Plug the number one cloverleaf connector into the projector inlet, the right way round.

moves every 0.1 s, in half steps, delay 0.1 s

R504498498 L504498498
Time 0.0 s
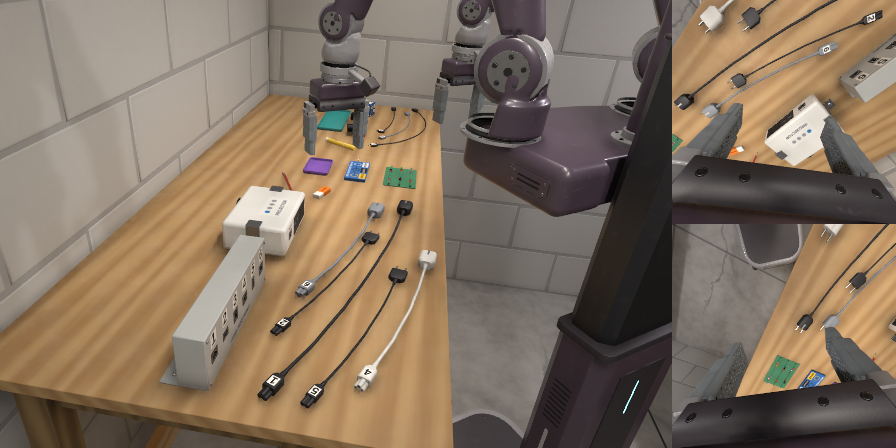C529 R574586533499600500411500454094e618478513 L505589484499600500411499455094e538472469

R504502498 L504502500
R502512500e500514500 L502512500e500514500
R502526500e500530500 L502524500e502528498
R502538500e500540500 L502536498e502538498
R504548498e498544502 L504546498e496546502
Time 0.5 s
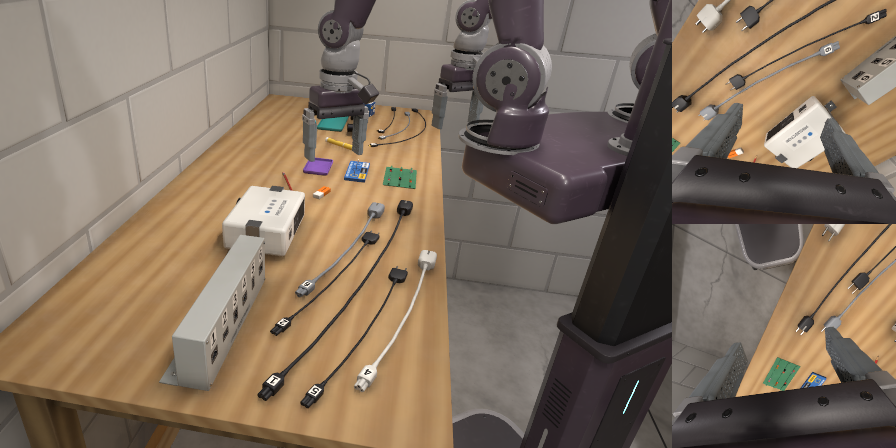C529 R574590533500600500411500454094e618481513 L505593484500600500411499455094e538475469

R504550498e496546502 L504550500e494548504
R502548498e498546502 L502548500e496546504
R502542500e500544500 L502542498e500542500
R504538500e502542500 L504538498e502542498
R504540498e502542500 L504540500e502542500
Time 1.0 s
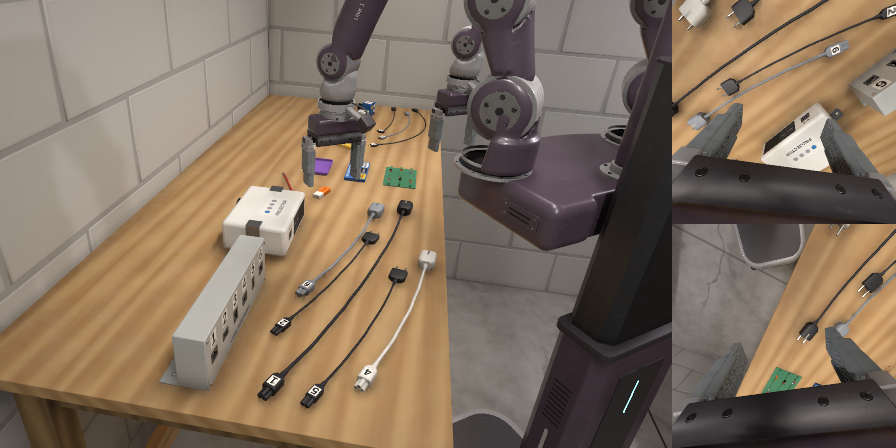C529 R574603533500600500411500454094e617493513 L505606484500600500411499455094e537488469

R504540498e500542500 L504540500e500542500
R502540500e500542500 L502540498e500542500
R502542500e500542500 L502540498e500542500
R502540498e500542500 L504540500e502542500
R502536498e502540498 L504536500e502540498
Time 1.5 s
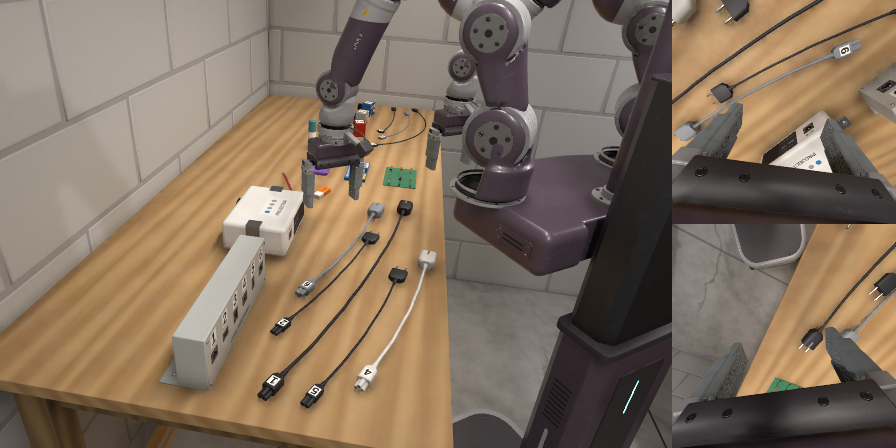C529 R574615533500600500411500454094e617505513 L505618484500600500411499455094e537499469

R504530500e506538498 L502530498e506536496
R504520500e506526498 L502518498e508526497
hold
hold
hold
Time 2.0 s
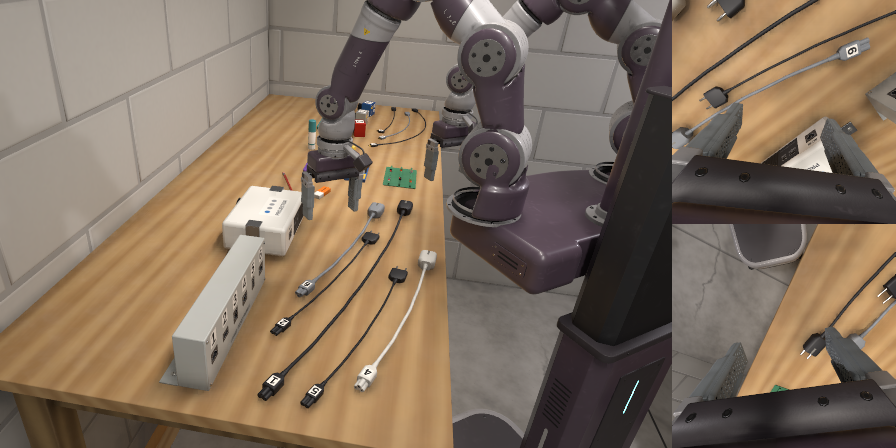C529 R574620533499600500411500454094e618512513 L505623484499600500411499455094e538507469

hold
hold
R489498491504486506460 L498500474500508500460
R477494484507472513460 L492502443500516500460
R471492480509466515460 L488504419500522500460
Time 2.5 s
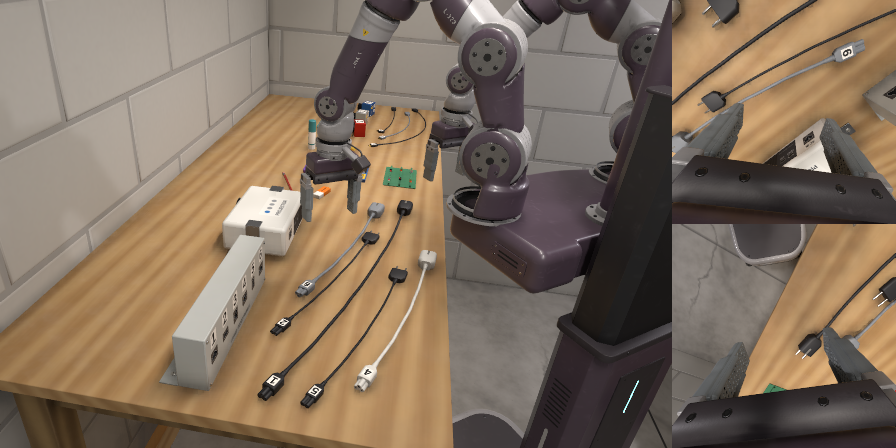C529 R572620532497600502415498448073e618512512 L505624481500600500409500459076e538507468

R469492480509466517474 L487504407500526502487
R471494480509468517500 L485506403500528502500
R471494480509468515500 L483506403500528502500
R469494482509468515500 L483504401498528500500
R469494482509468515500 L483504401498528500500
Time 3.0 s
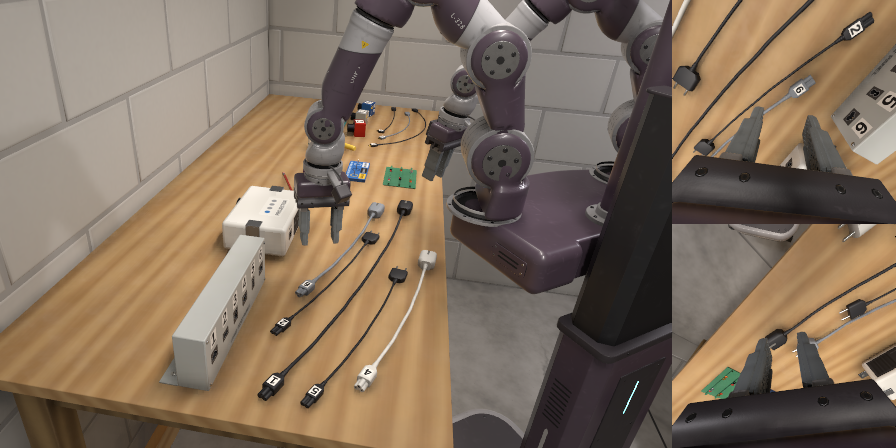C529 R563619526481598507435493424032e619511508 L500626456500600501402500482048e534507455

R469492482511468517500 L483506401498528502500
R469490480513468517500 L485506399498528502500
R469492480513468515500 L485504399496528502500
R469492480513468515500 L483506401496528502500
R469492480513470515500 L483506401498530502500
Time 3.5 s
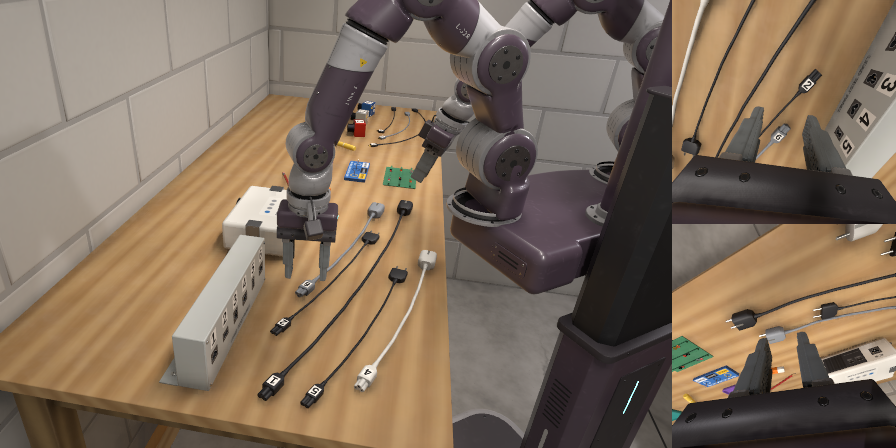C529 R554617521465593510462496408032e619511505 L495627429500600501400500508048e530511440

R469492480513470515500 L483506401498530500500
R467492480515470517500 L483508401498528500500
R467492480515470517500 L483510403498530502500
R467490478515470517500 L485518407498532502500
R467490478517470515500 L486528417498530502500
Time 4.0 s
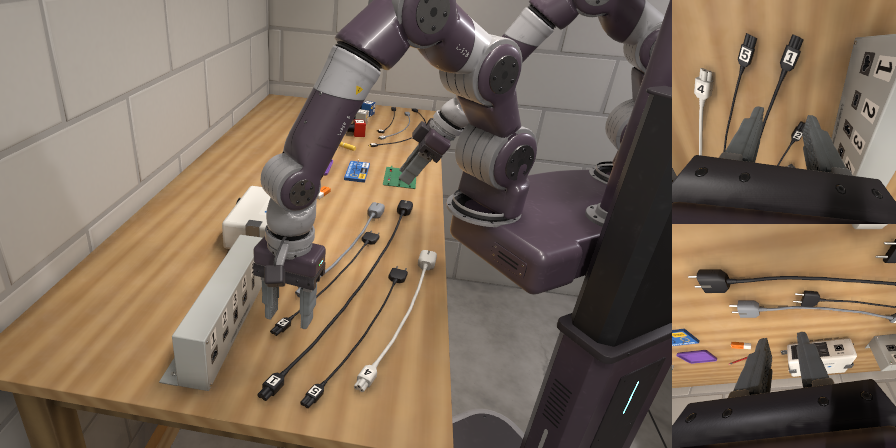C529 R545615515449586510490505401032e618512502 L490630403500600501407500536048e527517425

R467490478517472515500e493510491 L492540447498524502500
R471492480517476515500e488506493 L499546480498518502500
R483496489511484511500e490504495 L502530496496512502500
Re496502500
R502498502 L502498502498500500500
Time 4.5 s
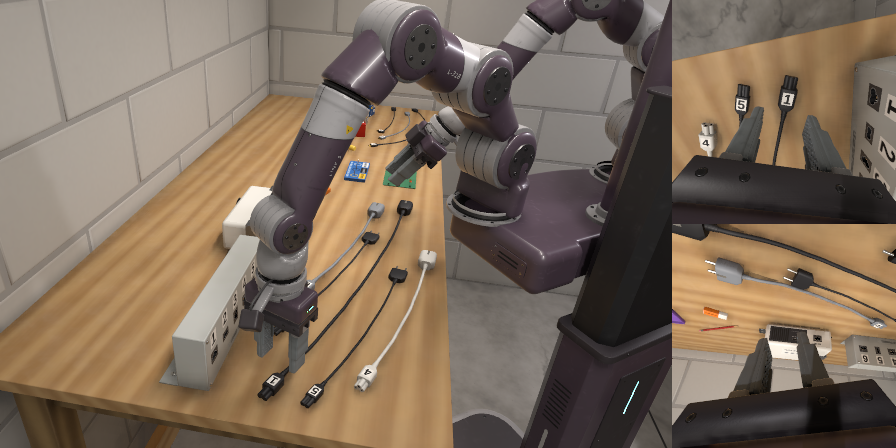C529 R538613510438578509509519402032e617514500 L489639393500600500414500551048e522526417

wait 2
L500498500
hold
R504498504
L502496502
hold
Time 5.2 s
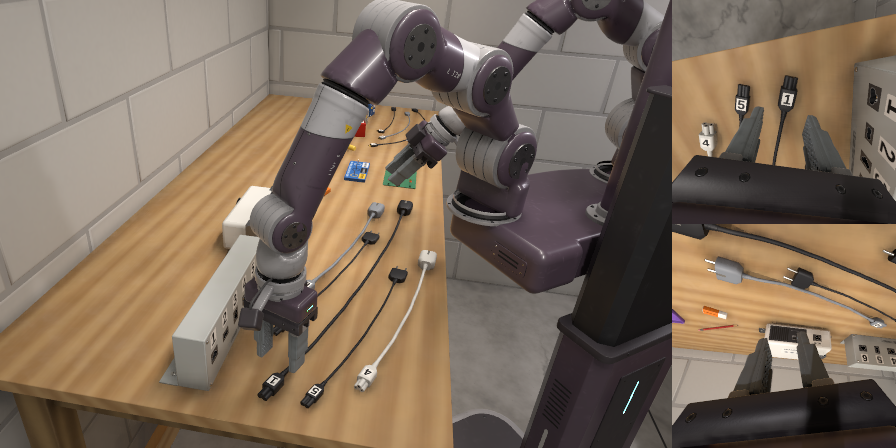C529 R538613510438578509509518402032e617513500 L488639393500600500414500551048e522526417

hold
hold
L500514498
L498532498
L498542500
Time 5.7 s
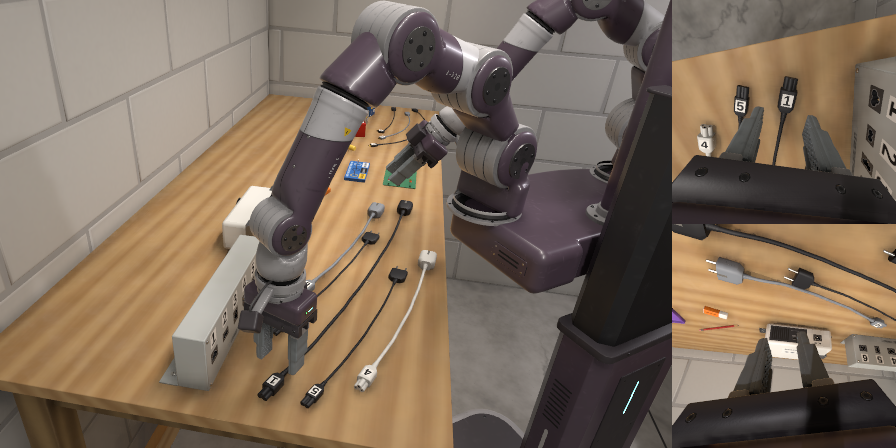C529 R538613511438578509509518402032e617513500 L488641393500600500414500551048e522527416

L498540500
L502534500
L504524502
L502512502500502502500
hold
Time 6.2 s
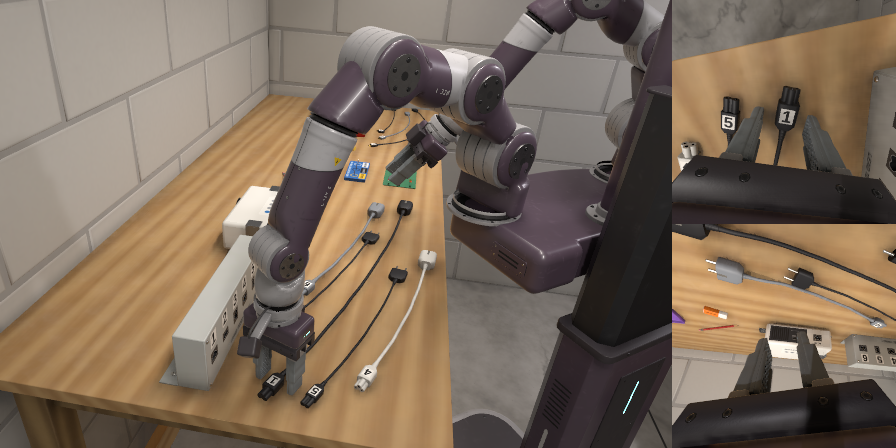C529 R538613511438578509509518402032e617513500 L488651393500600500414500551048e518534414

L502498500500500500500
L502498500500500500460
L502498500500500500460
L502498502500500500469
hold
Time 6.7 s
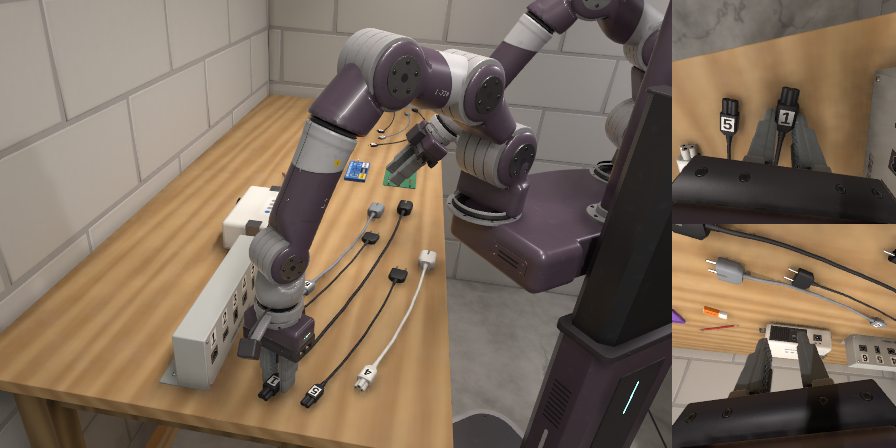C529 R538613511438578509509518402032e617513500 L488651393500600500414500552021e518535414

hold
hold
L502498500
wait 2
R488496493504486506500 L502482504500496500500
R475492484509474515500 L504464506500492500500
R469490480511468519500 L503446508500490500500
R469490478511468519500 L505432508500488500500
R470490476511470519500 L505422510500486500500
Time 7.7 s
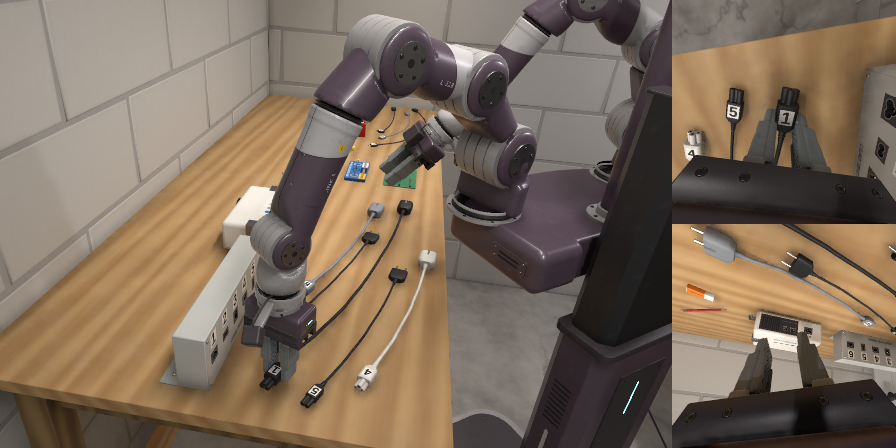C529 R533612507431572502523525406032e615515501 L488644394499600500412500547021e520529416

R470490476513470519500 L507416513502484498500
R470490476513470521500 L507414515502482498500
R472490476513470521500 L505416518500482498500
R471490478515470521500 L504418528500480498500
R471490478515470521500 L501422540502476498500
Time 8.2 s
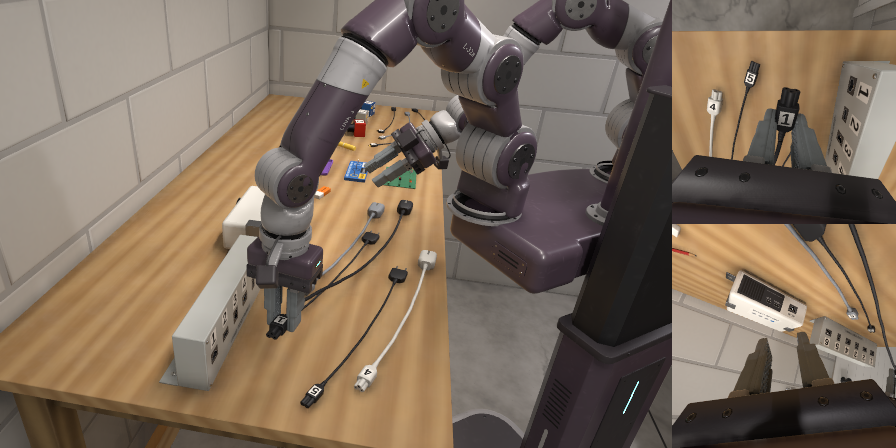C529 R525610501420559489541541418032e611518502 L490623397499600499406500534021e530515423

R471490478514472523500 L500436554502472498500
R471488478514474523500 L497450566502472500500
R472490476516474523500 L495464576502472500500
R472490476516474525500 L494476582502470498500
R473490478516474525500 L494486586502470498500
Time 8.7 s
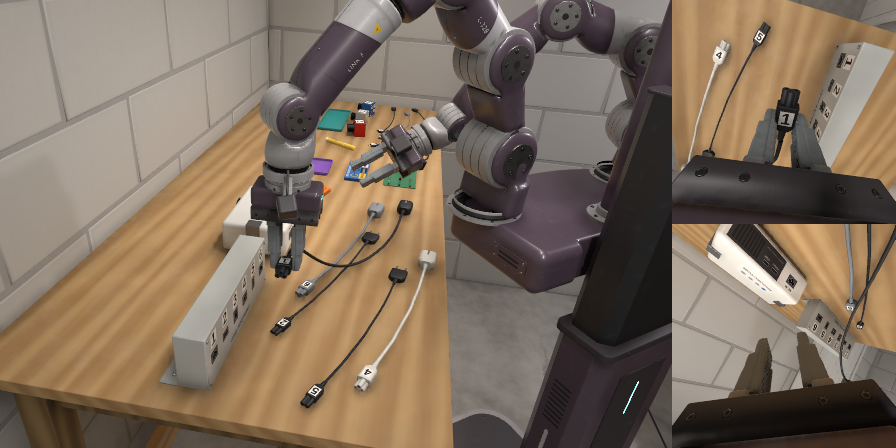C529 R517607494414545476550560438032e606524503 L489607412499600499400499509021e537505435

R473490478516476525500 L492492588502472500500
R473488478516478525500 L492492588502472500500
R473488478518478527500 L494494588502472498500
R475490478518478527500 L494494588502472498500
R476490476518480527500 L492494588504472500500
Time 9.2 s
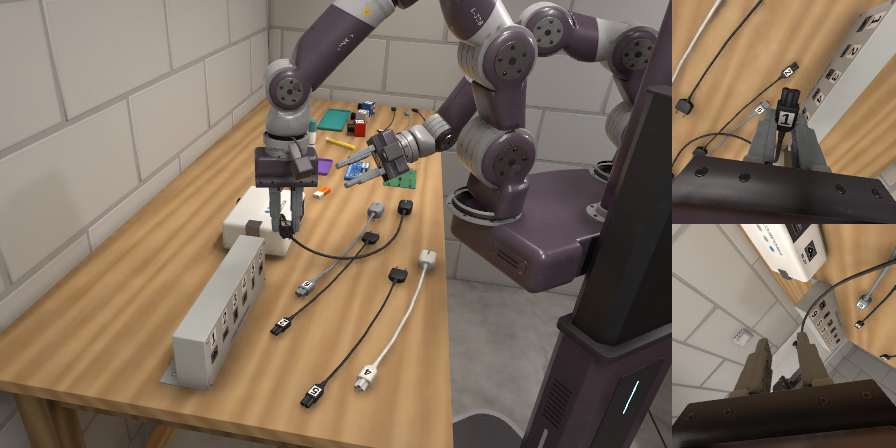C529 R509605488412530462545580459032e601531504 L486605435500600499402500482021e538503445

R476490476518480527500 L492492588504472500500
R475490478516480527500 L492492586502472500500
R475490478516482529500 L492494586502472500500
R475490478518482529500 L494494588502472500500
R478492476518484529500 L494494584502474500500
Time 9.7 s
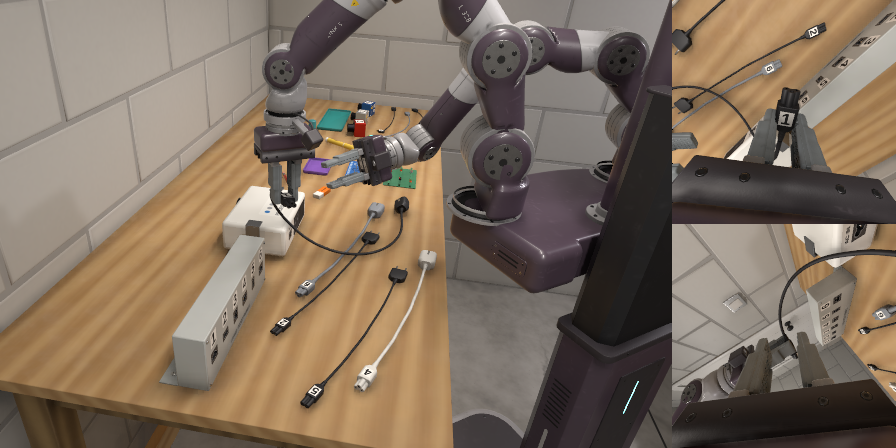C529 R502603482415515450528594480032e595540505 L483603458500600499410499457021e538503454

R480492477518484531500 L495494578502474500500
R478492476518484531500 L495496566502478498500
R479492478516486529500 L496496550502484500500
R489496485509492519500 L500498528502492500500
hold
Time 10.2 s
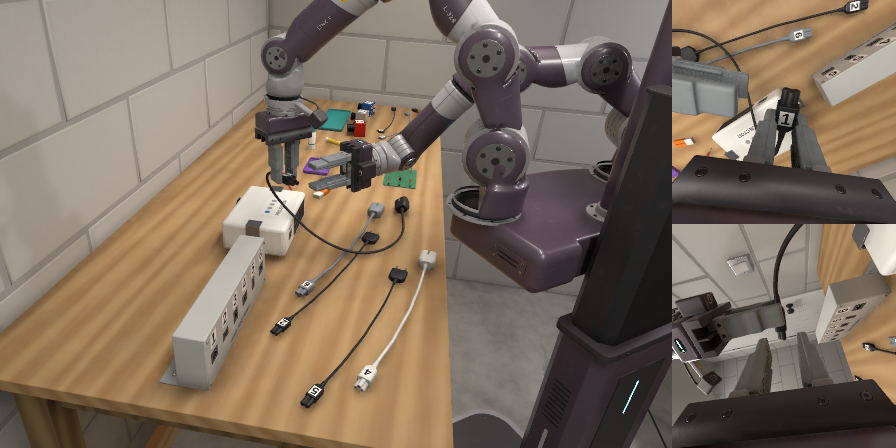C529 R495601476421502439503600499032e589551505 L481602477500600499421500439021e536505462

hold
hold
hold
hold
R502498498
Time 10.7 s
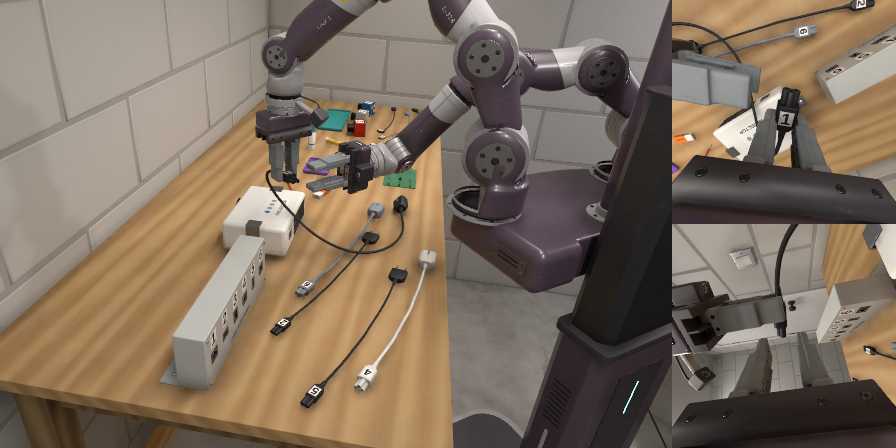C529 R495601475422500438500600500032e589552505 L481602478500600500421500439021e536505462

R502496496
hold
hold
hold
R495496488490502493500
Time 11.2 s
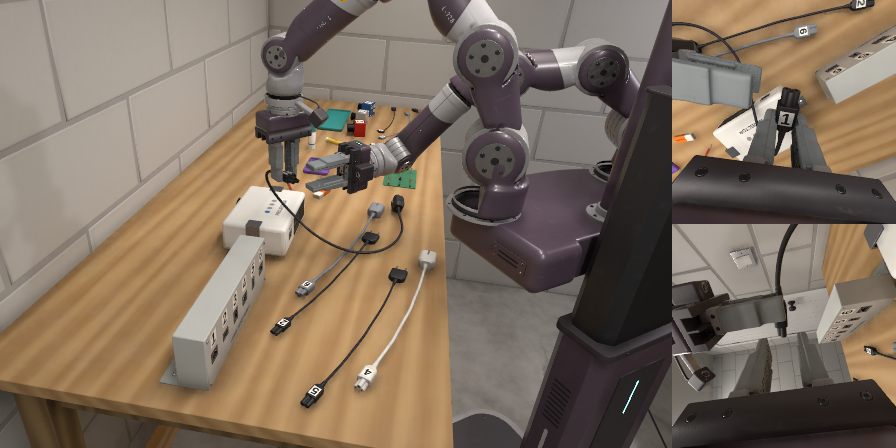C529 R495601474422500438500600500032e589552505 L481602478500600500421500439021e536505462

R486492475483502489500
R480492471487502491500
R478496472494502496500 L502498498
R477498478
R479498482
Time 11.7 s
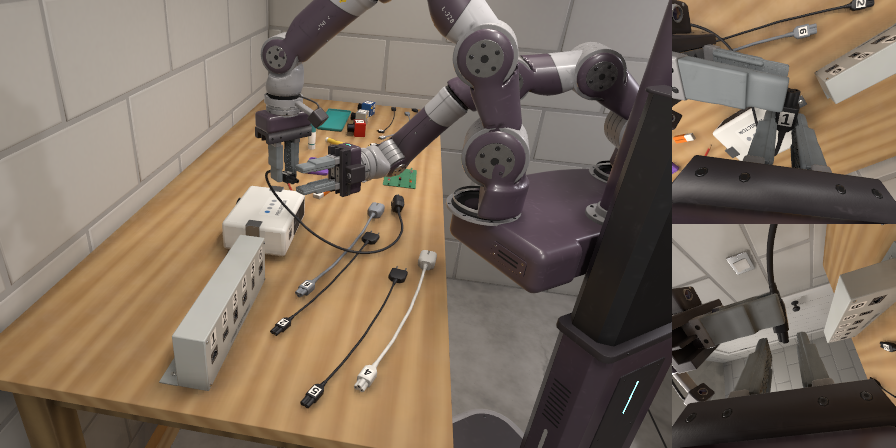C529 R489600468421499439506599490032e587554501 L481602478500600500421500439021e536505462

R489498489500500500500
hold
hold
R504498500500500500468
hold
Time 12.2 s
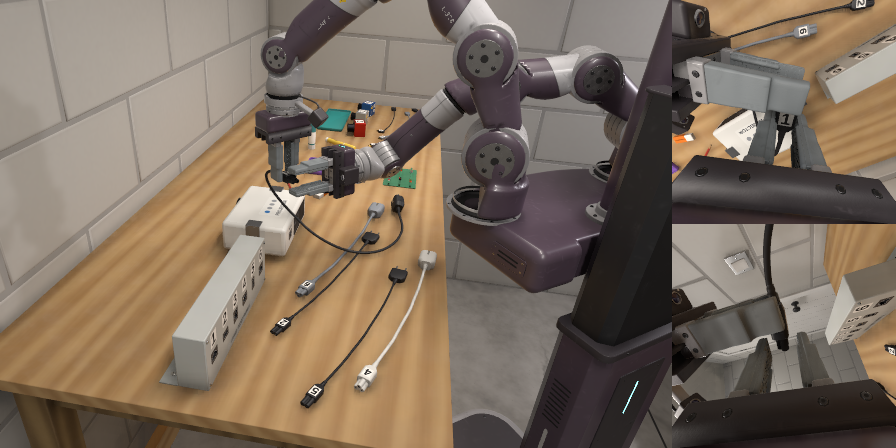C529 R487600466421499439507599490031e586556500 L481602478500600500421500439021e536505462

hold
hold
L504498498500498500522
hold
hold
hold
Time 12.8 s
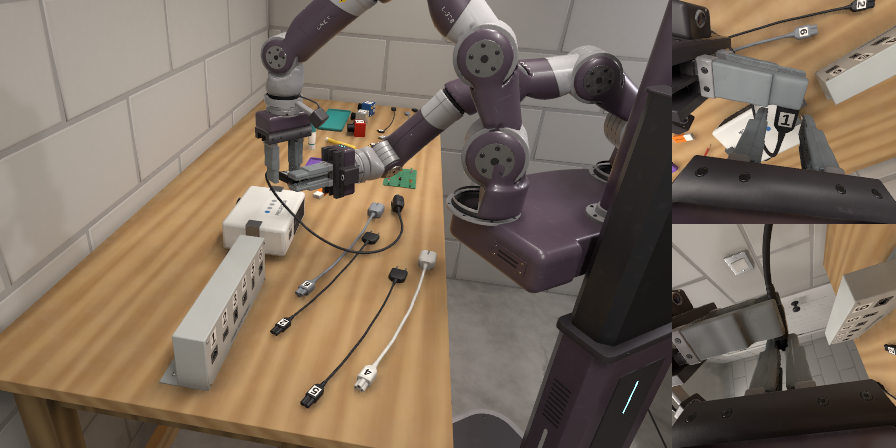C529 R487600467421499439507599490011e586556500 L481603478500600500422500438043e536505462

L502494500
L502478500
R502496500498500500500 L504460498
R504496500489500491500 L504450498
R504498498473500480500 L506452494
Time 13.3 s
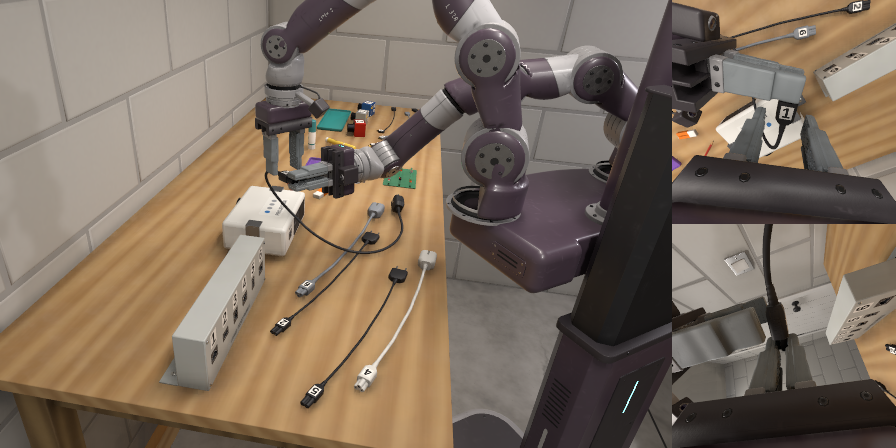C529 R487600467421499439508599488011e586556500 L482597478500600500422500438043e538503462

R502498498451500462500 L515460483500502500500
R502500498431500449500 L524474472
R504498500422500442500 L529484464
R504498500420500440500 L531492462
R504498498420500440500 L533494460
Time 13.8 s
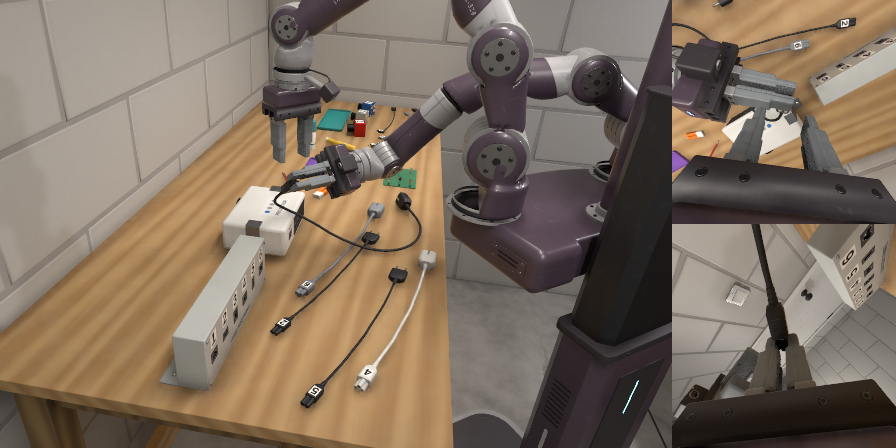C529 R487600467421499439545566440011e585555500 L486590471500600500421500439043e545500458

R504498498420500440500 L533496460
R502496500420500440500 L533500460
R502498500420500440500 L531504464
R502498500420500440500 L522516475
R504498500420500440500 L511526489
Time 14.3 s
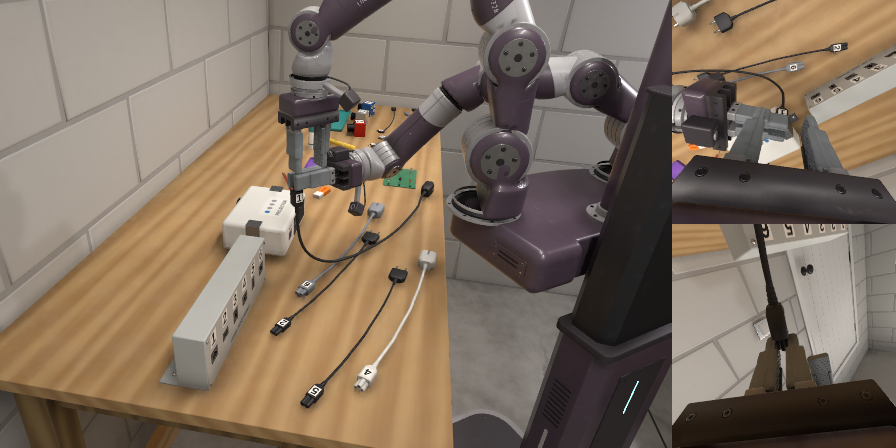C529 R487600466421499439559478423011e584553500 L494590461500600501421500439043e552497454

R502498500420498440500 L504518496
R502498500420500442500 L502506500
R504498500420500440500
R504496498422500442500
R502498498431500449500
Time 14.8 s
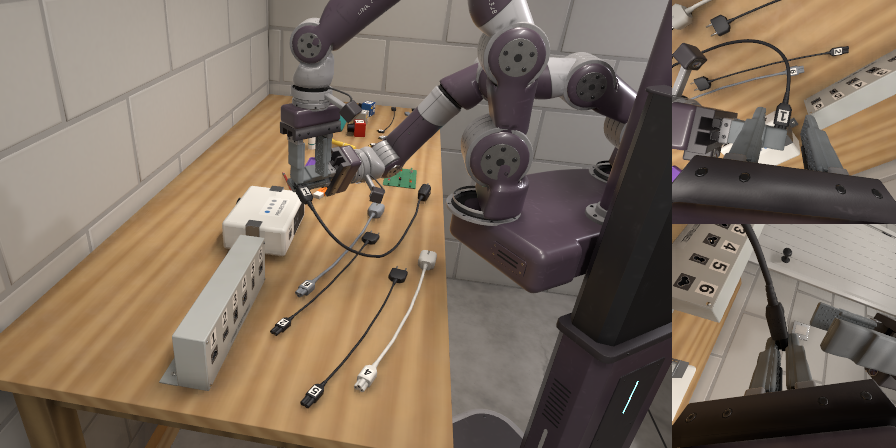C529 R487600467421500439525408469011e583552500 L495594461500600500421500439043e551498454

R502498498447500460500
R502498500469500478500
hold
R504496500498500500500
hold
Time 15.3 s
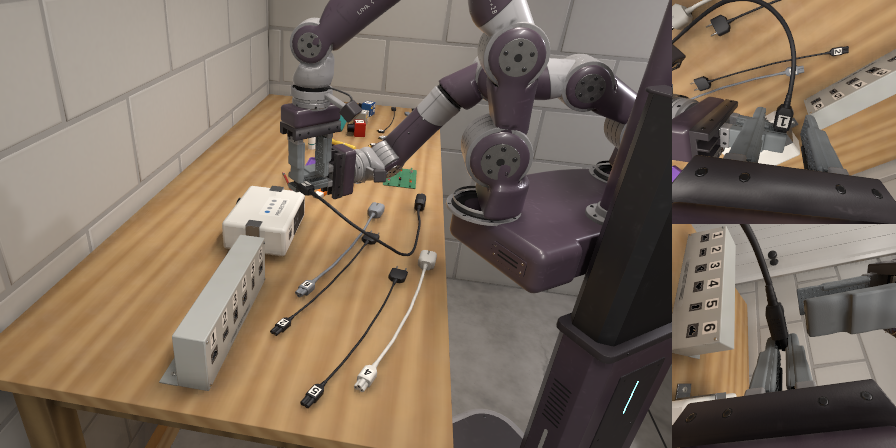C529 R487600467421499439501400500011e582552500 L495594461500600500421500439043e551498454

hold
hold
hold
hold
hold
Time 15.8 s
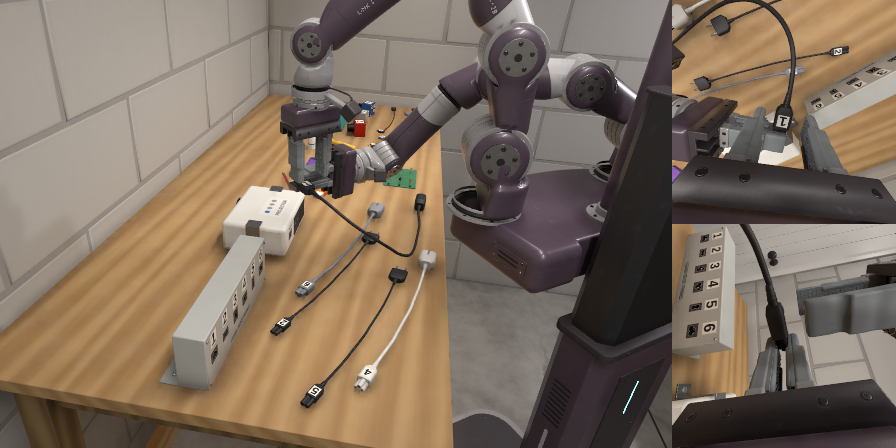C529 R487600467421499439501400500011e582552500 L495594461500600500421500439043e551498454

hold
hold
hold
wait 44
L504500498500500502500
L506514494502504504500
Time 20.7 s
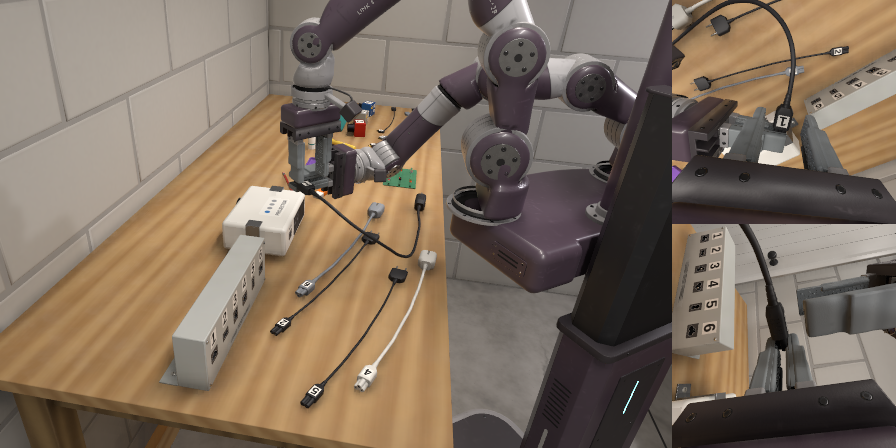C529 R487600467421499439501400500011e582552500 L495594461500600500421500439043e551498454

L509530493502508504500
L506536494
L502532498500502502500
L502520500
R502498500
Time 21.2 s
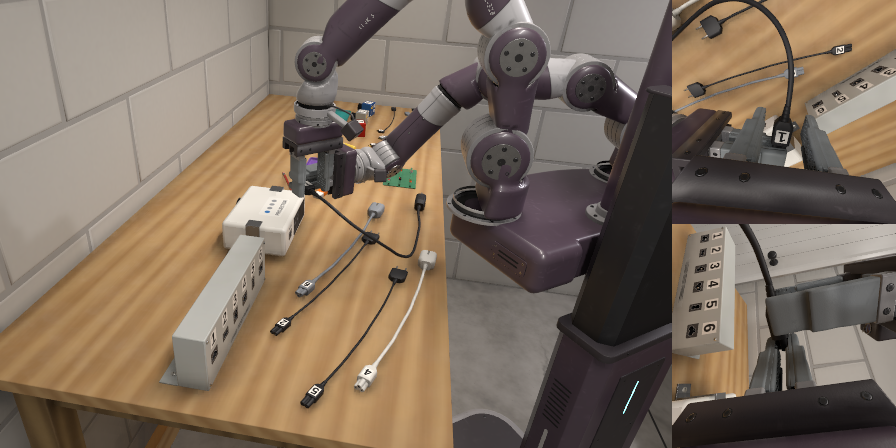C529 R487600466421499439501400500011e582552500 L495601460498600501419499442043e549499454

hold
L504496500500500500460
L502498500500500500460
L502498498500500500460
L502498498
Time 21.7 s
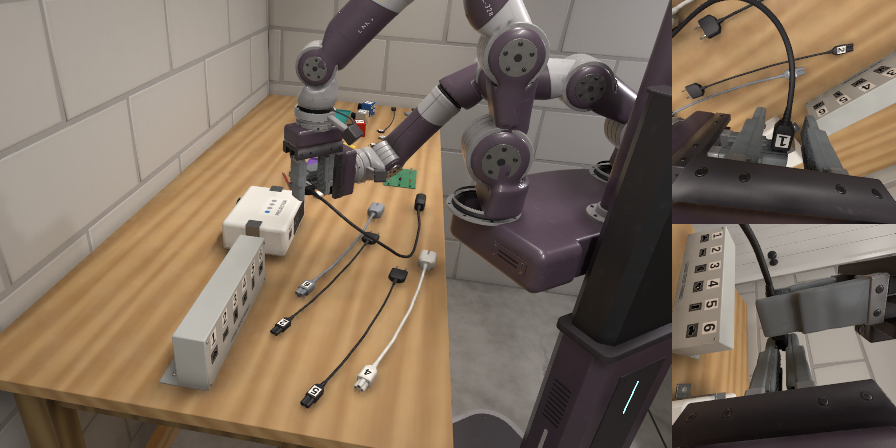C529 R487600467421499439501400500011e582552500 L495602460498600501419499442043e548499454

hold
L502498500500500502465
hold
hold
R502498498500500498522
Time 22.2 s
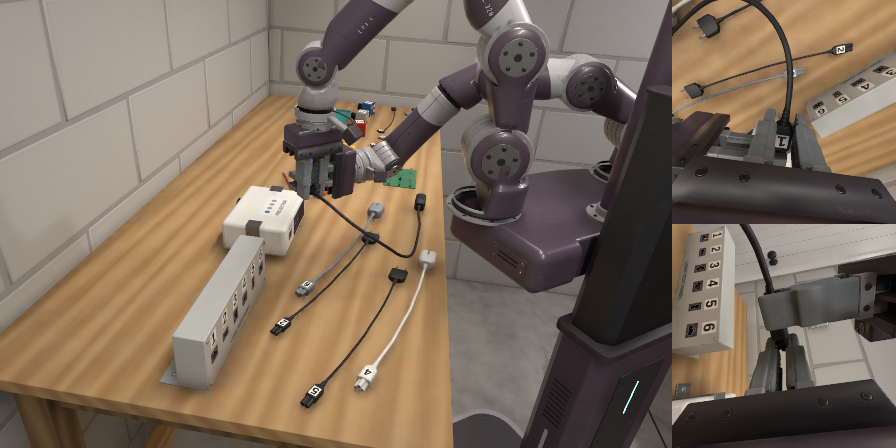C529 R487600467421499439501400500011e582552500 L495602460497600501419498442021e549499454

hold
hold
hold
R508498503
R527498518
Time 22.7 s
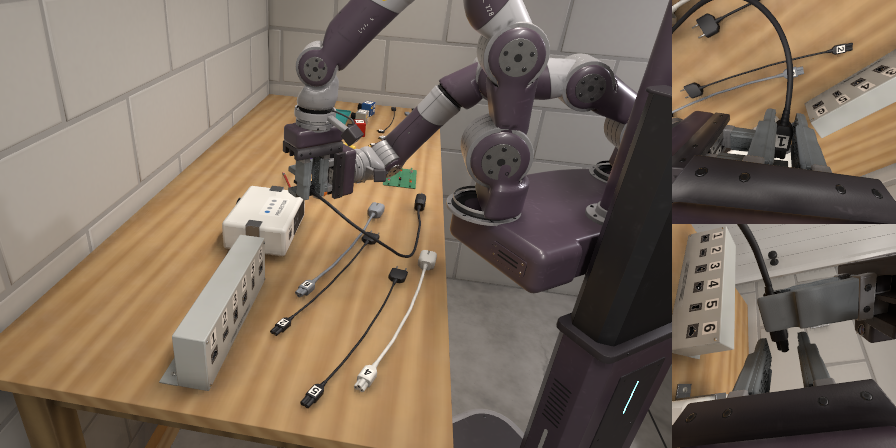C529 R487600466421500439500400500033e582552500 L495602460497600501419498442021e549499454

R548498535 L504500500500498500500
R562500553 L507514511500486498500
R570500565 L511532519500472498500
R567500575 L510540523500466500500
R559498576 L508540523500466500500
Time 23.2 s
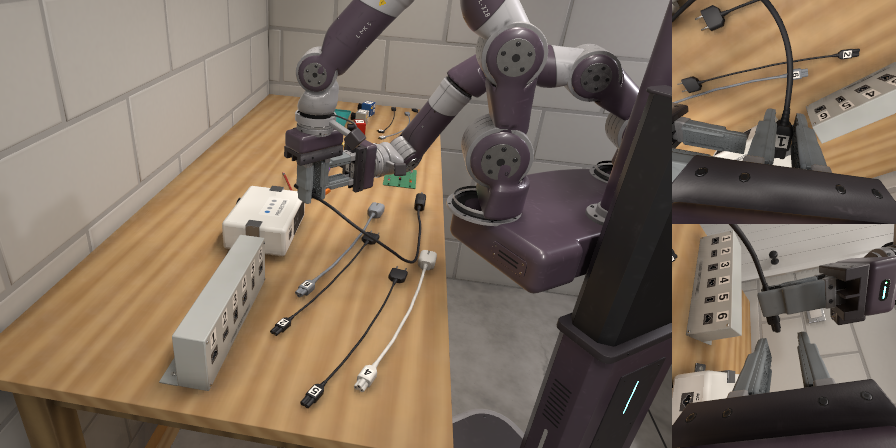C529 R497600475421500439500400500033e587545507 L496605461498600501423499436021e546500455

R549498566 L509540521500466500500
R539498549 L509540519500466500500
R522500528 L509542517500466498500
R509500509 L507542515500466500500
L507544511500466500500
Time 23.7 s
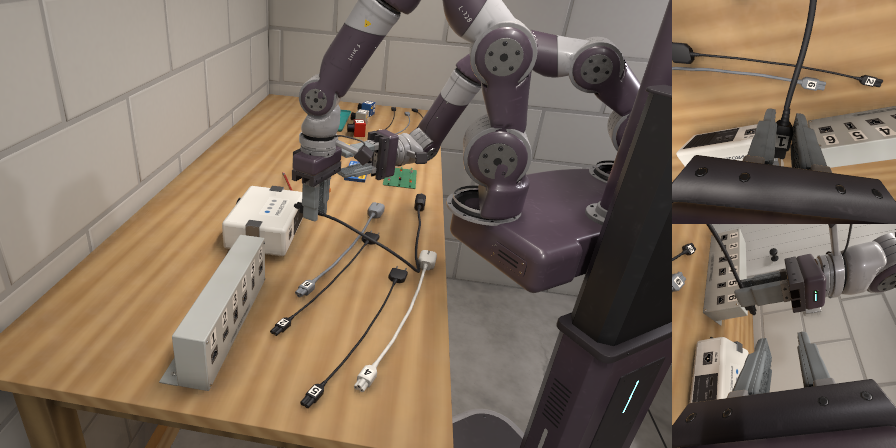C529 R510600493421500439500400500033e592542517 L498618468499600500451499413021e539505459

L507544509500466500500
L507544509502466500500
L505540508502470500500
L506522504500482500500
L504504502
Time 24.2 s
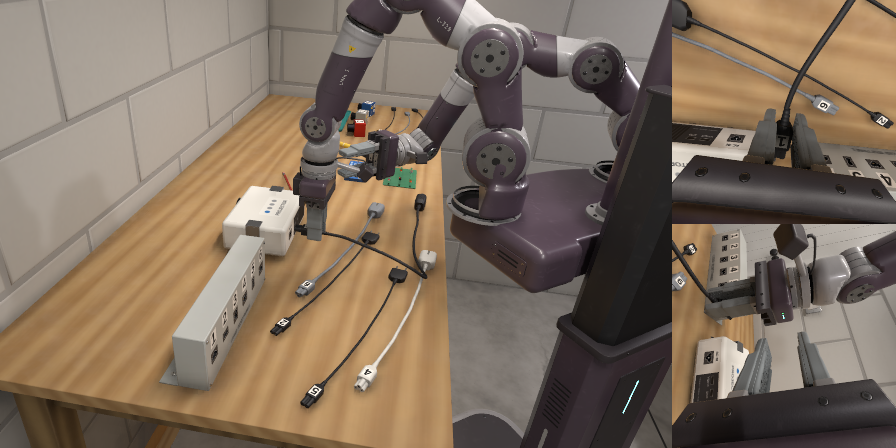C529 R510600493421500439500400500033e592542518 L499630470500600500480500402021e530512463

L504498500500498500500
hold
hold
hold
hold
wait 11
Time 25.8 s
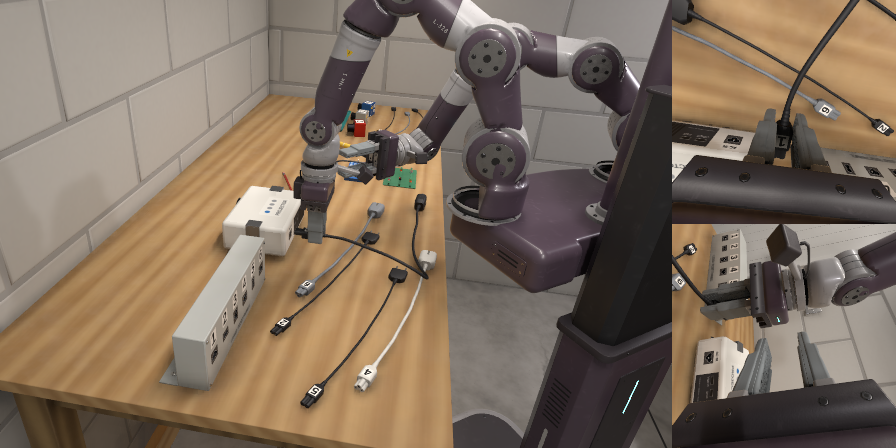C529 R510600493421500439500400500033e592542518 L499631471500600500483500401021e530512463

L505510516
L508522533
L509528543
L511530547
L511530549502502502500
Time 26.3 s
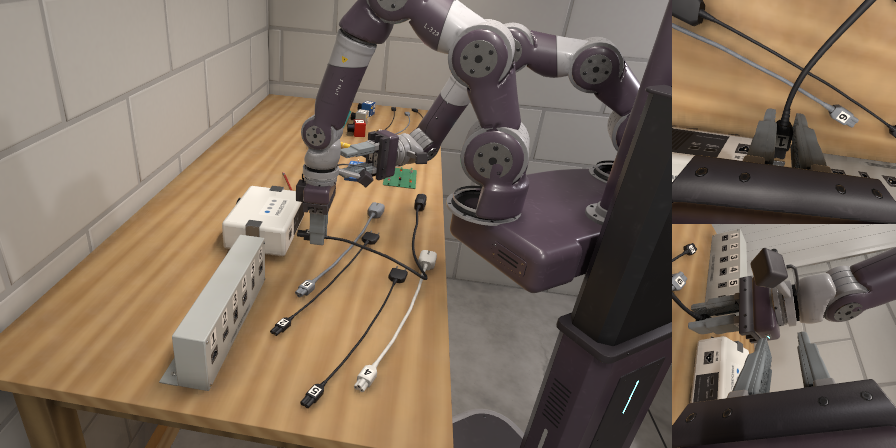C529 R510600493421500439500400500033e592542518 L500637478500600499483499401021e527515468

L509528545
L501524538
L492516530
L485508517
L483500507
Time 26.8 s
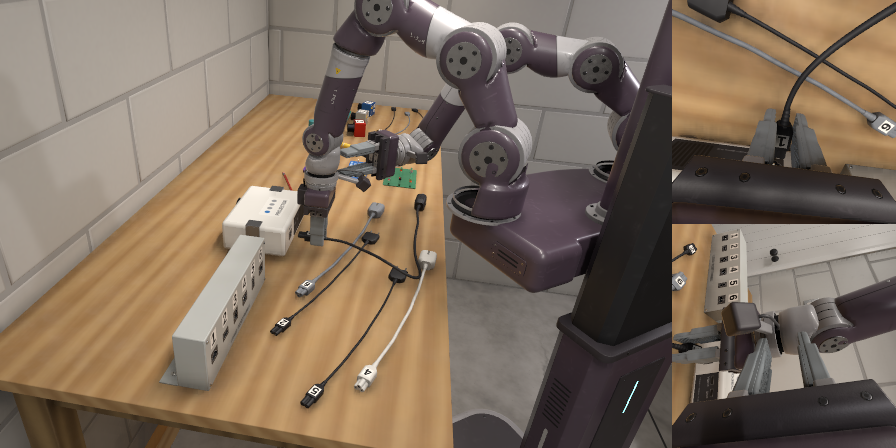C529 R510600493421500439500400500033e592542517 L499643488500600500482500402021e524522476

L490496501
hold
hold
hold
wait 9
L498498500
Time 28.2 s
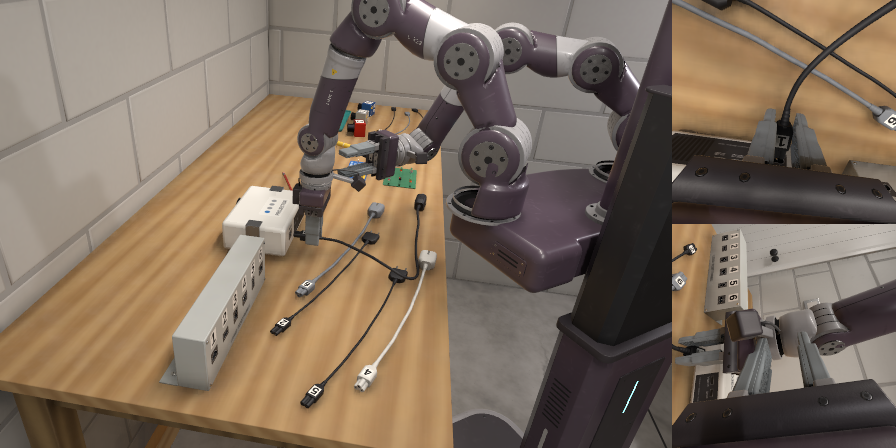C529 R510600493421500439500400500033e592542518 L497643489499600500482500402021e523523476

L492498501
L492500501
L496500502
L496500500
L496500500
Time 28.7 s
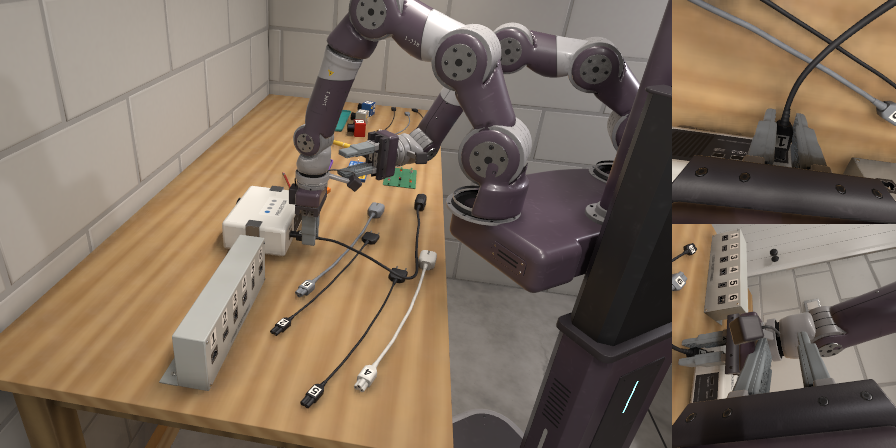C529 R510600493421500439500400500033e592542518 L495644489499600500482500402021e522524477

L496498500
L494498502
R502498500
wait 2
L494498502
L490498501
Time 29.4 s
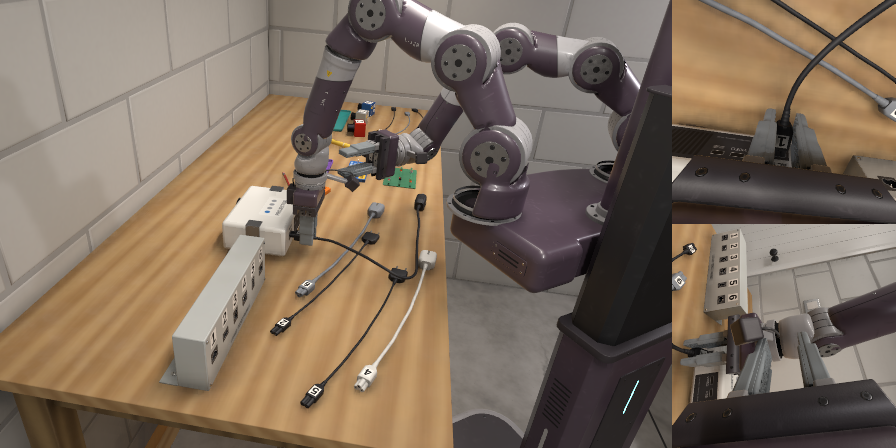C529 R510600493421500439500400500033e592542518 L494644490499600500482500402021e521524477

L486498503
L484498505
L482498505500498500500
L482498505
L478498504
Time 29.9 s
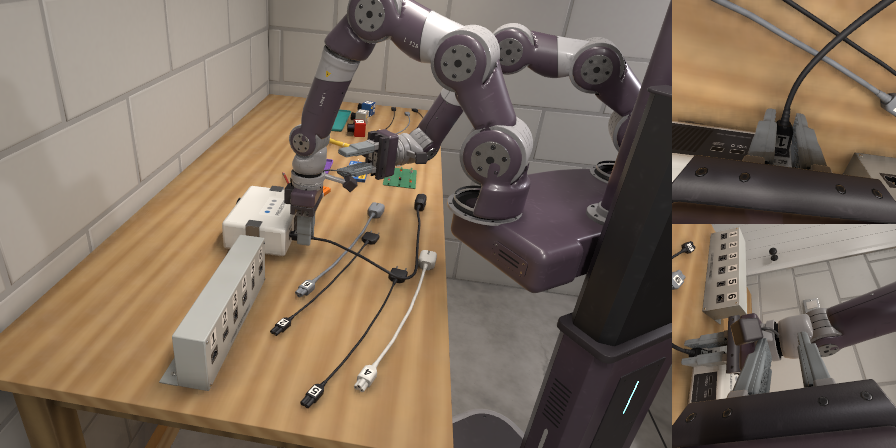C529 R510600493420499439501400500034e591542517 L492644490499600500481500402021e521525477

L474498506500498502500
L472498506
L469498508
hold
L471498508
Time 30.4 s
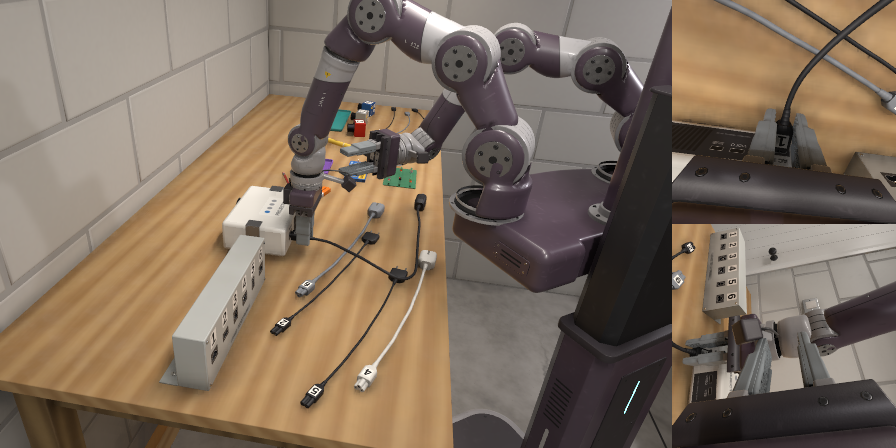C529 R511599493420499440501400500033e592542518 L492644490499600500481500402021e520525476

L477496506
L486496505500498502500
L492496503498498500500
L498496502498498498500
L500496502
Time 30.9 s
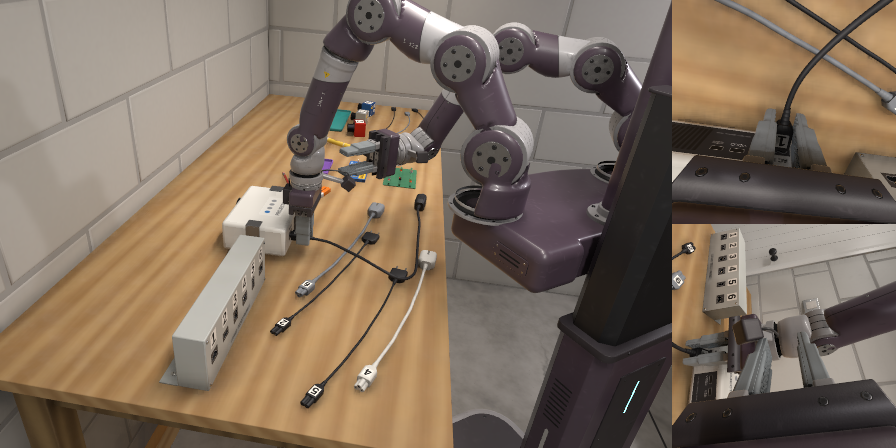C529 R510600493421499439501400500033e592542518 L492644490500600500481500402021e520525476

hold
hold
hold
L506496500
L514496499
L522496498
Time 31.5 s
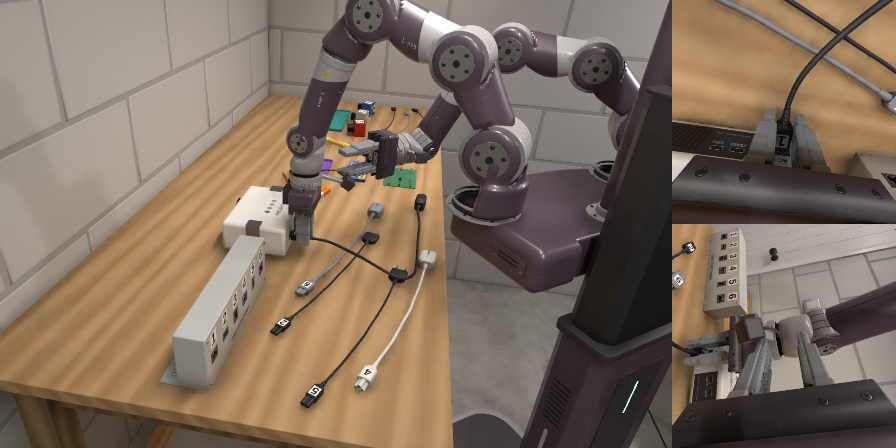C529 R510600493421500439500400500033e592542518 L492644490500600501481501402021e520525476

L530496496498498500500
L534494494
L526494496
L512496497
hold
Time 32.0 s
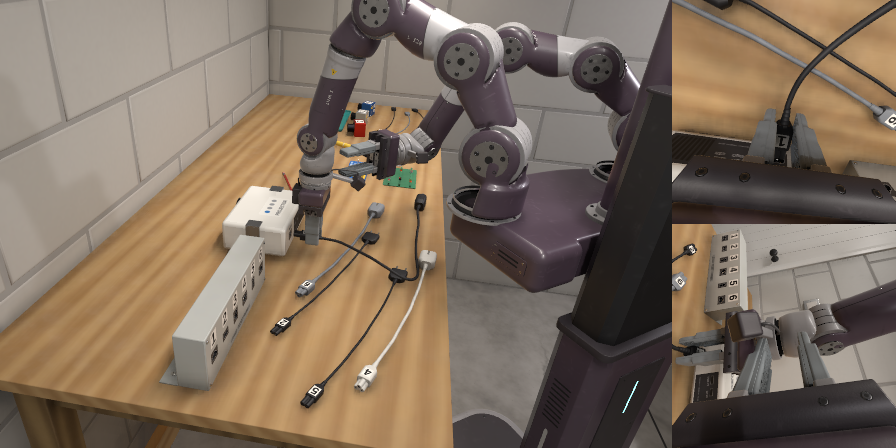C529 R511600493421500439500400500033e592542518 L497643489500600500482500402021e523523476

hold
hold
hold
hold
L504498500
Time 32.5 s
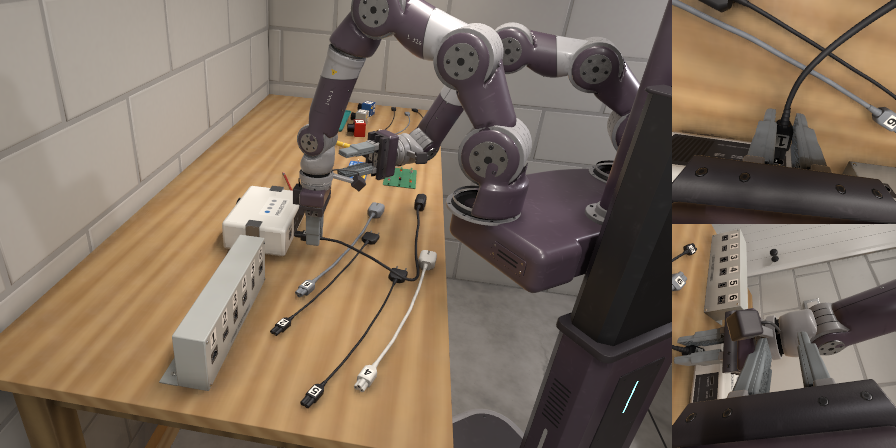C529 R510600493421500439500400500033e592542518 L497643489500600500482500402021e523523476

L504498500
hold
hold
L496496500
L488496501500498498500
L488498501
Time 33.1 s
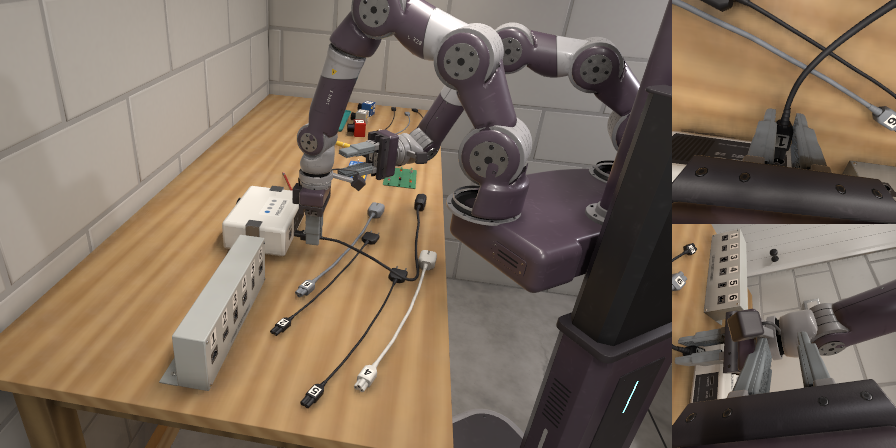C529 R510600493421500439500400500033e592542518 L497643489500600500482500402021e523523476

L492502499
L496502500500500500500
L498500500
L496498502
L494496502
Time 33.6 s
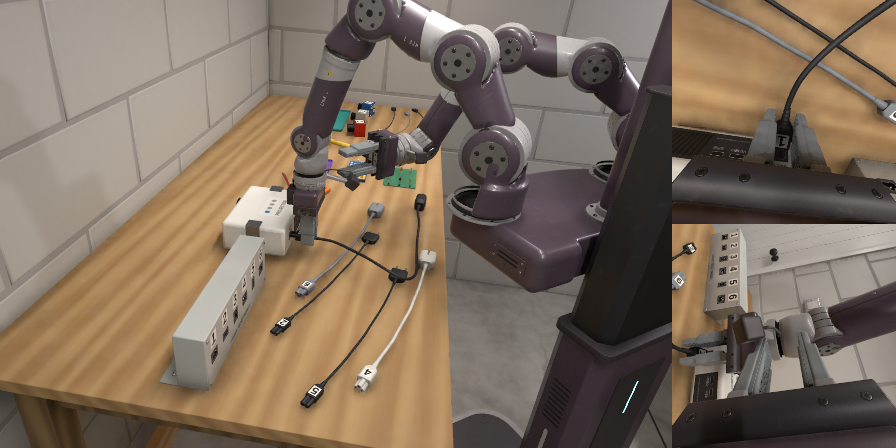C529 R510600493421500439500400500034e592542518 L494644489501600500482500402021e521524476

hold
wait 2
L494496502
L490496501
L486496503
L482496505500498500500
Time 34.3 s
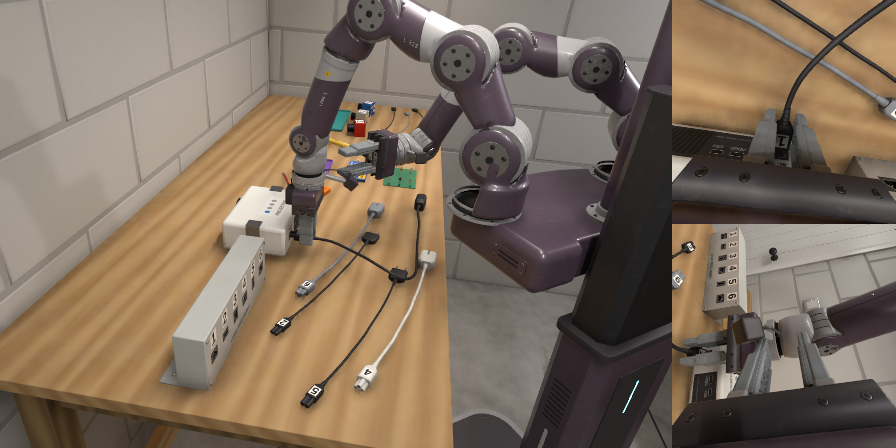C529 R510600493420499439501400500034e592542517 L493644489501600500482500402021e521524476

L480496505
L482496505498498502500
L478496504
L474496506
L472496506500496504500
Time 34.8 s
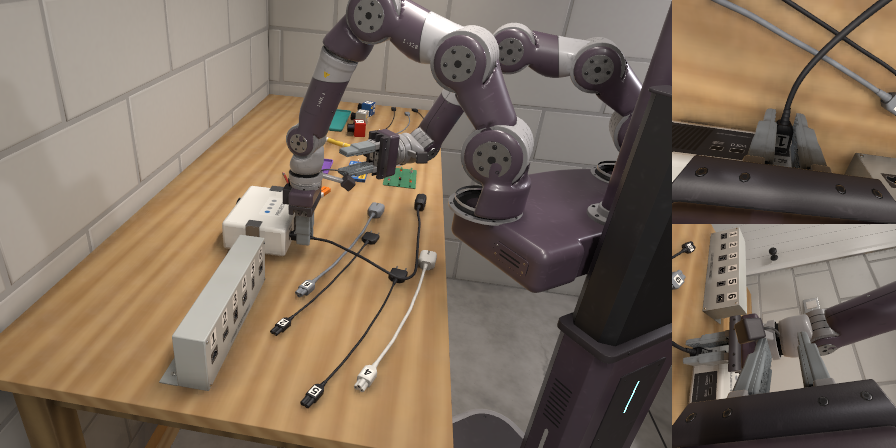C529 R510600493420499440501400500033e592542518 L492644490501600501481501402021e520525476

L471498508
hold
R498502496
L474496506
hold
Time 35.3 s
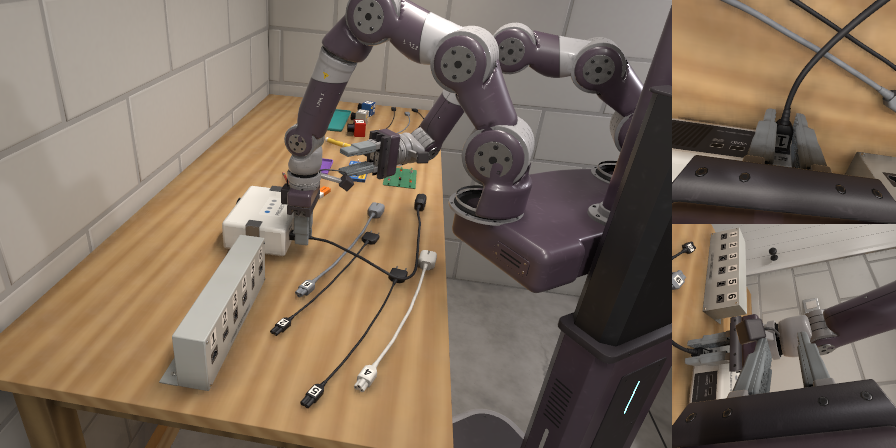C529 R510600493420499440501400500033e592542518 L491644490501600501481501402021e519526476

L480496505
L484496505
L486496503498496502500
L490496503
L492496501
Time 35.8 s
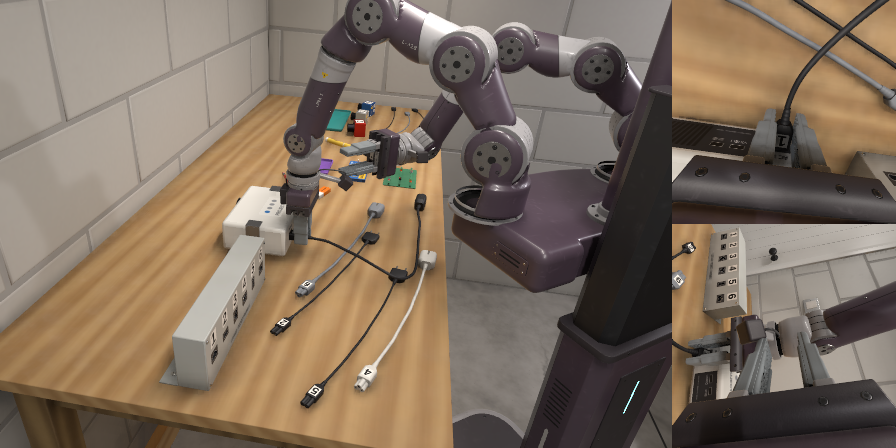C529 R510600493420499439501400500033e592542518 L491644490501600501481501402021e519526476

L496496502496496500500
hold
R500502494
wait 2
L498496502
L502496500
L504496500
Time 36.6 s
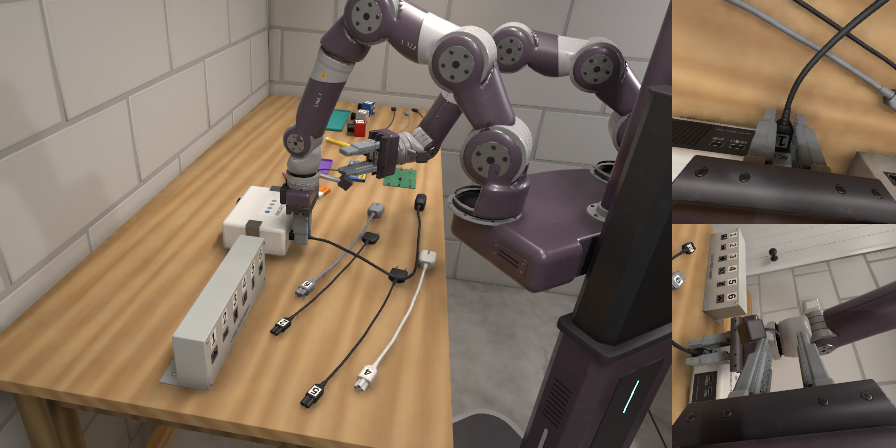C529 R510600494421499439501400500033e592542518 L491644490501600501481501402021e520525476

hold
L506496500496496498500
L508496501
hold
hold
R499490508 L504496500
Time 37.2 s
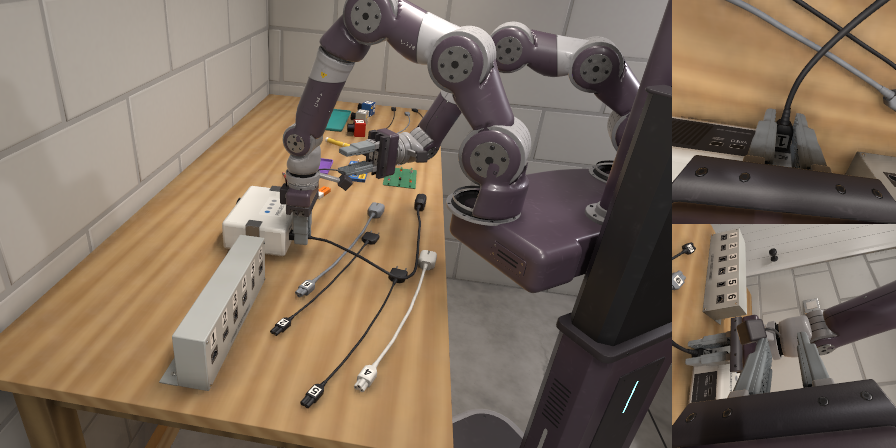C529 R510599494421499439501400500032e592542518 L491644490502600501482502402021e520525476

R500478522 L502496500496498500528
R519472537
R541478547 L504494500
R556484552 L504476498
R563488551 L506454498
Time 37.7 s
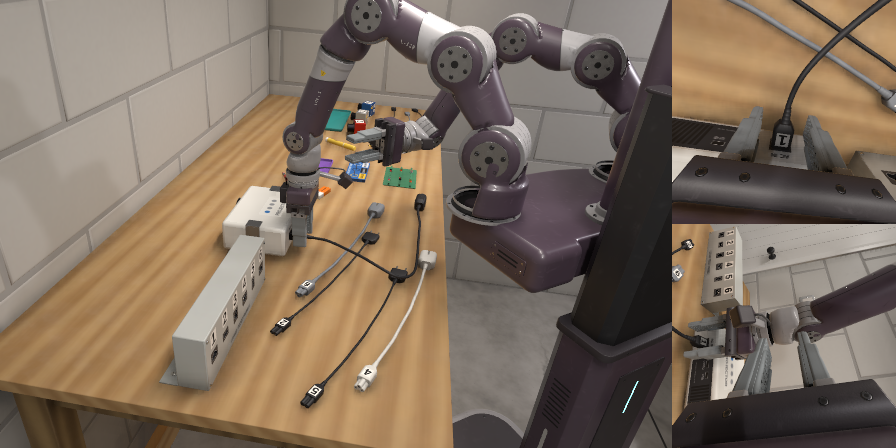C529 R515595502421500439500400500033e596538522 L491643490502600500482500402049e520525476

R565490549 L512436497
R561490546 L520426495
R553490540 L526422496
R542494531 L532424494
R523496516 L530434494
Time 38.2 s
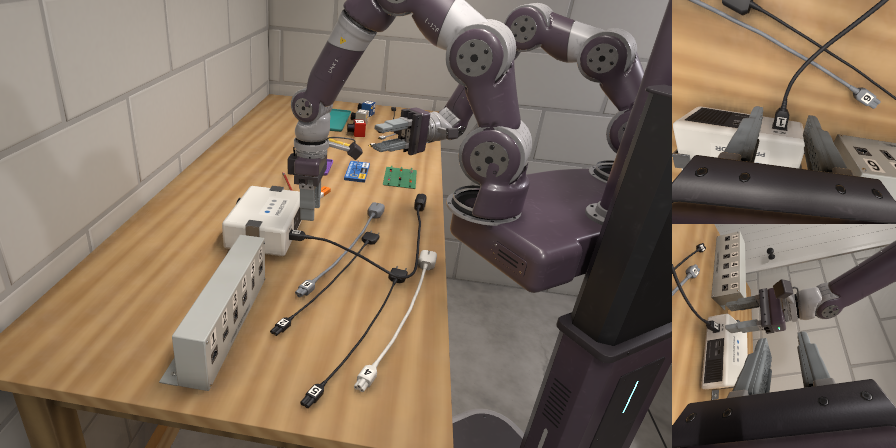C529 R529593514421500439500400500033e604533531 L495627489501600500483500402049e530513472

R510498505 L526448496
L516470497
hold
hold
hold
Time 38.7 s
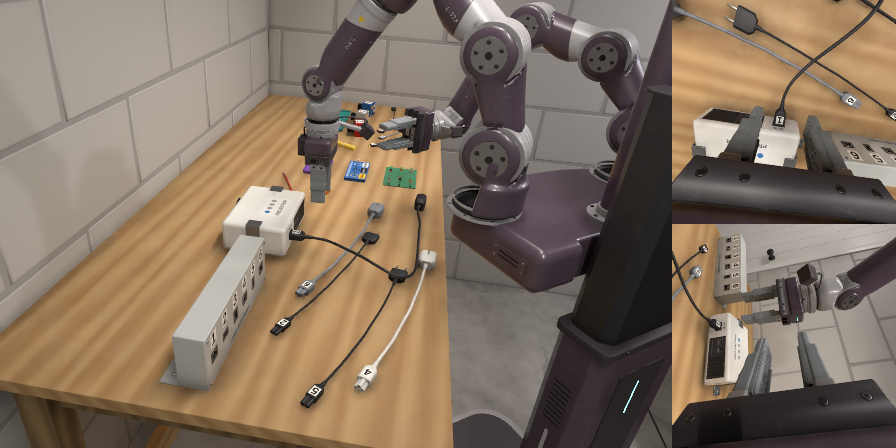C529 R532593517421500439500400500033e606533533 L500616488501600499483500402049e539506469

hold
hold
R504498498
R504498498
hold
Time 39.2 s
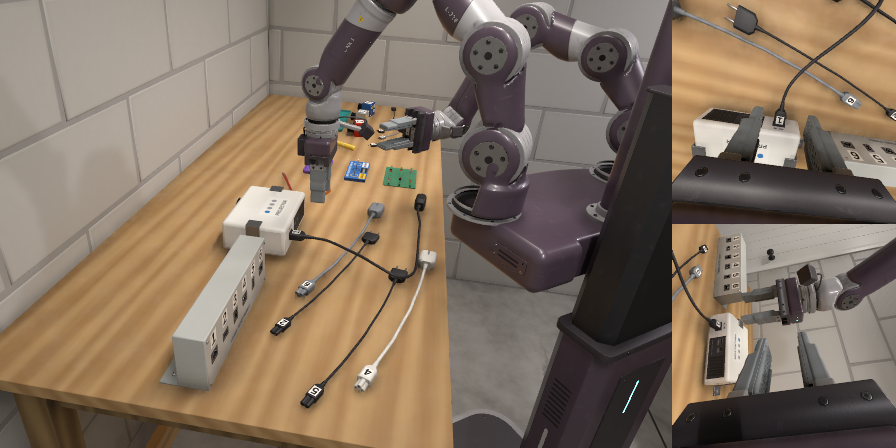C529 R532593517421500439500400500033e606533533 L500616489502600499483500402049e539506469

hold
hold
hold
hold
hold
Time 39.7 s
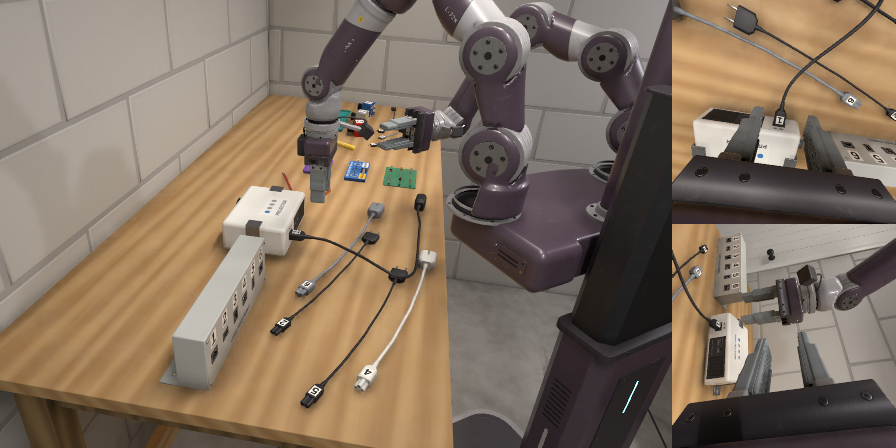C529 R532593517421500439500400500033e606533533 L500616489502600499483500402049e539506469

done
